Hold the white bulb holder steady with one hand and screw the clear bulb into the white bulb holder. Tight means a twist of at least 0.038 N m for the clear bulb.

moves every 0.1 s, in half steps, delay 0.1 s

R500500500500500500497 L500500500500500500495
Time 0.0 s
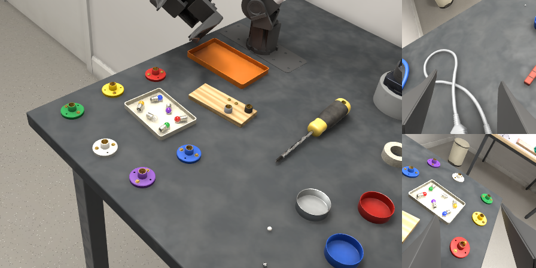C542 R497614448452528417426436521075 L605617330434558453484551585075

R494504496504498492500 L490492498494506498500
R482508492512498480493 L474480492486516494487
R470522480530494462500 L442468494476536486500
R456536464554488444492 L404456496464558480488
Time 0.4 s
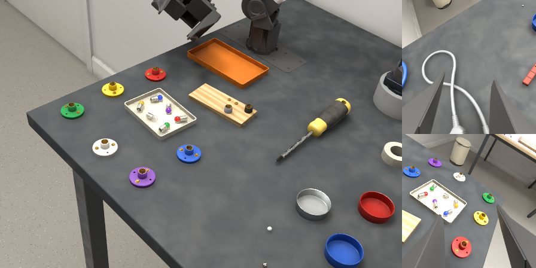C542 R497615447455530416424439519065 L603618331433559455488551585057

R452552452580484434500 L370446502448574478500
R458572448604484430492 L346446511438582482489
R474586454624484436500 L334458527434584486500
R492594466638484448492 L332474539434580490491
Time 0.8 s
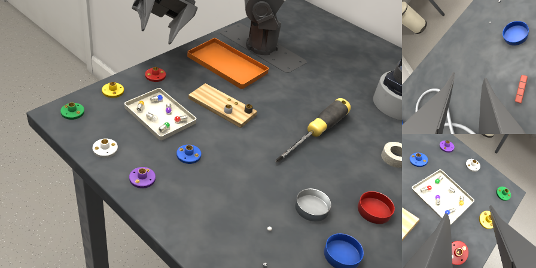C542 R490616439472555422412452497049 L589614335426561472518558579034

R506588482648482465500 L334480553436574498500
R512574496652478487493 L340486565438570504492
R512550504652474509500 L346494579442564508500
R504522506646468531493 L352500591446562510492
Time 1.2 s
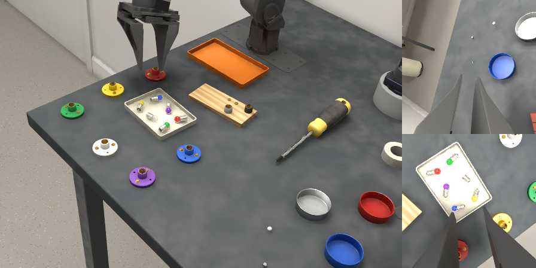C542 R489626426495595468411481459034 L564615347421561493551572547017

R498492498638462552500 L360504602450558514500
R490466486626456568497 L370508612452554516500
R486464478606456572500 L384510618456550518500
R480482474584460570500 L396514624460548520492
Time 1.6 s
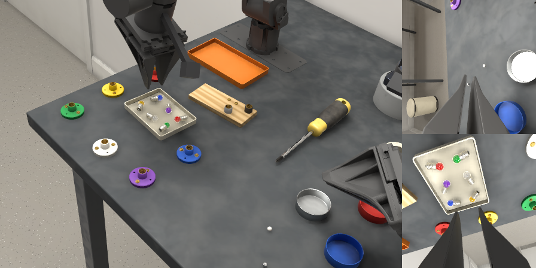C542 R490626417476595519426495433024 L546618364420559507560579516008

R478508490562470556500 L412512610464540518500
R480530514544482540500 L428508586472532518500
R480530524530492526500 L444500554478520516500
R482522524
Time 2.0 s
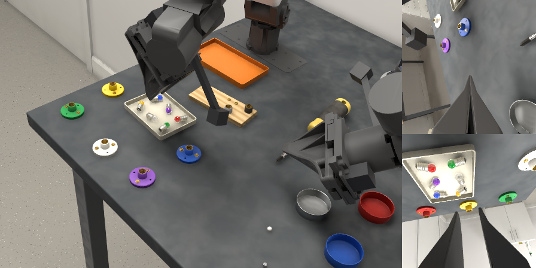C542 R490627413451579537439500421024 L536623382420558517557582493000

hold
hold
hold
R500518506506496502500
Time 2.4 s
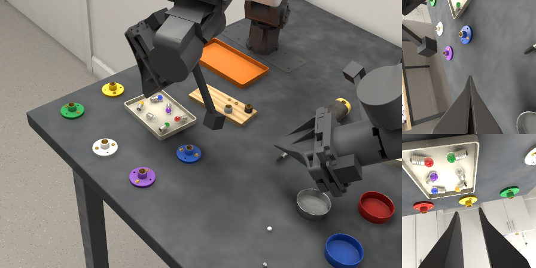C542 R489628415448575540439500420024 L534623384419556517555583489000

R504526504508492498500
R506540504510486496500
R506552504512482496500
R506560502512480496500
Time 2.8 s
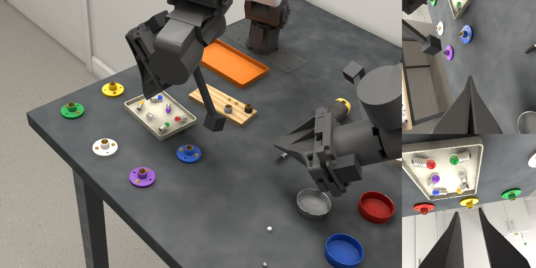C542 R490630416448575540441502420024 L534623384419556517555583488000

R506564502
R502556498
R500546496
R498532496504492502500
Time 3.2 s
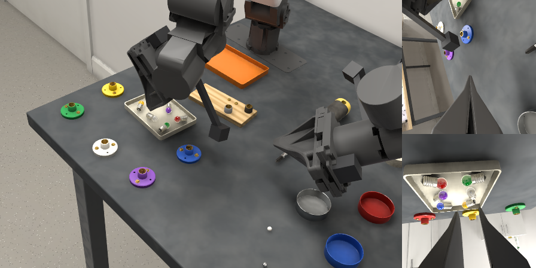C542 R491636417447575540445506417024 L534623384419556517555583488000

hold
hold
hold
R502520498506496500500
R502526496504498500500
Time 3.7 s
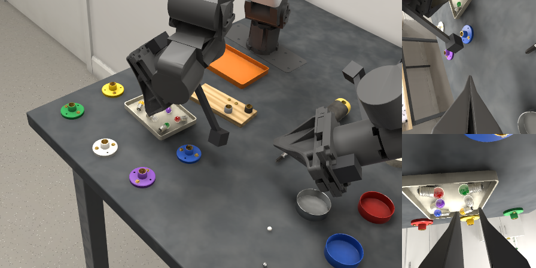C542 R490638416447575539446505416024 L534623384419556517555583488000

R502532494
R502534492504498500500
R502530492504498500500
R502526494
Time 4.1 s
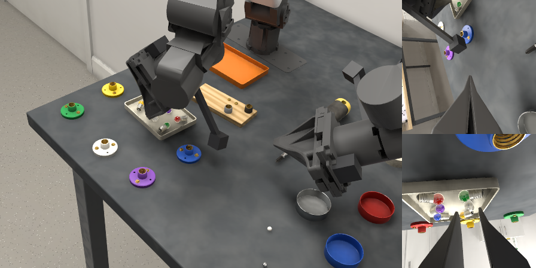C542 R490640415447575539446506416024 L534623384419556517555583488000

hold
hold
hold
hold
R502512496502498500485
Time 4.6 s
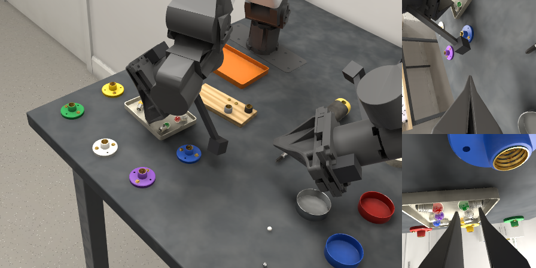C542 R490641415447575540446506416024 L534623384419556517555583488000

hold
hold
R502512496502498500497
hold
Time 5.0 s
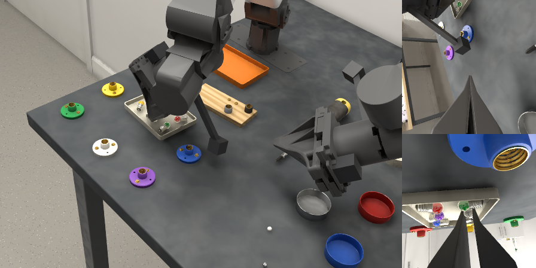C542 R490641415447575540446506416010 L534623384419556517555583488000

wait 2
R500484492498498502500
R498456488496498504500
R498426486
R496396486494500502500
R500378488484508488500 L472494498498498502500
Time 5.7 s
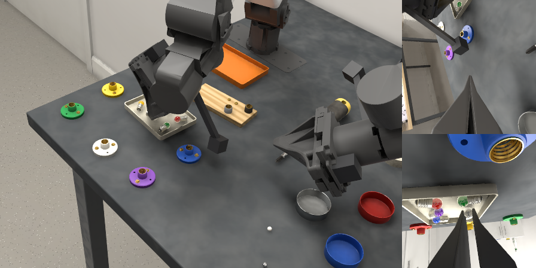C542 R490639415447575540446507416009 L534622384419556517554583488000

R508380494474520470500 L454496500498498500500
R512428486458538442500 L422494504
R514484472442552418500 L392494508
R508516450426558402500 L372498514498498498500
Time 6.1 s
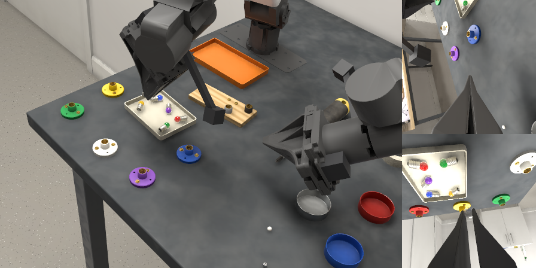C542 R488625411457584534439501421009 L528621384418555517553584488000

R504518426408558394500 L360504518
R488496400392554398500 L356514523498496496500
R464466386376552406500 L358526526498496494500
R436440394366550416500 L360540530498496494500
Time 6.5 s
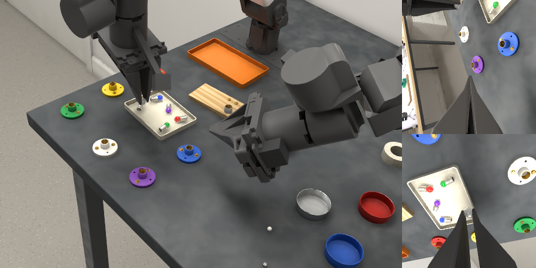C542 R486628408503600507419507442009 L508619387416552517550585487000

R418428410364546428500 L364554534498496492500
R426458432384534444500 L368568538496496492500
R448500450412520462500 L376580540496496492500
R482540464 L396586536498496494500
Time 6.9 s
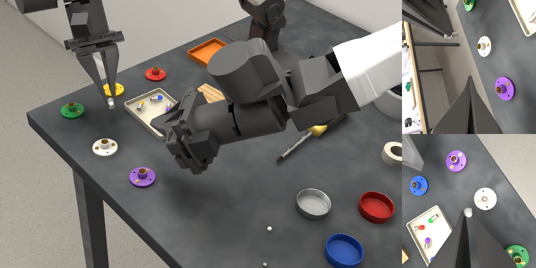C542 R473622400526584452408506461009 L486621391415550516548586485000

R502562476 L420588528498496496500
R508558482 L450584518
R504544488484498498500 L470570508
R502528490 L484550502500496496500
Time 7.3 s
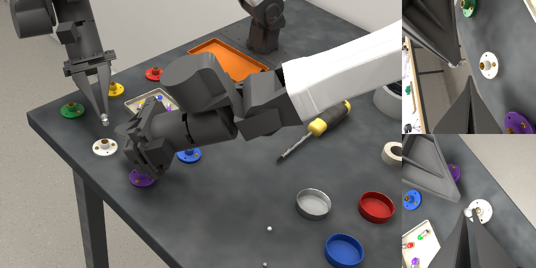C542 R473629397531574440408508462009 L474631396415550516548587484000

hold
hold
hold
R508506492492498504500 L490524504
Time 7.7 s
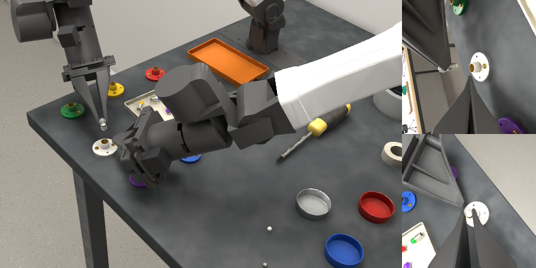C542 R472630396529572438408505462009 L474634396415551515549586484000

R510498490488496512500 L490538504498496502500
R510500490484496518500 L490546506
R510498488480496522500 L488550506
L492548508
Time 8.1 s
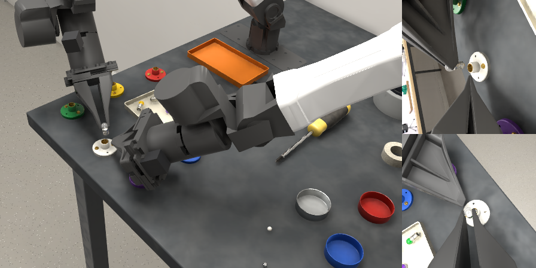C542 R473632397529572437408503462009 L474635396415551515549586484000

L494542508
R498470482484496516500
R498468484 L494526506
hold
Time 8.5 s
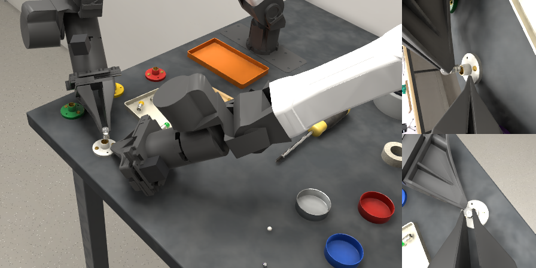C542 R473634396524571434408496461009 L473639396415551514548586484000

hold
L500532512502502498500
L504538516502504496500
L504540516
L504540516
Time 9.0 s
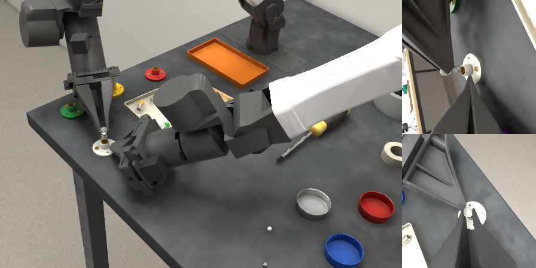C542 R473634396523571434408494461009 L473638396415550514548586484000

L504538516502504496500
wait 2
L512550510500502490500
L520568506498502484500
L528586500496502478500
L538604496494500472500
L548622492494500466500
L556636488492500460500
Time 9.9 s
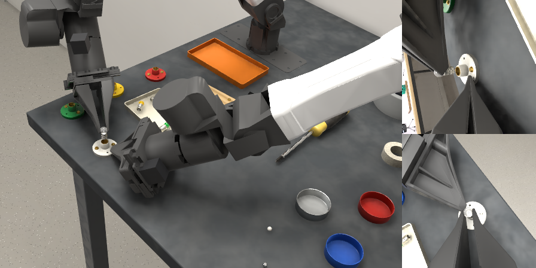C542 R473634396523571434408494461009 L473640396415551514549586484000

L558638488
L558638490492500460500
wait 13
R508500494496494504500
R508522496500494506500
R508528496502492506500
R508530496502492506500
hold
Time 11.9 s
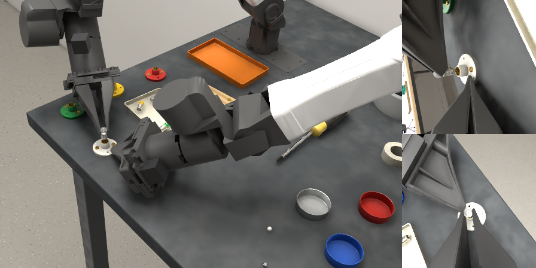C542 R473634395523571434408493461009 L473641396415551514549586484000

hold
hold
hold
hold
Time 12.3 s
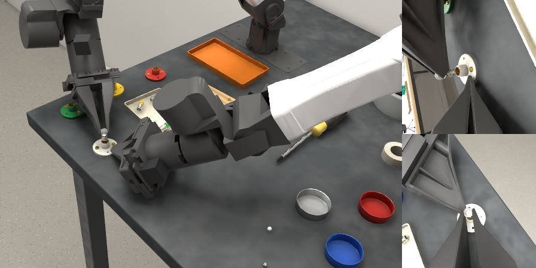C542 R473635395523571434409491459009 L473641396415551514549586484000

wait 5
R506528502504496502500
R504532504
R504532504506496504500
R504534504
hold
hold
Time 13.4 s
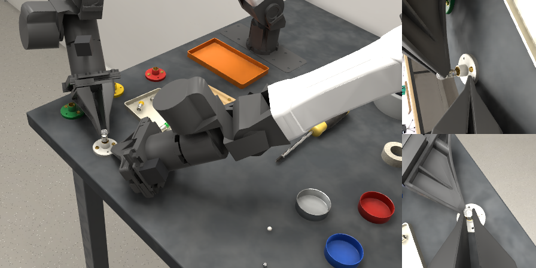C542 R473635395523571434409491459009 L473641396415551514549586484000

hold
hold
hold
hold
hold
R506532506506498498500
R506534506508500496500
hold
hold
hold
hold
hold
hold
hold
hold
hold
R508534504
R510532504506498494500
hold
R510534504
hold
hold
hold
hold
hold
hold
hold
R512536508508500494500
R512538510512500494500
R512542514514500494500
R514544518516500494500
hold
R514544518
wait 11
R512530516510498496500
R508518514504496498500
R508516514504494500500
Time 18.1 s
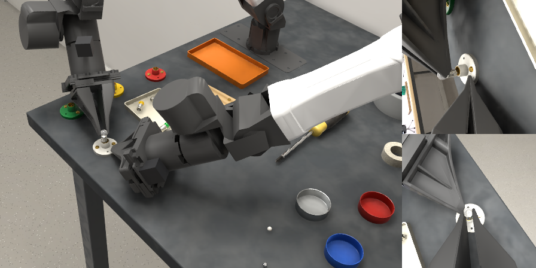C542 R473635395522572434410490458009 L473641396415551515549586484000

R510516514
hold
hold
R506516510504498498500
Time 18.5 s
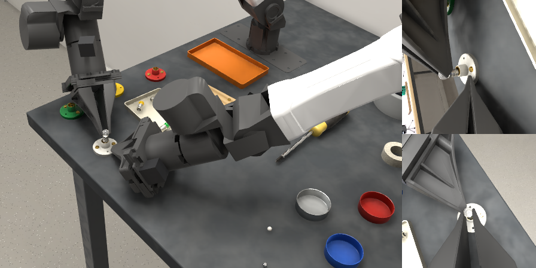C542 R473635396523572434410489457009 L473641396415551515549586484000

hold
hold
hold
hold
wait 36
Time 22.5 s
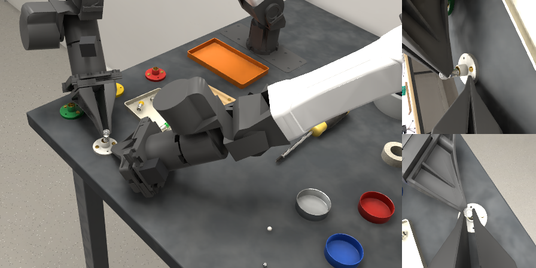C542 R473636396523572434411489457009 L473641396415551515549586484000

hold
hold
hold
hold
hold
R500518508502500498500
R494520508502502500500
R492520508
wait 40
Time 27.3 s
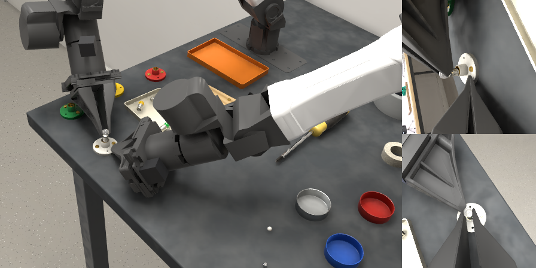C542 R473636396522572434411488457009 L473641396415551515549586484000

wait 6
R492522508504502500500
R490526510506502500500
R488530514510504502500
R486532514512504502500
R488530514
hold
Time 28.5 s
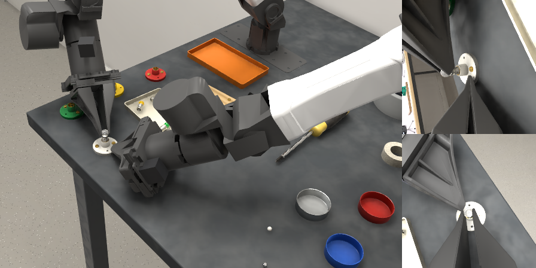C542 R472636397522573435410489457009 L473640396415551515549586484000

hold
R494514506506502502500
R498502502500500500512
R500500500
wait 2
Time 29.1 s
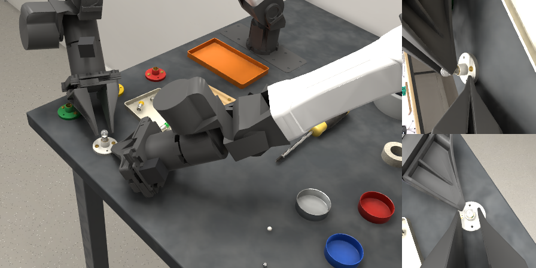C542 R472636397522573435410489457021 L473641396415551515549586484000

R498498502
R496480504498500502500
R492458506496498506500
R490440512498494512500
R488426516502486522500
R488438512508462540500
R492464508516436560500
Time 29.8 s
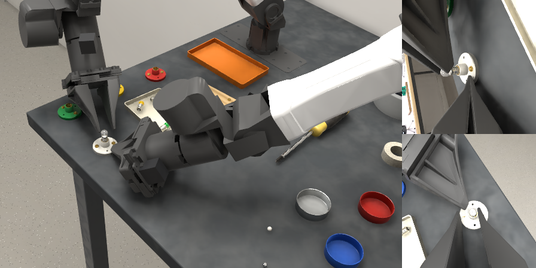C542 R473633398523573436412488455021 L473641396415551515549586484000

R500490510526414576500
R508514516538398584500 L558636488
R518536522556390582500
R516548528570392580500
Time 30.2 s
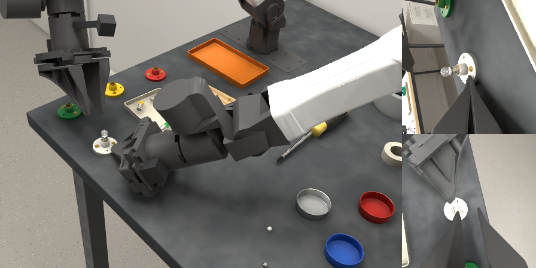C542 R470626396514583446438465430021 L473641396415551515549586484000

R506546536582398578500
R496534540588410576500
R488522542580426568500
R482512542568444554500
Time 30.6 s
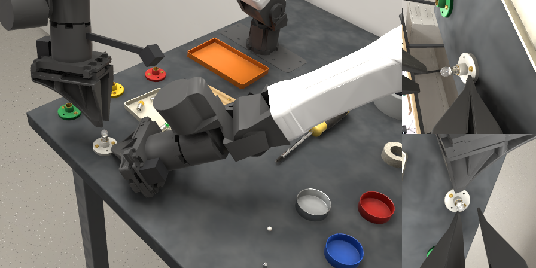C542 R472629395501596472482472406021 L473641396415551515549586484000

R482510542552464538500
hold
R484512530524488512500
hold
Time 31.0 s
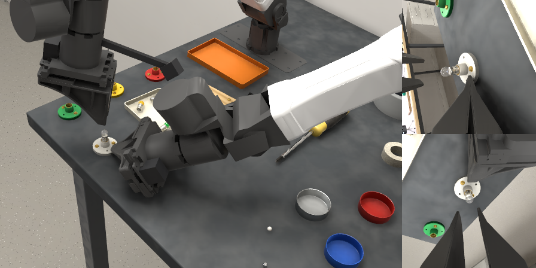C542 R471629398482598494507495400021 L473641396415551515549586484000

hold
hold
hold
hold
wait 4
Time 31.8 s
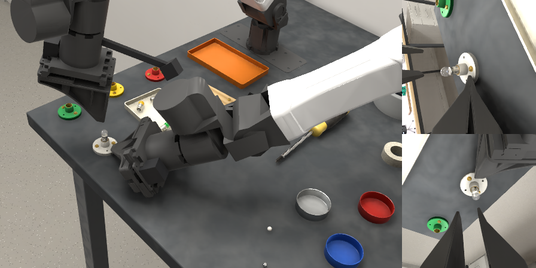C542 R470629400480598497509499400021 L473641396415551515549586484000

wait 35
R496512504
hold
hold
hold
hold
hold
hold
hold
hold
hold
hold
hold
hold
hold
hold
hold
hold
hold
R506510492508478492500
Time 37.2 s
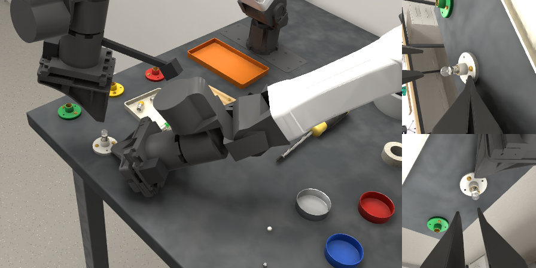C542 R470629400480598497509499400021 L473641396415551515548586484000

R516512480508454486500
R518518480510416484500
R522526484508382486500
R526524494508356488500
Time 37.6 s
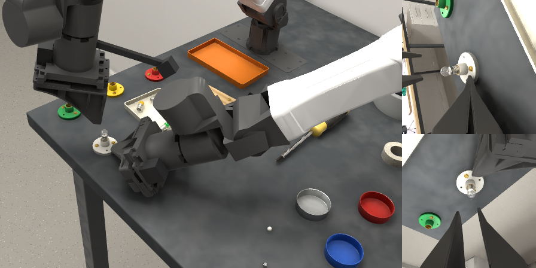C542 R469629397482598496524500403021 L473641396415551515548586484000

R520514500506340492500
R508502500502332498500
R502494498498326502500
R502496502498324500500
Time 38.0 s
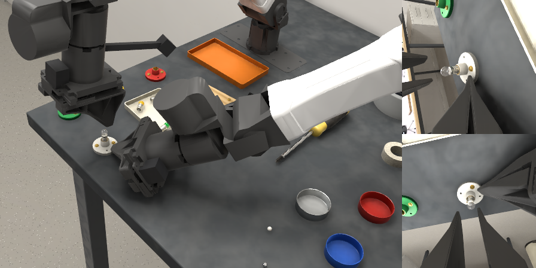C542 R472630397490599490577502437021 L473641396415551515548586484000

R506498504500326498500
R508494502498342498500
R508488498496366498500
R510484496496402498500
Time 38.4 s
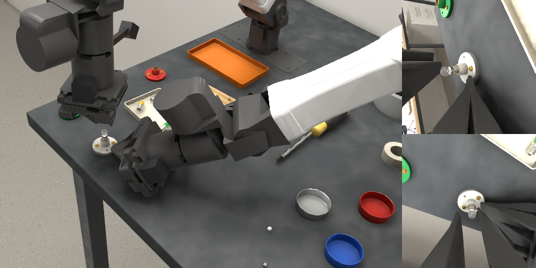C542 R471633398499599488600501502021 L473641396415551515548586484000

hold
R510478496496460500500
hold
hold
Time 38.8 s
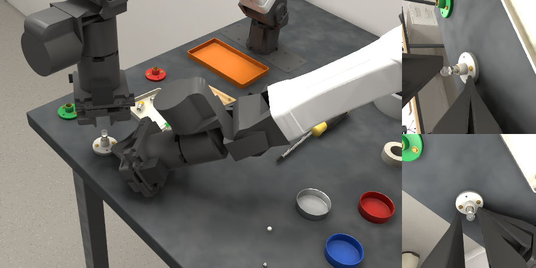C542 R471633398504599488595500531021 L473641396415551515548586484000

hold
hold
hold
hold
hold
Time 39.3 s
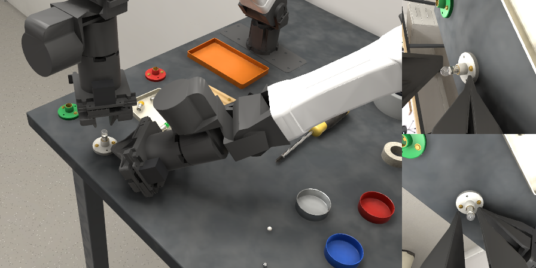C542 R471633398504599488594501534021 L473641396415551515548586484000

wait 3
R514482498
R516498488496494496500
R516516478494492496500
R516520474 L558636486490498458500
R516520474494490496500
R512520478
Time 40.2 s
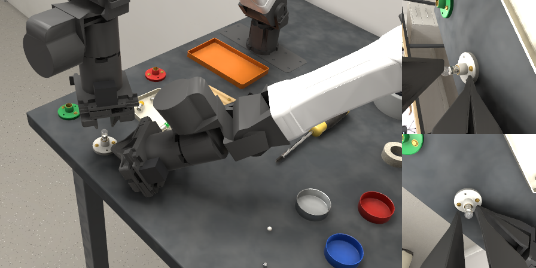C542 R471633397504599487594501535021 L473641396415551515548586484000

hold
hold
hold
hold
R510518492
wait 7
R506524494500498494500
R502530496500500494500
R502534498500502492500
R502538498
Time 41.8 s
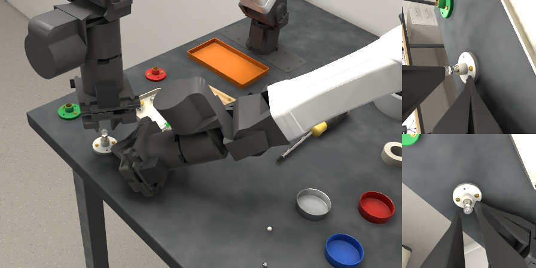C542 R472634395504599486593501537021 L473641396415551515548586484000

R504540498502500492500
R504540498
hold
hold
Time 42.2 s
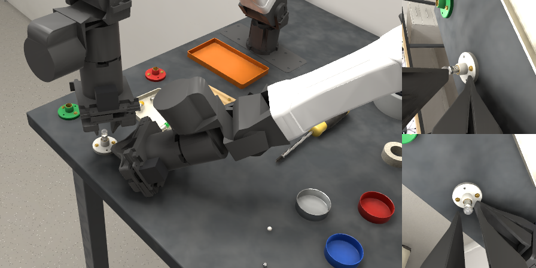C542 R471635395505599485593501536021 L473641396415551515548586484000

hold
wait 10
R502528504504500494500
R500530508504502494500
R498530508
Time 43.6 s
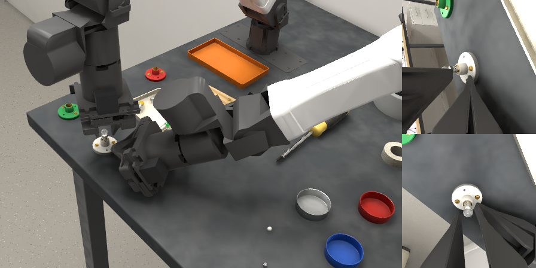C542 R471636395505599486593500536021 L473641396415551515548586484000

hold
R498528508
R498526508504502496500
hold
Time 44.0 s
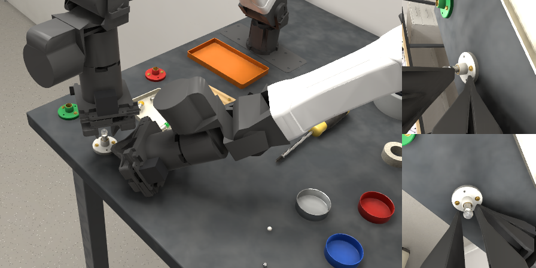C542 R471636395506599486593500536021 L473641396415551515548586484000

hold
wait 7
R500526506504502494488
hold
hold
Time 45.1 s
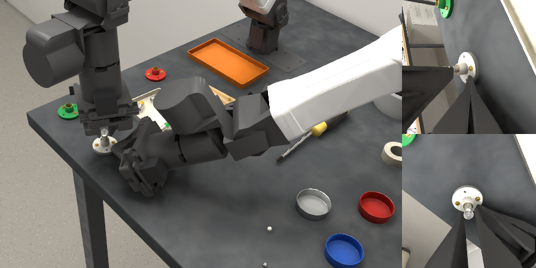C542 R471636395506599486593500536010 L473641396415551515548586484000

R500526506504502496497
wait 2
R500524506504504496500
R494516504502522498500
R488508500500544502500
R486506500500582502500
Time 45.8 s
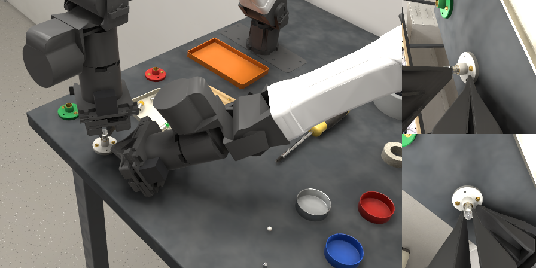C542 R471636395506599486593500536009 L473641396415551515548586484000

R484508502500616502500
R486512504502642500500
R488514508502660498500
R490504510500668500500
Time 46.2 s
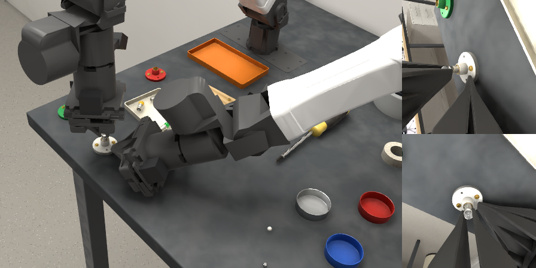C542 R471636396500599485600500501009 L473641396415551515548586484000

R492490510498672500500
R496488514498676500500
R502490518502674500500
R504490518502660500500
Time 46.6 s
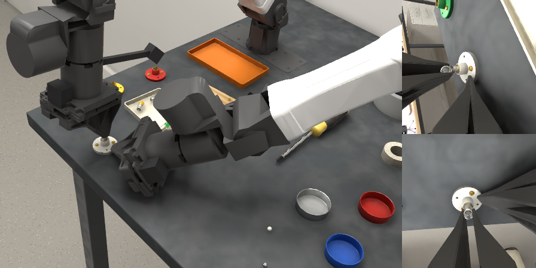C542 R470636397492599487578498437009 L473641396415551515548586484000

R504490518502638500500
R502490516502602500500
R502490514502568500512
R502490514
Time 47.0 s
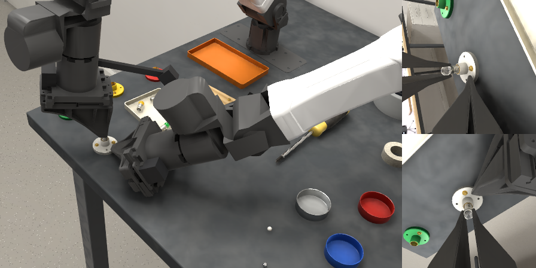C542 R470636397487599494527498404009 L473641396415551515548586484000

hold
R500488514504516502500
R500488514504508502500
R500486508506486504500
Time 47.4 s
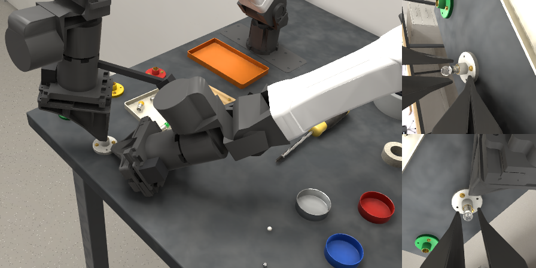C542 R471637397487599496512497401021 L473641396415551515548586484000

R500488502506460506500
R500492492504422506500
R496494484500386506500
R494486476496358508500
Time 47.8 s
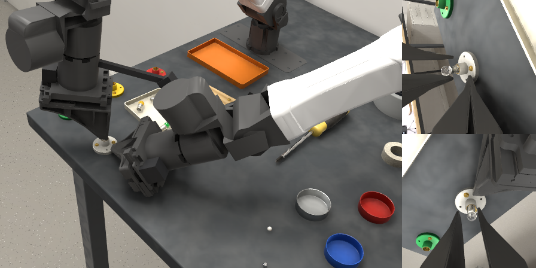C542 R471637398487599497520499402021 L473641396415551515548586484000

R496480476494342508500
R504482484496332504500
R510486494498328502500 L558636486
R510488496496326502500
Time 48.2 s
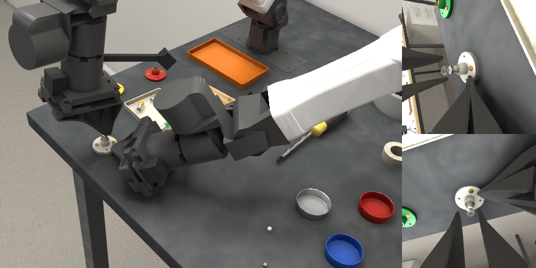C542 R471634397489599489571501430021 L473641396415551515548586484000

R510490496496326502500
R508494494496342502500
R504494488492362504500
R504488484490398504500
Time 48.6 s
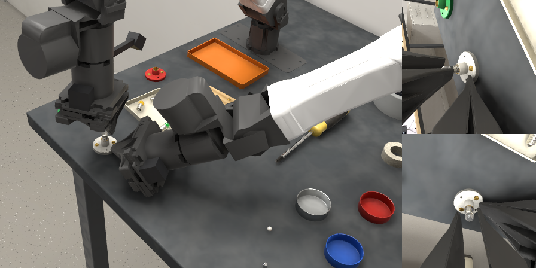C542 R472635397497599485599501484021 L473641396415551515548586484000

hold
R506482488
hold
R508478490492484502500
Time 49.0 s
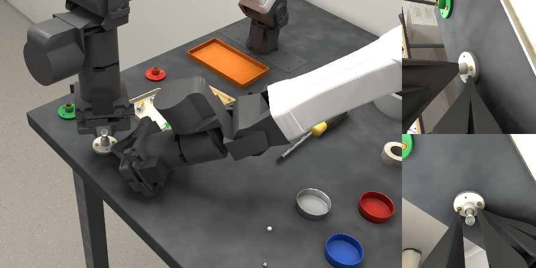C542 R471637396503599484595501530021 L473641396415551515548586484000

hold
hold
hold
hold
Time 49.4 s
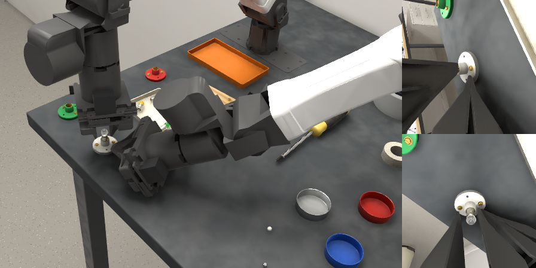C542 R471637396504599484594502534021 L473641396415551515548586484000

hold
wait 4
R510478492494496502488
hold
R508478492
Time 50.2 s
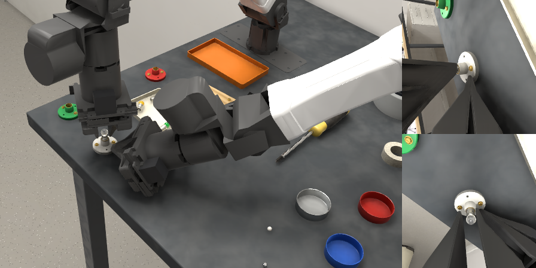C542 R471637396504599484594502535010 L473641396415551515548586484000

R508478492494496502497
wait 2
R506478494494502502500
R500480500496526504500
R496484504498554504500
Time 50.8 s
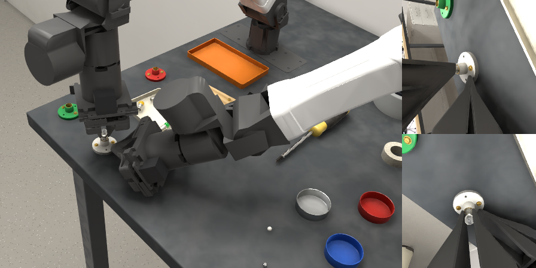C542 R471637396504599484594502535010 L473641396415551515548586484000

R492496504498590504500
R492506500498618502500
R494508498498638502500
R496508498498650502500
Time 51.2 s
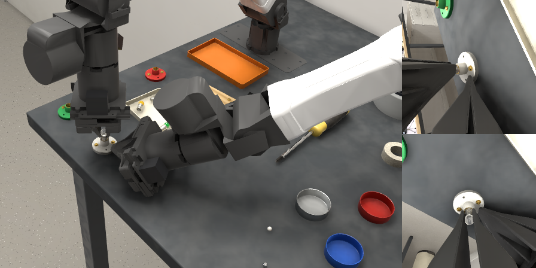C542 R471637397499599484599502511010 L473641396415551515548586484000

R500508500500658500500
R504508504502660498500
R510512508504662498500
R512514512504658498500
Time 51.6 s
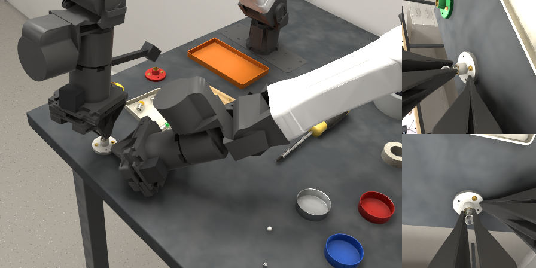C542 R471637397491599487591503459010 L473641396415551515548586484000

R514514512506642498500
R514514512506620498500
R512512512506588496500
R512512512504558496511
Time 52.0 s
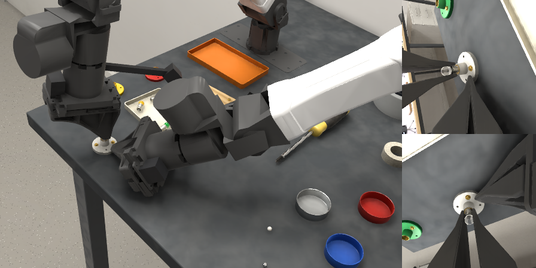C542 R471638397484599495543502410010 L473641396415551515548586484000

hold
hold
hold
R504506510504504496500
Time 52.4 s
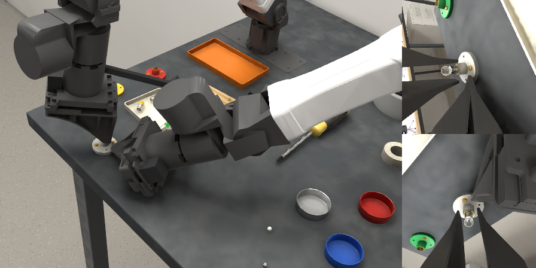C542 R472638397484599498523502403021 L473641396415551515548586484000

R498494506502482496500
R492486498500456494500
R490482488498418496500
R488478476496386500500
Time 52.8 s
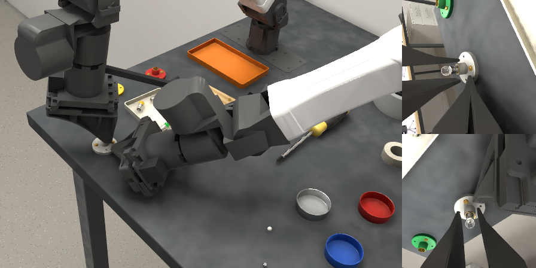C542 R472638398484599498523502403021 L473641396415551515548586484000

R492476478496362502500
R502478488498348504500
R514486496502340500500
R522492502504334498500
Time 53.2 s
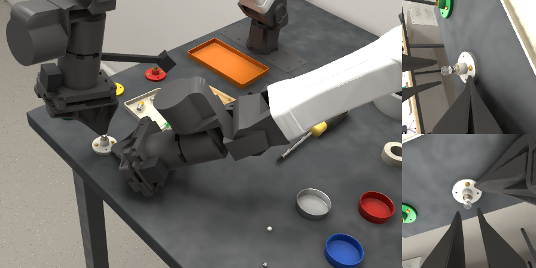C542 R470633396485598490560501420021 L473641396415551515548586484000

R522494502504332498500
R520496504504336498500
R516498498500354500500
R508494490496378502500
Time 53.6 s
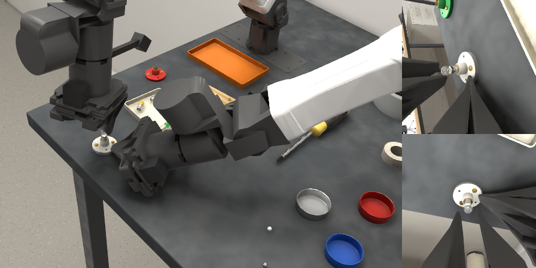C542 R471634396495599485599503483021 L473641396415551515548586484000

R506490488492410502500
hold
hold
hold
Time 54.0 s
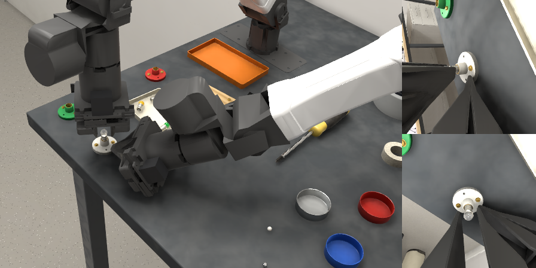C542 R471636395502599485596502529021 L473641396415551515548586484000

hold
R510476494494490502488
R510478494
hold
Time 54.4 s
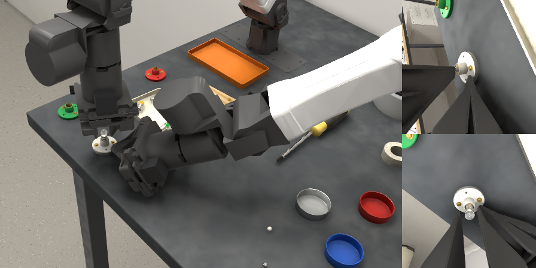C542 R471636395503599485594503535014 L473641396415551515548586484000

hold
R504482494496506502500
R496494498498530502500
R488504500500560502500
R486506500500596502500
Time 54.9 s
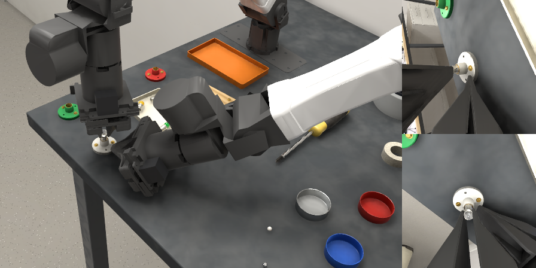C542 R471636395503599485594502535010 L473641396415551515548586484000

R488506500500622502500
R490506498498642500500
R492506498498652500500
R498508504500658498500
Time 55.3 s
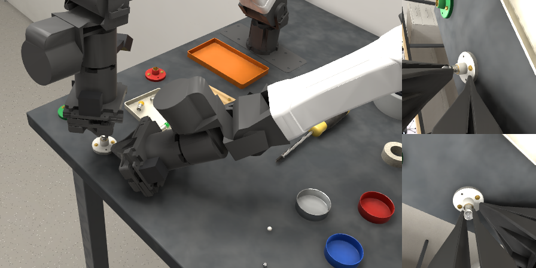C542 R470637396497599485600503503010 L473641396415551515548586484000

R502508508502660498500
R508508512504662498500
R510504514504656498500
R510494512502638498500
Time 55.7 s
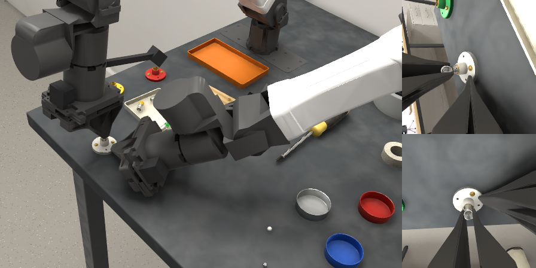C542 R470637397488599490577502436010 L473641396415551515548586484000

R508486510500614500500
R508486508500580500500
R508486508500552500511
hold
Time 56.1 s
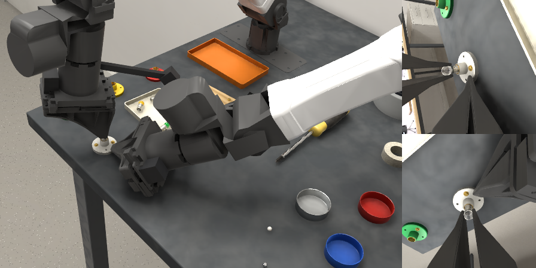C542 R470637397485599496537502407010 L473641396415551515548586484000

hold
hold
R502482506498500500500
R496470494492476504500
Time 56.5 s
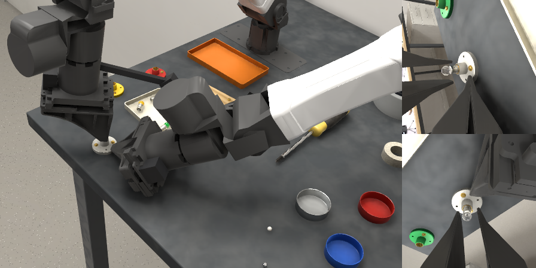C542 R471637397485599498523502403021 L473641396415551515548586484000

R494462486490448506500
R496464482490410506500
R496464478490380506500
R494460476490360508500
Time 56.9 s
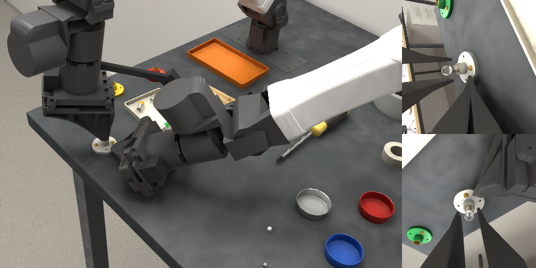C542 R471636397485599497531502405021 L473641396415551515548586484000

R498460476490346508500
R506468482492338504500
R510476488494334502500
R510478490492334500500
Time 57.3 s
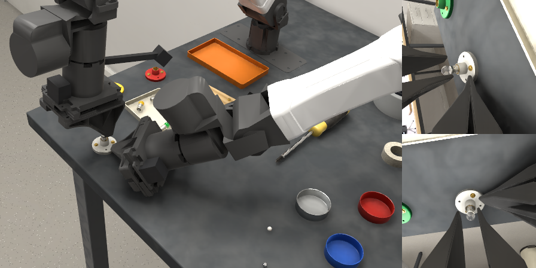C542 R472636397491599490580501441021 L473641396415551515548586484000

R508480492492342502500
R506484490492358504500
R504486488492384504500
R504486486492416504500
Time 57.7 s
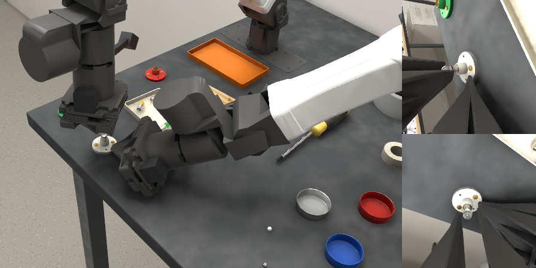C542 R472636396499599485600501503021 L473641396415551515548586484000

R506484488
hold
hold
hold
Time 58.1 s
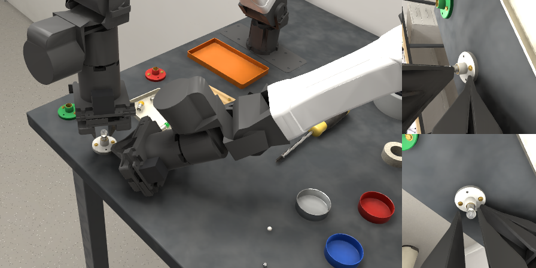C542 R471636395503599484594503533021 L473641396415551515548586484000

hold
hold
hold
hold
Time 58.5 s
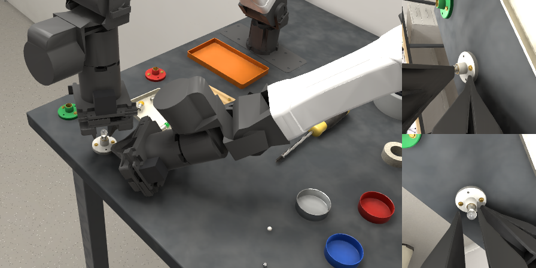C542 R471636395503599484593503536021 L473641396415551515548586484000

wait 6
R512480496494496500488
hold
hold
hold
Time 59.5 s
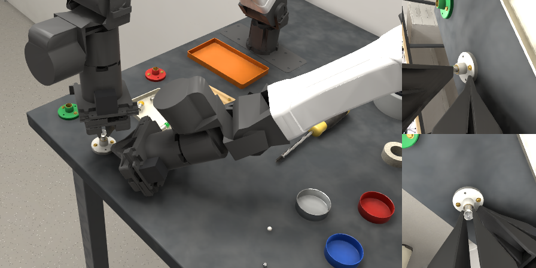C542 R471636395504599484593502536010 L473641396415551515548586484000

R508478496496508502500
R504480498496532504500
R498486498498566504500
R492498498498600504500
R488504498500628502500
R488506498498644502500
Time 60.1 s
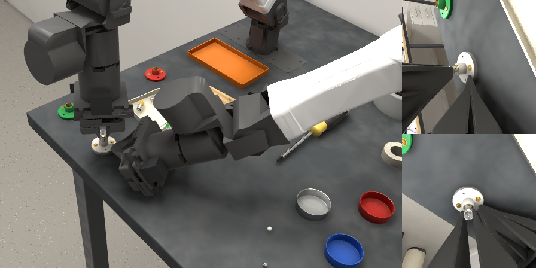C542 R471637395500599484598503521010 L473641396415551515548586484000

R492506500498654500500
R498506504500660498500
R500508506500662498500
R502508506502662498500
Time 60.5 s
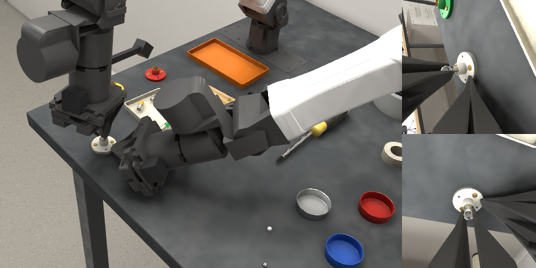C542 R470637396491599487593504463010 L473641396415551515548586484000

R504508506504652498500
R508510510506634496500
R510510512506606496500
R510510512506574496500
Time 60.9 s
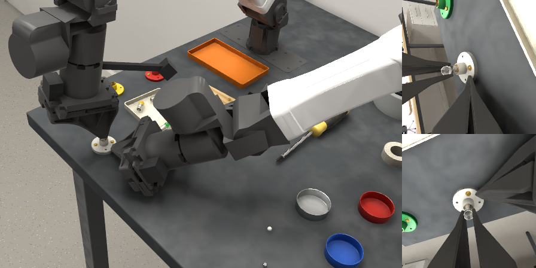C542 R470637397485599494552503414010 L473641396415551515548586484000

R510510510506546496511
hold
hold
hold
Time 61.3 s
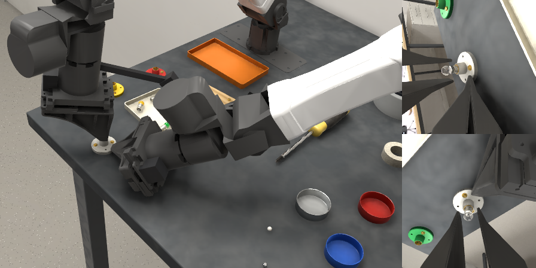C542 R471637397485599499526503403021 L473641396415551515548586484000

R502502506500496498500
R498484500494474500500
R496470490490442504500
R496460480488404506500
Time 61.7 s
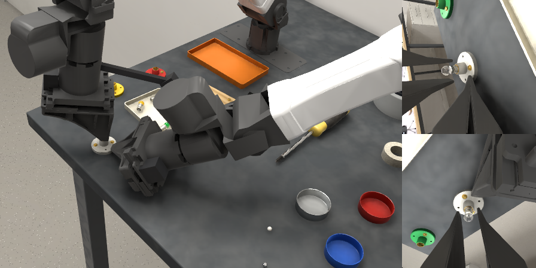C542 R471637397485599499524503403021 L473641396415551515548586484000

R498460476486376506500
R500464480488356506500
R504468482490346504500
R510470486492340502500
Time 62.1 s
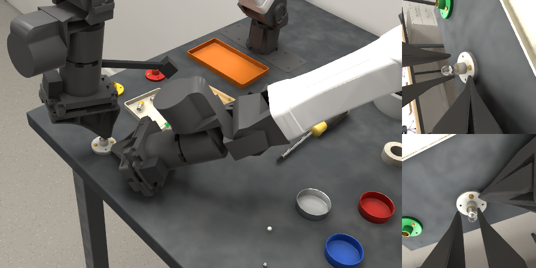C542 R471636398488599493561502420021 L473641396415551515548586484000

R512472490492336502500
R512476492494336502500
R510480494492346502500
R506486490492364504500
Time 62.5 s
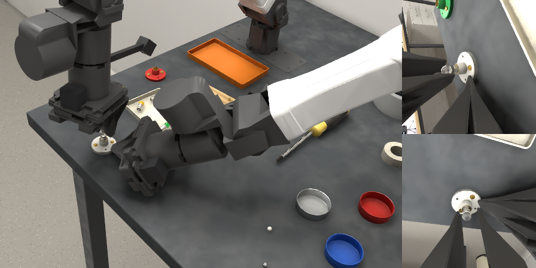C542 R472636396495599486597501475021 L473641396415551515548586484000

R504490488492392504500
R504490488492424504500
hold
hold
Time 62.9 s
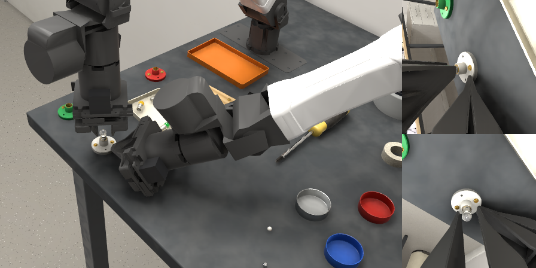C542 R471637396502599485597502526021 L473641396415551515549586484000

hold
R508478490492488502488
hold
hold
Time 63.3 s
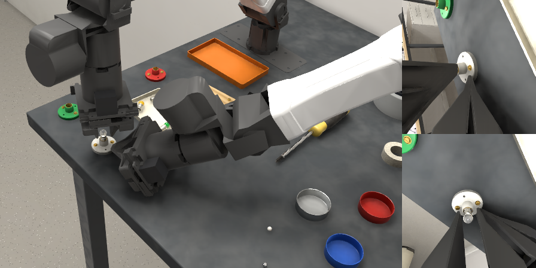C542 R471637396504599485594502535020 L473641396415551515549586484000

R502486494496510502500
R490500498500536502497
R486506500500570502500
R486506500500604502500
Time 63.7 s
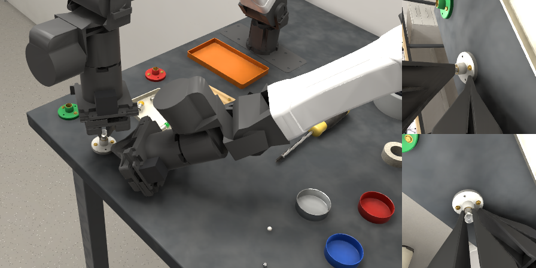C542 R471637396503599485594502535010 L473641396415551515548586484000

R490506498500630500500
R492506496498644500500
R494506498498654500500
R500506504500658500500
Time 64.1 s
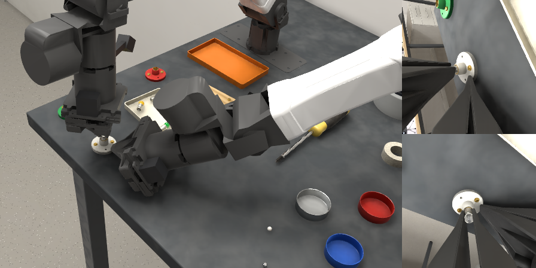C542 R470637397497599486600503499009 L473641396415551515548586484000

R504508508504660500500
R510510512506660498500
R510504512504650498500
R510496510502632498500
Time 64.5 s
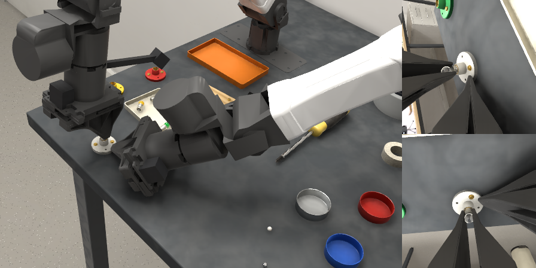C542 R471637397488599490574502433009 L473641396415551515548586484000

R508492510502604498500
R508492508502572498511
hold
hold
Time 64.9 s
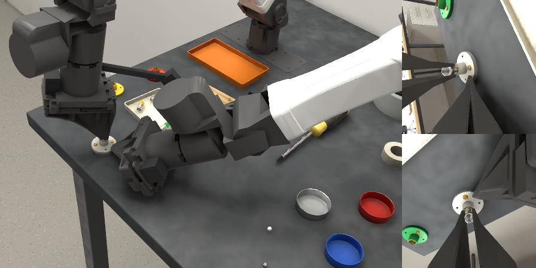C542 R471637397485599497532502405014 L473641396415551515548586484000

hold
hold
R496492506502492500500
R492494502500470498500
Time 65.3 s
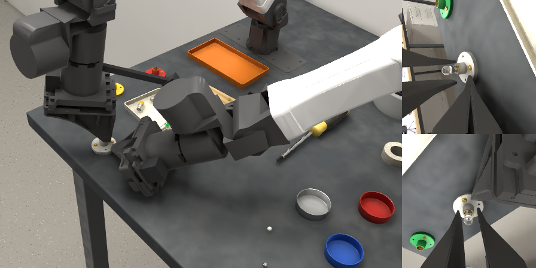C542 R472637397486599498524501403020 L473641396415551515549586484000

R490492494498438498500
R490490482496402502500
R492484476494374504500
R496480480494356506500
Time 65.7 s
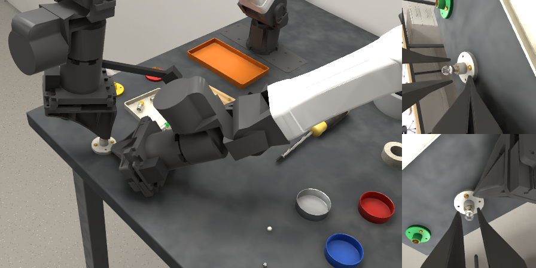C542 R471636397486599496534502406020 L473641396415551515549586484000

R504482484496344504500
R510482488496338500500
R512486492496336500500
R510488494496336500500
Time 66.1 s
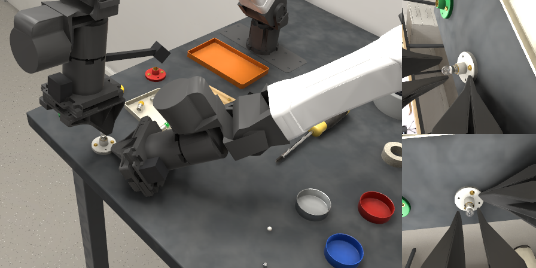C542 R471634397489599489579502438020 L473641396415551515549586484000

R510492494496346500500
R508494490494366502500
R504490486492396504500
R504486486492428504500
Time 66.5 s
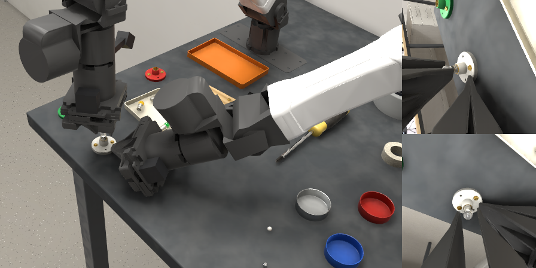C542 R471636396499599486600501500020 L473641396415551515549586484000

hold
hold
R508476490492482502488
hold
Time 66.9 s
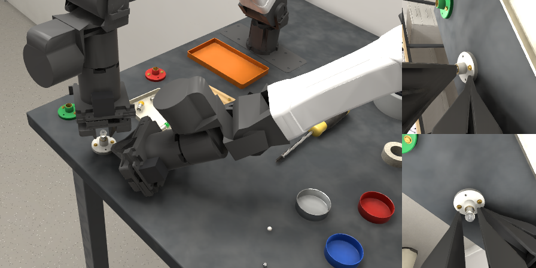C542 R471637395503599485594502533020 L473641396415551515549586484000

hold
R502488494496512502500
R492502500498540502500
R486510502500576502500
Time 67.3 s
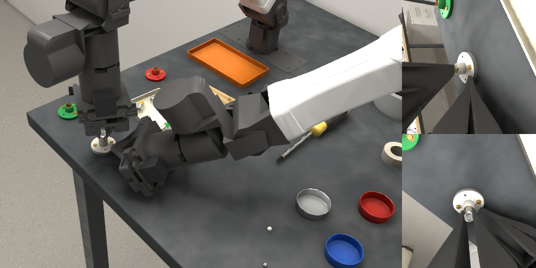C542 R471637395504599485593502536010 L473641396415551515548586484000

R486510502500608502500
R490510498498632500500
R492510496498646500500
R496510500500656500500
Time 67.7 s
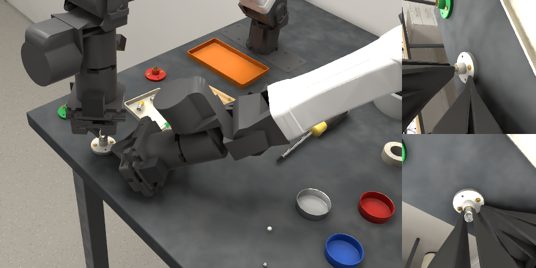C542 R470637396498599485600503504010 L473641396415551515549586484000

R500510504502660498500
R502504506502662498500
R506496508500662498500
R508490508500650500500
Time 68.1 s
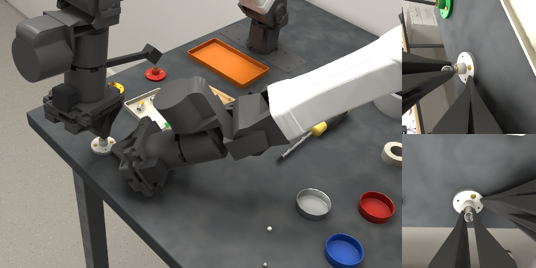C542 R470637397490599489583502444010 L473641396415551515549586484000

R508488508498632500500
R506488508500602500500
R506488508500572500511
hold
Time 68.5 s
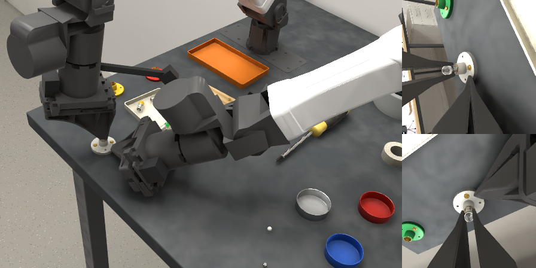C542 R470637397485599496538502408010 L473641396415551515549586484000

R504488508
R502480504498502502500
R500466496496474504500
R498464490494438506500
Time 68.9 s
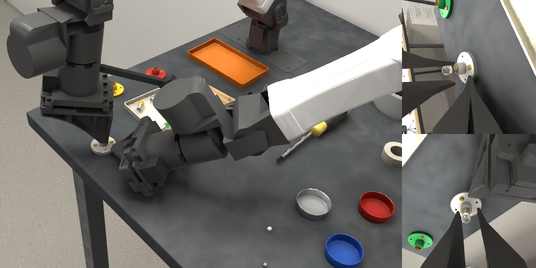C542 R471637397485599497523501403021 L473641396415551515549586484000

R494466482494402508500
R490464478492374508500
R492460474490354510500
R500466478492342506500
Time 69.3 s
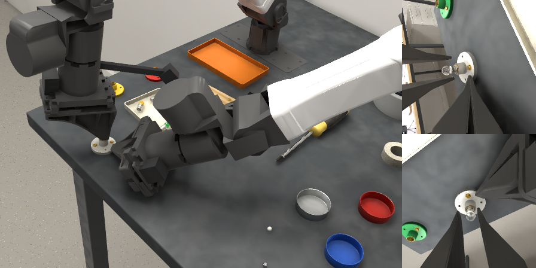C542 R471636397486599494548502412021 L473641396415551515549586484000

R510478490496336502500
R512484494496332500500
R510484496496332500500
R510488496496344502500
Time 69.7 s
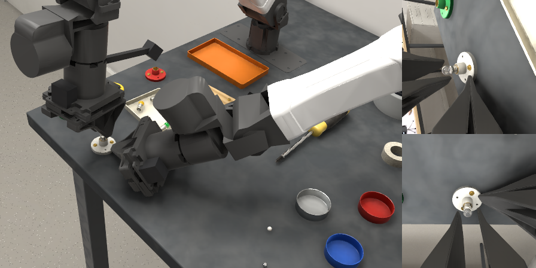C542 R471635396492599487591501459021 L473641396415551515549586484000

R508490490494364504500
R508488486492394504500
R506484486492426504500
hold
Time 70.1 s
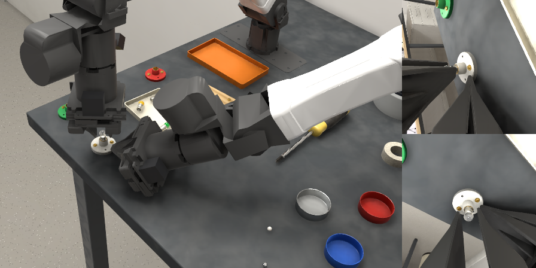C542 R471637396501599485598502519021 L473641396415551515549586484000

hold
L556630486492498460500
L544606490494498468500
L530574494496500478500
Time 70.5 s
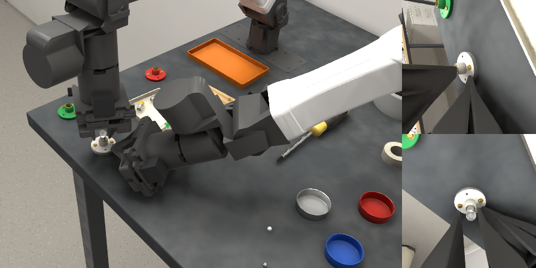C542 R470637395503599485594503535021 L473641396415551515549586484000

L514540496498500488500
L502506498500500498500
L492472502500500504500
L486450504500498506500
L486472504500498502500
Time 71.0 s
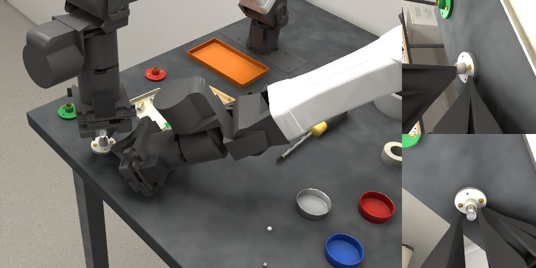C542 R470637395503599484593503536021 L473640396415550515548586484000

L486500504500498498500
L488518502
L496538502
hold
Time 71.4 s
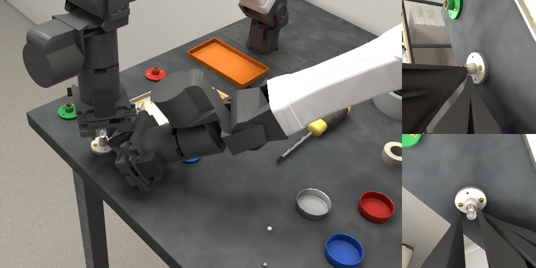C542 R470637395503599484593503536021 L472637397414549515547587484000

hold
L498534500
hold
L498528500
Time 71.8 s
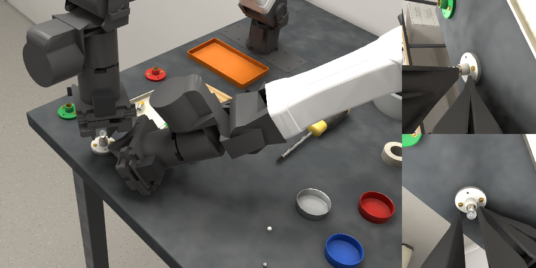C542 R470637395503599484593503536021 L472639397415550515548586484000

L506546498498498492500
L516566496498498486500
L526586494496498480500
L536604490494498472500
L546620488492498466500
L554636488492498460500
L556640488
hold
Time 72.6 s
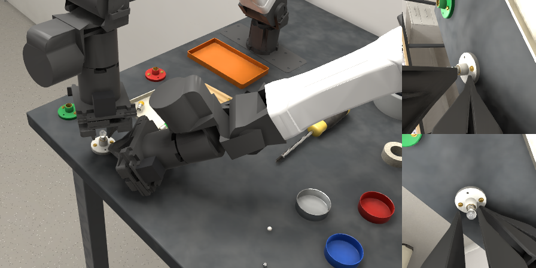C542 R470637395503599484593503536021 L472640397415551515549586484000

L556638490492500460500
hold
hold
hold
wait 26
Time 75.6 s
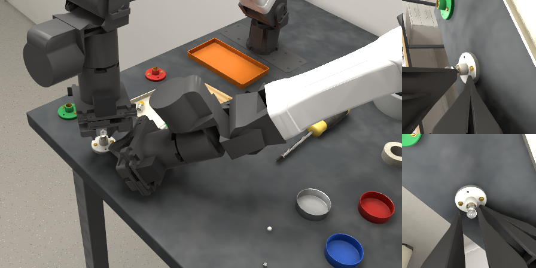C542 R470637395503599484593503537021 L472641397415551515549586484000

hold
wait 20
R510482496494496500488
hold
hold
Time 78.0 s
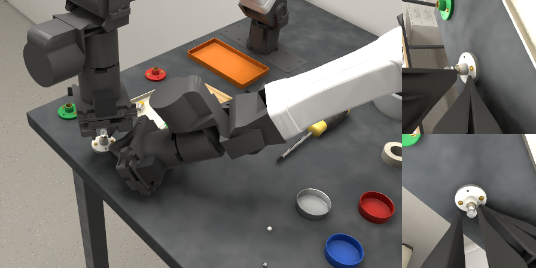C542 R471637395503599484593503537012 L472640397415551516549586484000

hold
R508482494494502502500
R506480496496520504500
R502484498496546506500
R496494500498582504500
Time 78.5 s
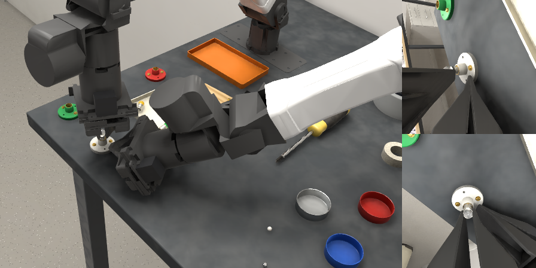C542 R471637395503599484594503535010 L472641397416551516549586484000

R490504500500612502500
R488506500498634500500
R490508502498648500500
R498508504500656498500
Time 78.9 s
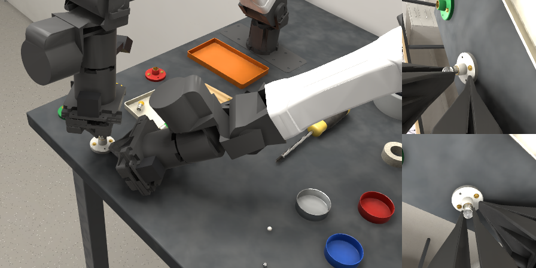C542 R470637396495599485600504495010 L472641397415551516549586484000

R502508508502660496500
R504508508502662496500
R508508510502660496500
R512508512504642496500
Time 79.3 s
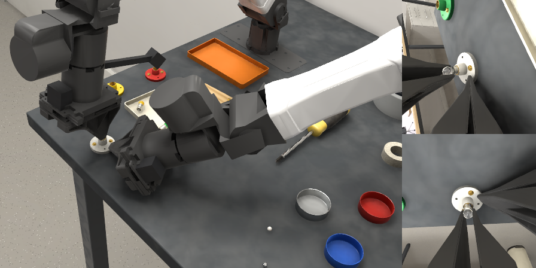C542 R469637396487599490576504436010 L472641397415551516549586484000

R516508514504620496500
R516506514504586494500
R516506512504558494511
hold
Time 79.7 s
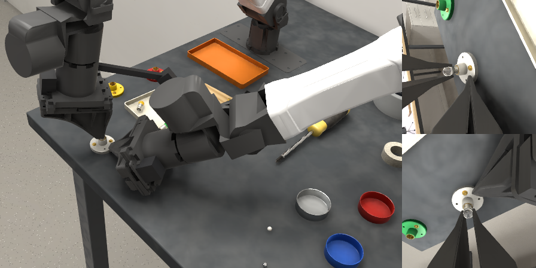C542 R469637397483599497536503407010 L472641397415551516549586484000

hold
hold
R510504508504502496500
R510490500498478498500
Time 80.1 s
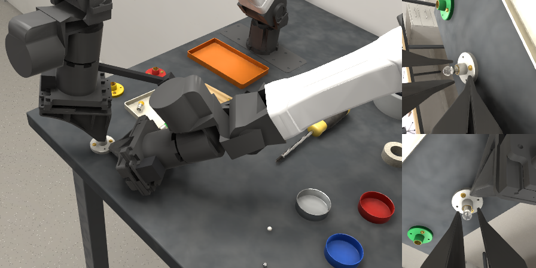C542 R470637397484599498527503404021 L472641397416551516549586484000

R508474490492448500500
R504464482490406504500
R500458476488372506500
R504464480490344504500
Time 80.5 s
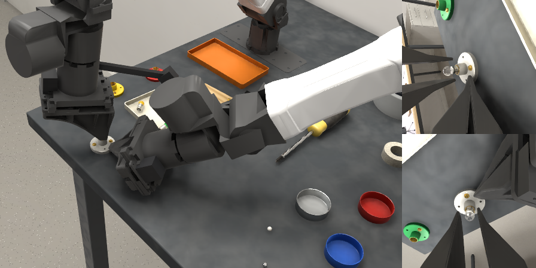C542 R470637397485599497538503407021 L472641397416551516549586484000

R510470486492328500500
R510472488492320502500
R508474488492322502500
R504478484490340506500
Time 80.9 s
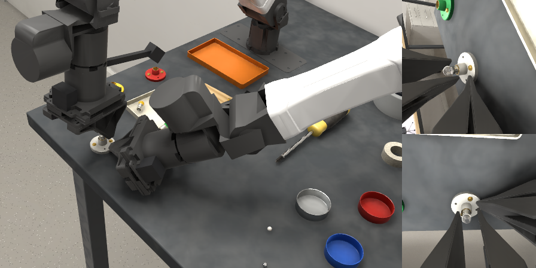C542 R471637397493599488590501457021 L472641397415551516549586484000

R502484484490364506500
R504486484492402506500
R502486486492436504500
hold
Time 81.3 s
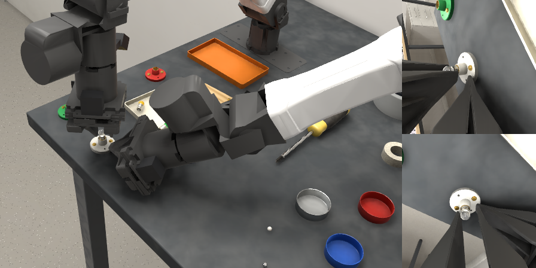C542 R471637396500599485599502513021 L472641397415551515549586484000

hold
R506482492492486502488
R508482492
hold
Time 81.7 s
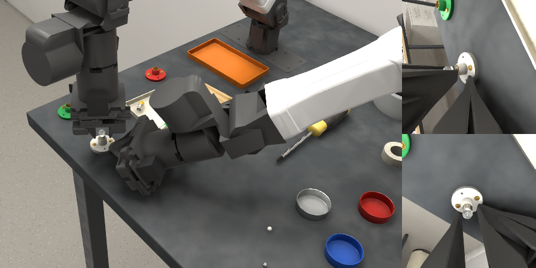C542 R471637395501599484597503523011 L472641397415551516549586484000

R508482492494494500500
R506484494494502500500
R496498496498526500500
R486508500500558500500
R482510500502594500500
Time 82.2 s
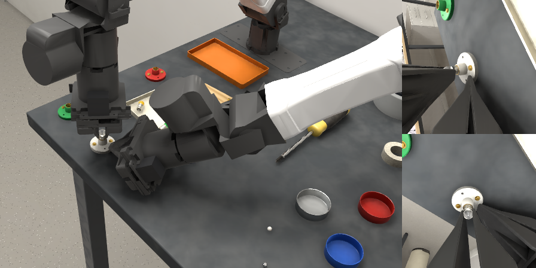C542 R470637395501599484598503521010 L472641397415551516549586484000

R484510498500622500500
R486510498500640500500
R488510500498650500500
R494512508502656498500
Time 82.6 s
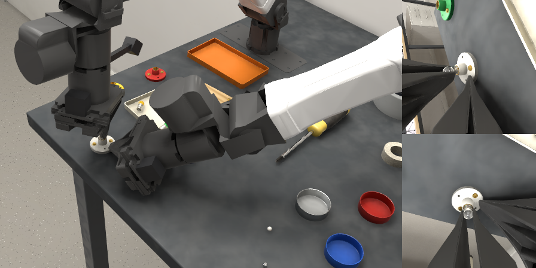C542 R469637396494599486597502476010 L472641397415551516549586484000

R500512514504660498500
R502500514502662498500
R504488514500658500500
R506486514500642500500
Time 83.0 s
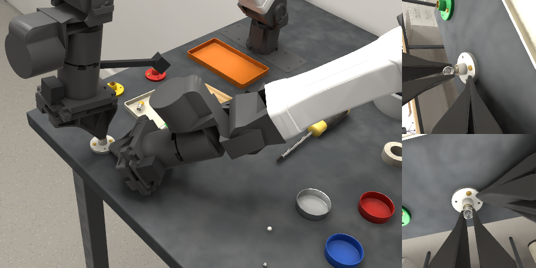C542 R469637397488599490569501428010 L472641397415551516549586484000

R506486512500618500500
R506486512500586500500
R506486510500556500511
hold
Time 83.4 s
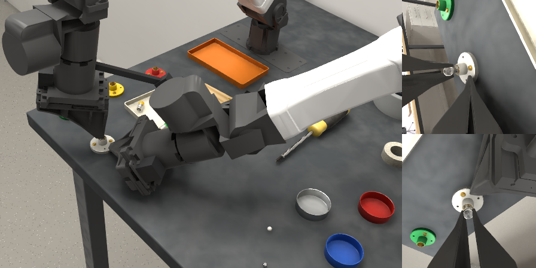C542 R469637398485599498518501402011 L472641397415551516549586484000

hold
hold
R502484510500504502500
R504480502498482504500
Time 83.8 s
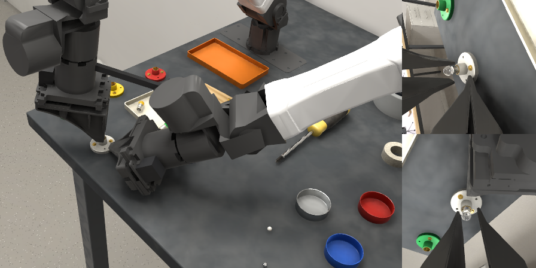C542 R470637397485599499509500400021 L472641397415551516549586484000

R506476494494454504500
R502476488494418506500
R496476482492386506500
R494466478490362508500
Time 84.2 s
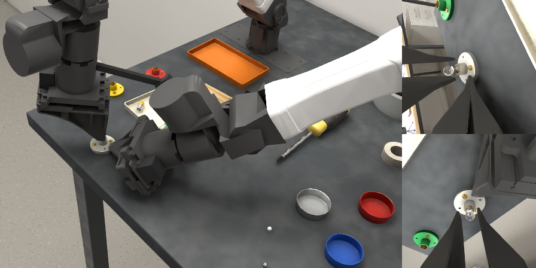C542 R470637398486599498524501403021 L472641397415551516549586484000

R494460474490346510500
R500462480490340506500
R506468488492336504500
R508472492492334502500
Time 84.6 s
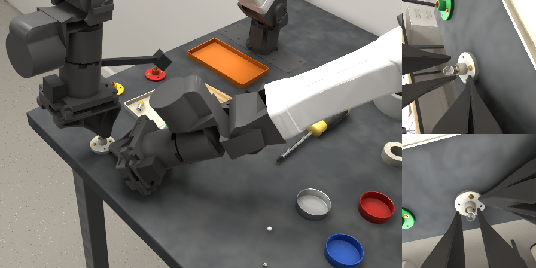C542 R471637398490599490575501434021 L472641397415551516549586484000

R506474490492336504500
R504480488492352506500
R504486486492376506500
R504488486492410504500
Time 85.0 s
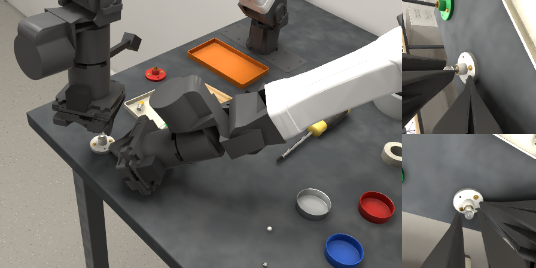C542 R470636397498599485600501493021 L472641397415551516549586484000

hold
R504484488492464502500
R506482492
hold
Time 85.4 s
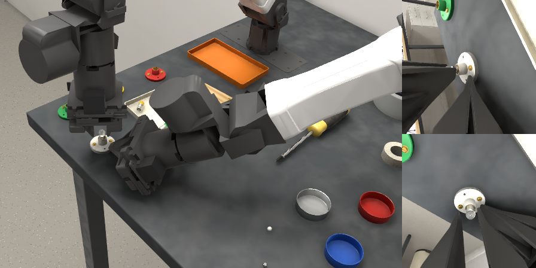C542 R470637396501599484598502521021 L472641397415551515549586484000

hold
hold
hold
R508480494494494502488
hold
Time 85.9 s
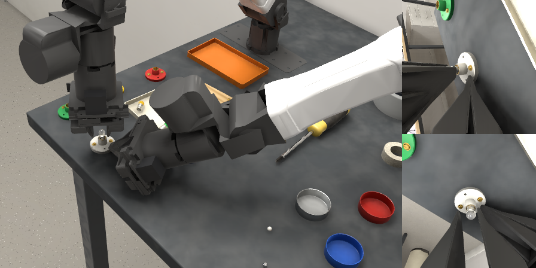C542 R470637396502599484597502523021 L472641397415551515549586484000

hold
R506480492494496502500
R506480494494504502500
R502480498496524504500
R496482500496554504500
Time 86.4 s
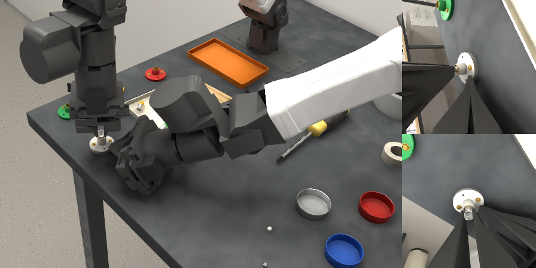C542 R470637396502599484597502524010 L472641397415551515549586484000

R492494498498588504500
R490504498498618502500
R490506496498638500500
R492506496498650500500
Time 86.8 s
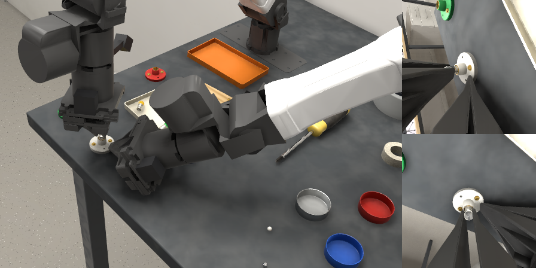C542 R470637397497599484600503500010 L472641397415551515549586484000

R496506500500656498500
R502506506502660498500
R508506510504662498500
R510504512502656498500
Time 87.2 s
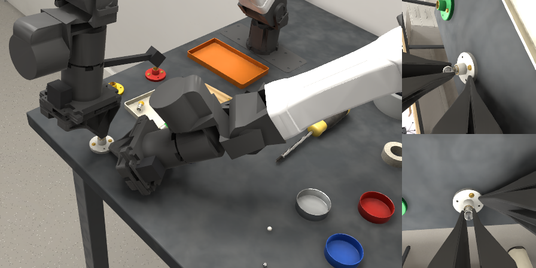C542 R469637397489599489581503442010 L472641397415551515549586484000

R510492510500640498500
R510484508498616498500
R510482508498582500500
R508482506498554500511
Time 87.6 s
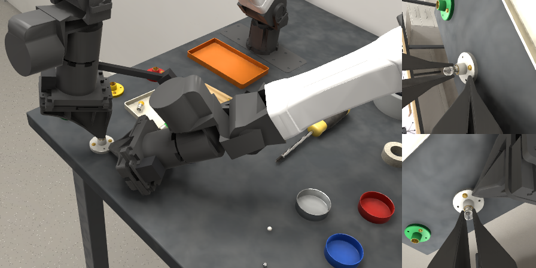C542 R470637398484599497528502404010 L472641397415551515549586484000

R508484506
hold
hold
R504480508498502502500
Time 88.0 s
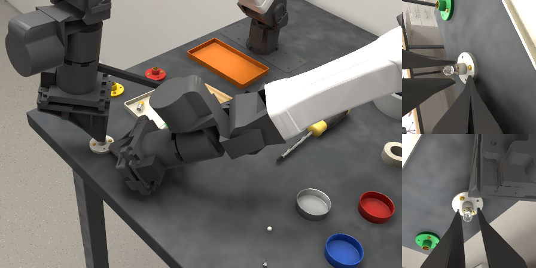C542 R470637397485599499513501401021 L472641397415551515549586484000

R500476504496480502500
R498472498492452502500
R496468488490416504500
R496464478490384506500
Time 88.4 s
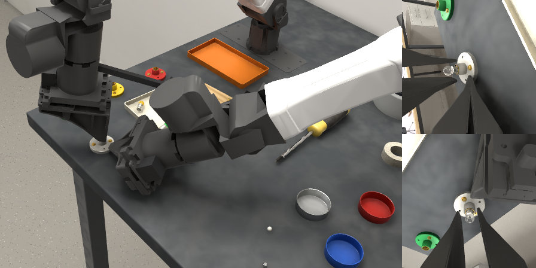C542 R470638398485599499516502401021 L472641397415551515549586484000

R494458474488362510500
R492454474486350510500 L556636486
R502462480488342508500
R508468488492338504500
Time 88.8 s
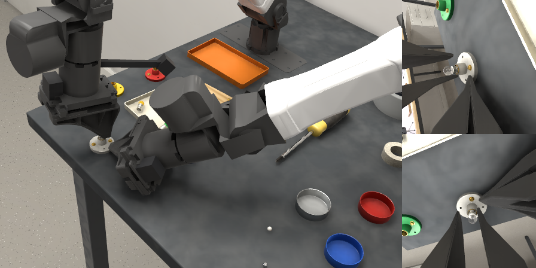C542 R471637398489599492566501425021 L472641397415551515549586484000

R508472490492338504500
R506478490492342504500
R504488488492360504500
R502494486492382506500
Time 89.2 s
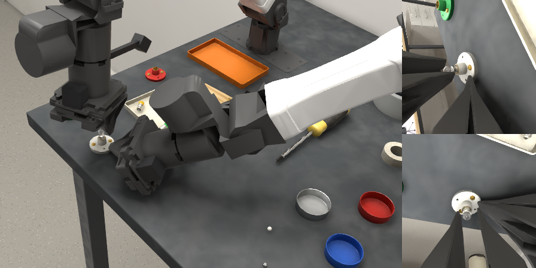C542 R471636397496599485598501481021 L472641397415551515549586484000

R502492488492416504500
hold
R502480486490466504500
hold
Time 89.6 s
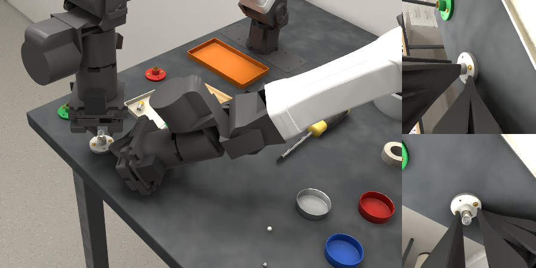C542 R471638397501599485599501516021 L472641397415551515549586484000

hold
R506478488492492502488
hold
hold
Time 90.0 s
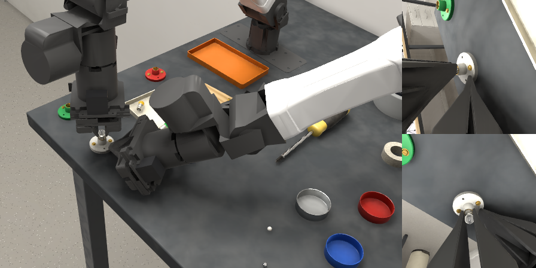C542 R470637397501599484597502523010 L472641397415551516549586484000

hold
R506484492494502500497
R496496496498526500500
R488506500500556500500
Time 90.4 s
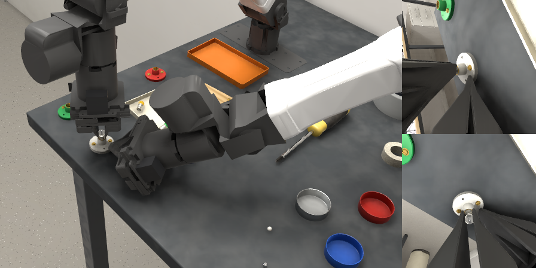C542 R470637397501599484597502523010 L472641397415551516549586484000

R488508500500590500500
R490508498500618500500
R492508496500638498500
R496510498500650498500
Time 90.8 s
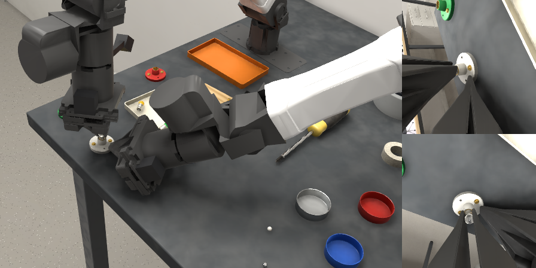C542 R470638397497599485600502492009 L472641397415551516549586484000

R506516506504656496500
R512516512506658496500
R512500510502660498500
R512488506500656498500
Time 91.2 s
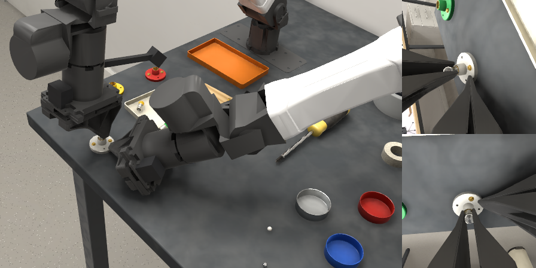C542 R470638398489599489576501435009 L472641397415551516549586484000

R510486506500640500500
R510488506500616500500
R510488506500582500500
R508488506500554500511
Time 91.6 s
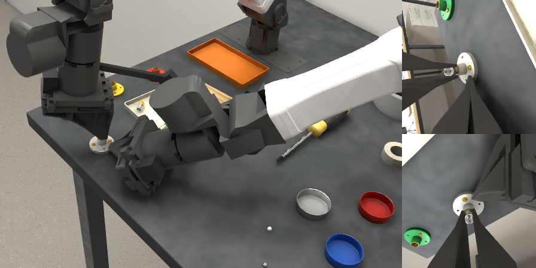C542 R470638398485599497527501404009 L472640397415551516549586484000

hold
hold
hold
R504488508500502500500
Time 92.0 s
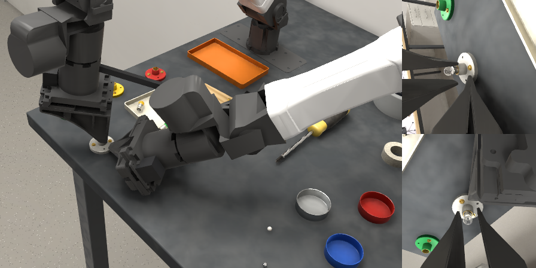C542 R471638397485599498512500401020 L472641397415551515549586484000

R498492506500480498500
R492494502500452498500
R490492494498416500500
R490486484496384502500
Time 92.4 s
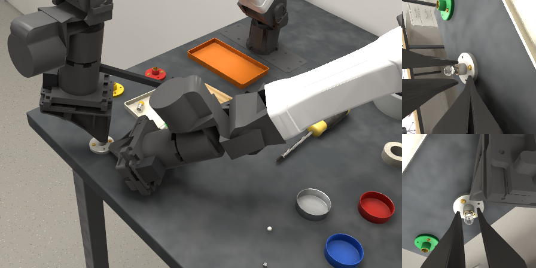C542 R471638398486599498519501402020 L472641397415551515549586484000

R490482478494362506500
R496484482496350506500
R508486490498342502500
R514486494498338500500
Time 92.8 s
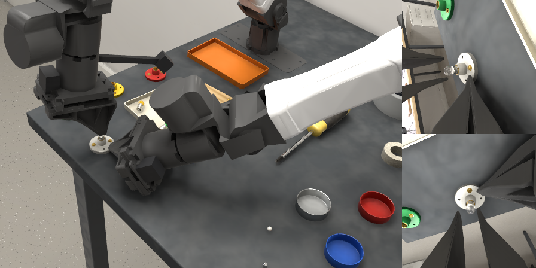C542 R470635397487599490565501424020 L472641397415551515549586484000

R514486494496336500500
R510490494496342502500
R508494494496358504500
R506494492494382504500
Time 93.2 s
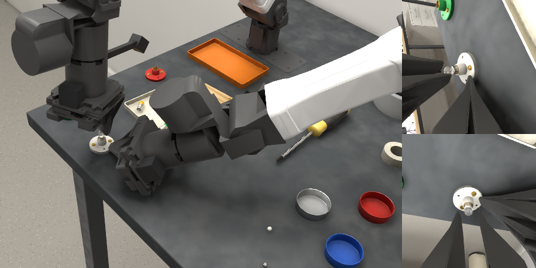C542 R470635396494599485596501473020 L472641397415551515549586484000

R504488488492416504500
hold
hold
hold
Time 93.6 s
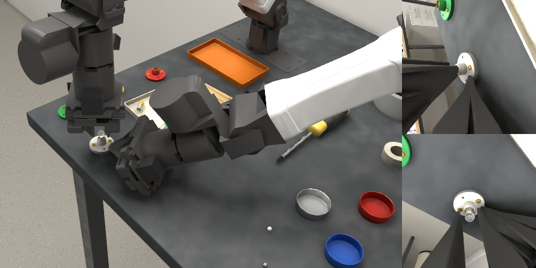C542 R470637396501599484598502518020 L472641397415551515549586484000

R508476492494486502488
R510476494494490502500
hold
hold
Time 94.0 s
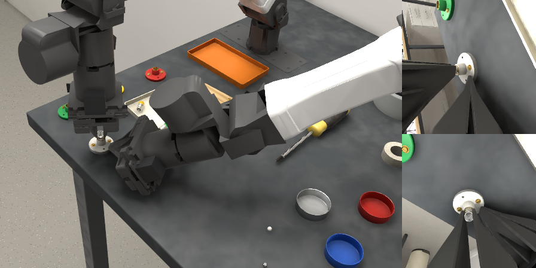C542 R470637396502599484597502522010 L472641397415551515549586484000

R504478494494502502500
R496482496496530504500
R488488498496560504500
R488500500498594502500
R490508500500622500500
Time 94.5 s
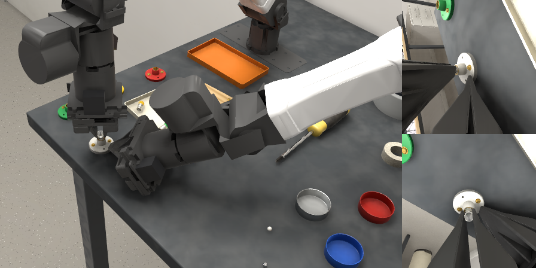C542 R470637396501599484598502517010 L472641397415551515549586484000

R494510496498638500500
R498510498500650498500
R506514508504654496500
R512514514506658494500
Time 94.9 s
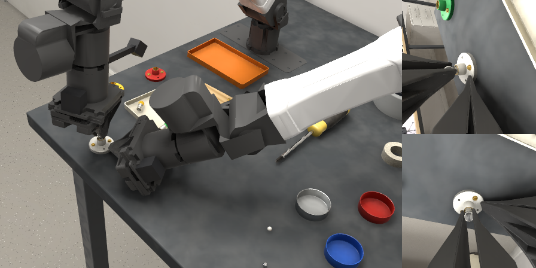C542 R469638397493599485595502468010 L472641397415551515549586484000

R512500512502658496500
R512488510500654498500
R510488508498638498500
R510488508500614498500
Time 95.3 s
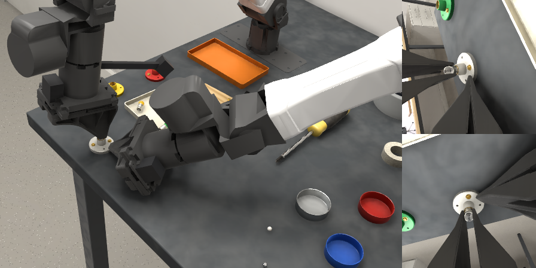C542 R469638398487599491563501422010 L472641397415551516549586484000

R510488506500582498500
R510488506500554498511
hold
hold
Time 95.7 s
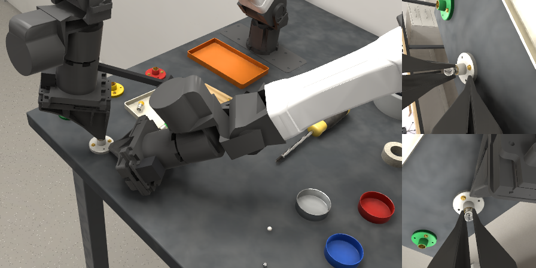C542 R470638398484599498517501401018 L472641397415551516549586484000

hold
R504490508500500500500
R498496504500480498500
R496500500500452496500
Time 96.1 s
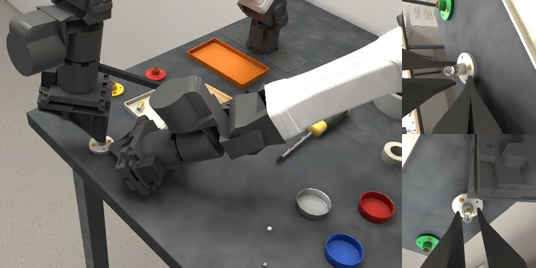C542 R470638397485599499511500401021 L472641397415551516549586484000

R494498492498416498500
R494494482496384502500
R494488478494362504500
R496488482496348504500
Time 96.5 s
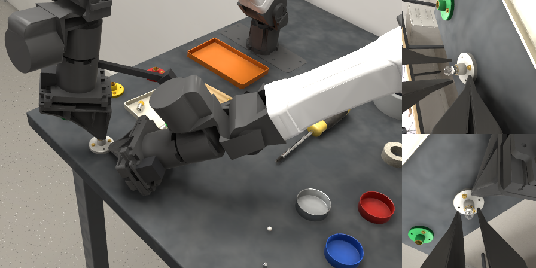C542 R470636397485599495533500406021 L472641397415551516549586484000

R506486486496340504500
R510484490496336502500
R510486490496334502500
R508490490496340502500
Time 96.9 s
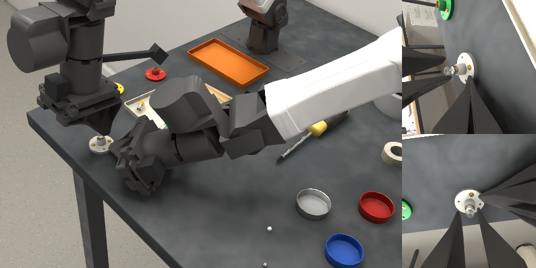C542 R470635397490599488582501443021 L472641397415551516549586484000

R504494490494358504500
R504496490494382504500
R504494492494414504500
R504486490
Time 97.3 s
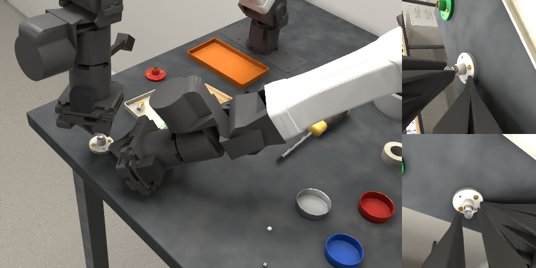C542 R470636396498599484600502496021 L472641397415551516549586484000

hold
hold
hold
R508476490492490502488
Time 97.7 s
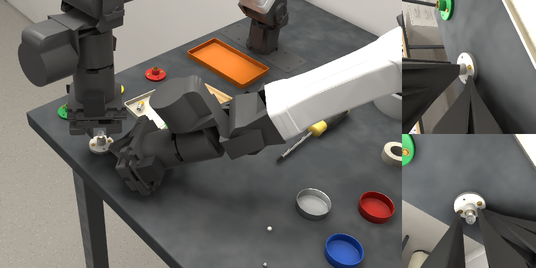C542 R469638396502599484597502522021 L472641397415551516549586484000

hold
R508476490492494502500
R508476490492494502497
hold
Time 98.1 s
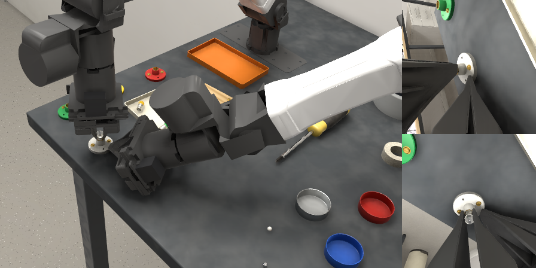C542 R469638396502599484597502524010 L472641397415551516549586484000

hold
R506484494494502502500
R502508502500522500500
R502528512508546498500
R504542518512574494500
R508550520514596494500
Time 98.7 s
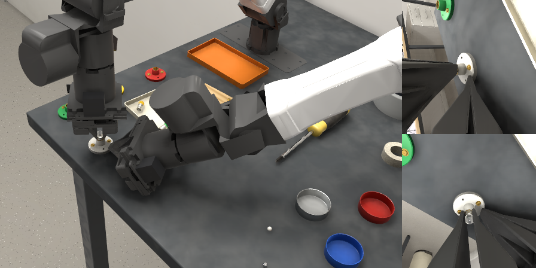C542 R469638397501599484598502520010 L472641397415551516549586484000

R510550518514610492500
R512550518514620492500
R514548520514624492500
R516548522516626492500
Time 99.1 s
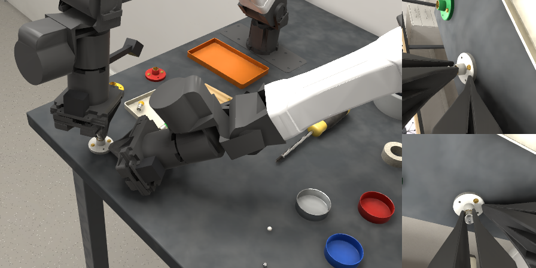C542 R469639397495599486598502481010 L472641397415551516549586484000

R516548524516628492500
R516548524516624492500
R516548522516612492500
R514550522516592492500
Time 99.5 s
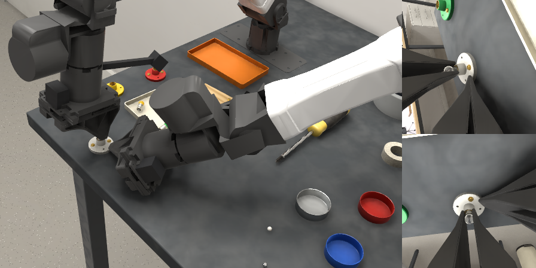C542 R470639398489599490572502431010 L472641397415551516549586484000

R514550522516568490500
hold
hold
hold
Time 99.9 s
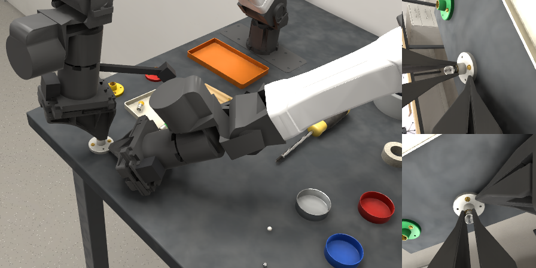C542 R470639398487599494550501413010 L472641397415551516549586484000

hold
hold
R516550516516516490500
R518550514516524490500 L556636488
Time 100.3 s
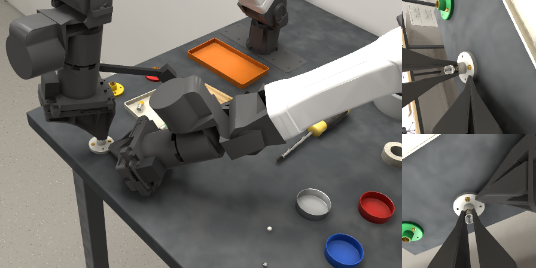C542 R470639398486599494547501412010 L472641397415551516549586484000

R514550516518536490500
R510550518516544492500
R508550520516540492500
hold
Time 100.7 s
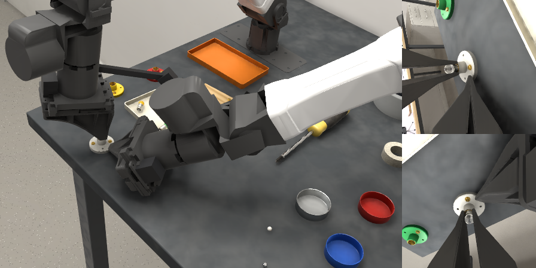C542 R470639398486599497537503407010 L472641397415551515549586484000

hold
hold
hold
hold
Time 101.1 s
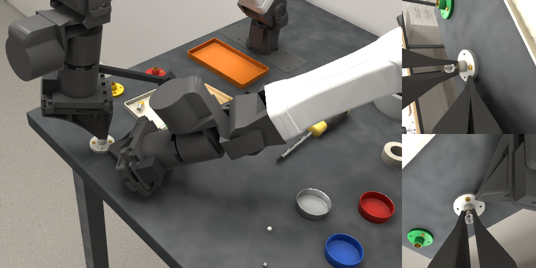C542 R470639398486599499530503405010 L472641397415551515549586484000

R508550516512508490500
hold
R506546514510506490500
R504524508506500496500
R500502502500494500514
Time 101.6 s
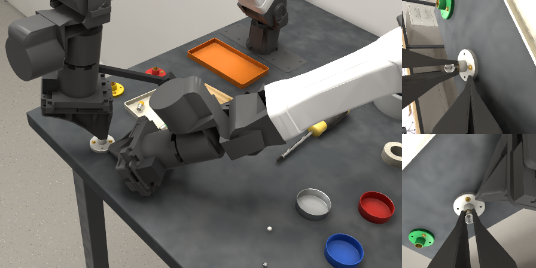C542 R470639398486599499529504404010 L472641397415551515549586484000

R500498502
R500498502
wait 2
R500500502500496500500
hold
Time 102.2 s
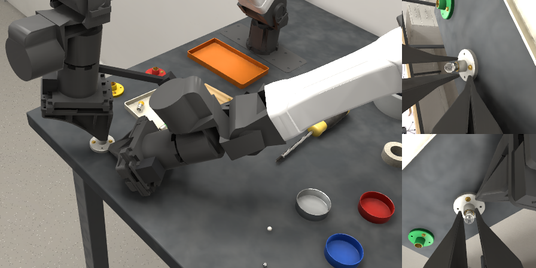C542 R470638398486599499530503405023 L472641397415551515549586484000

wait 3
R502480498498496502500 L548616490492498466500
R502460494494494502500 L538594492494498472500
R502442498 L528572492496498480500
R500424504 L520550494496500486500
R496412514490494506500 L512528496498500492500
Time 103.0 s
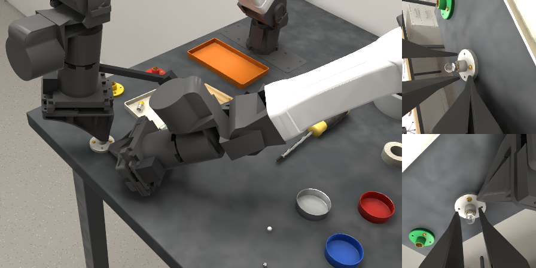C542 R471637399486599499531504405024 L472640397415551515548586484000

R496404528486490512526 L506506496500500498500
R500396556482482520500 L508486494500500500500
R502390582476474528500 L512466492
R502400600474468534500 L518448490500502500500
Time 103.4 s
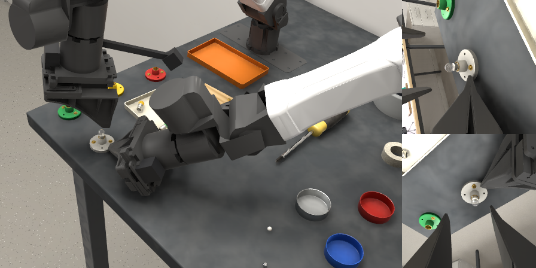C542 R471628402482598495534502406050 L472640396415550516548586484000

R498414598472466540500 L526430490498502500510
R496438578476468540500 L540400486498502504500
R494462552480472534500 L556374480498502510515
R492482522486478526500 L580364474
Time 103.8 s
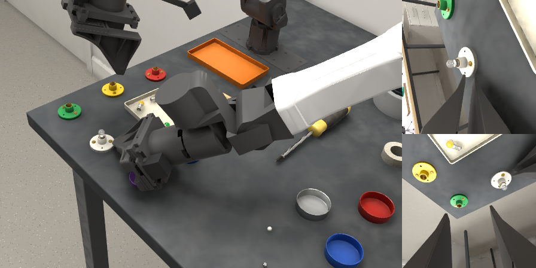C542 R474616419469594484544499410050 L475636396416552515550585484020

R488494504490484516500 L600368468500502514510
L612382470
R490496494 L614402476500504512504
L598426484
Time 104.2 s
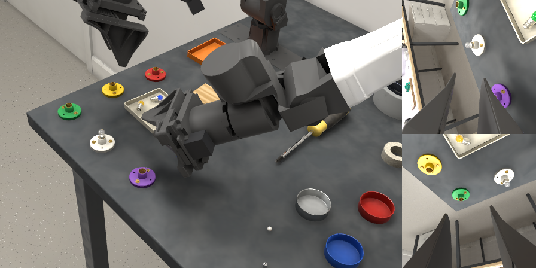C542 R473615420464591479550500413050 L490622392415551515549586484035

L576446492
L548462496
hold
L512478498
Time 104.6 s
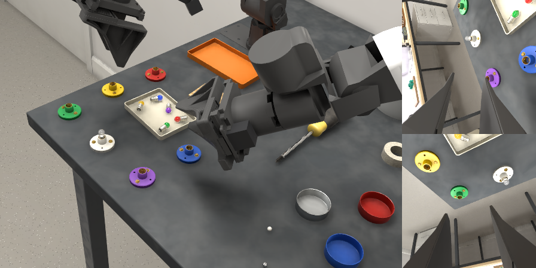C542 R473615420463590479551500414050 L501617390415550515548586484035

hold
hold
hold
hold
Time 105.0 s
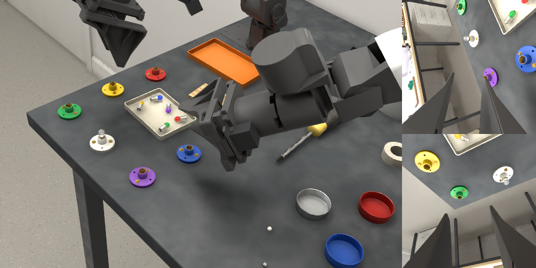C542 R473615420463590479551500414050 L501617390415550515548586484035

hold
hold
hold
hold
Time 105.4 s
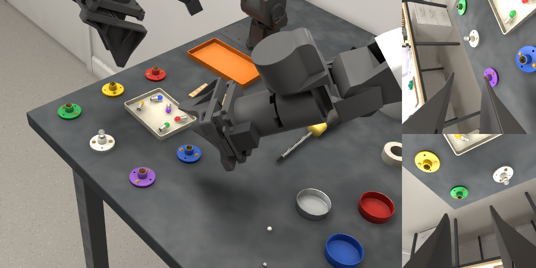C542 R473615420463590479551500414050 L501617390415550515548586484035

hold
hold
hold
hold
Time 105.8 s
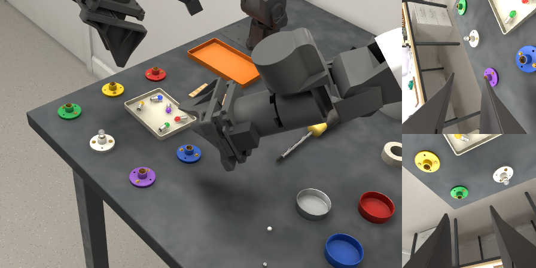C542 R473615420463590479551500414050 L501617390415550515548586484035

done
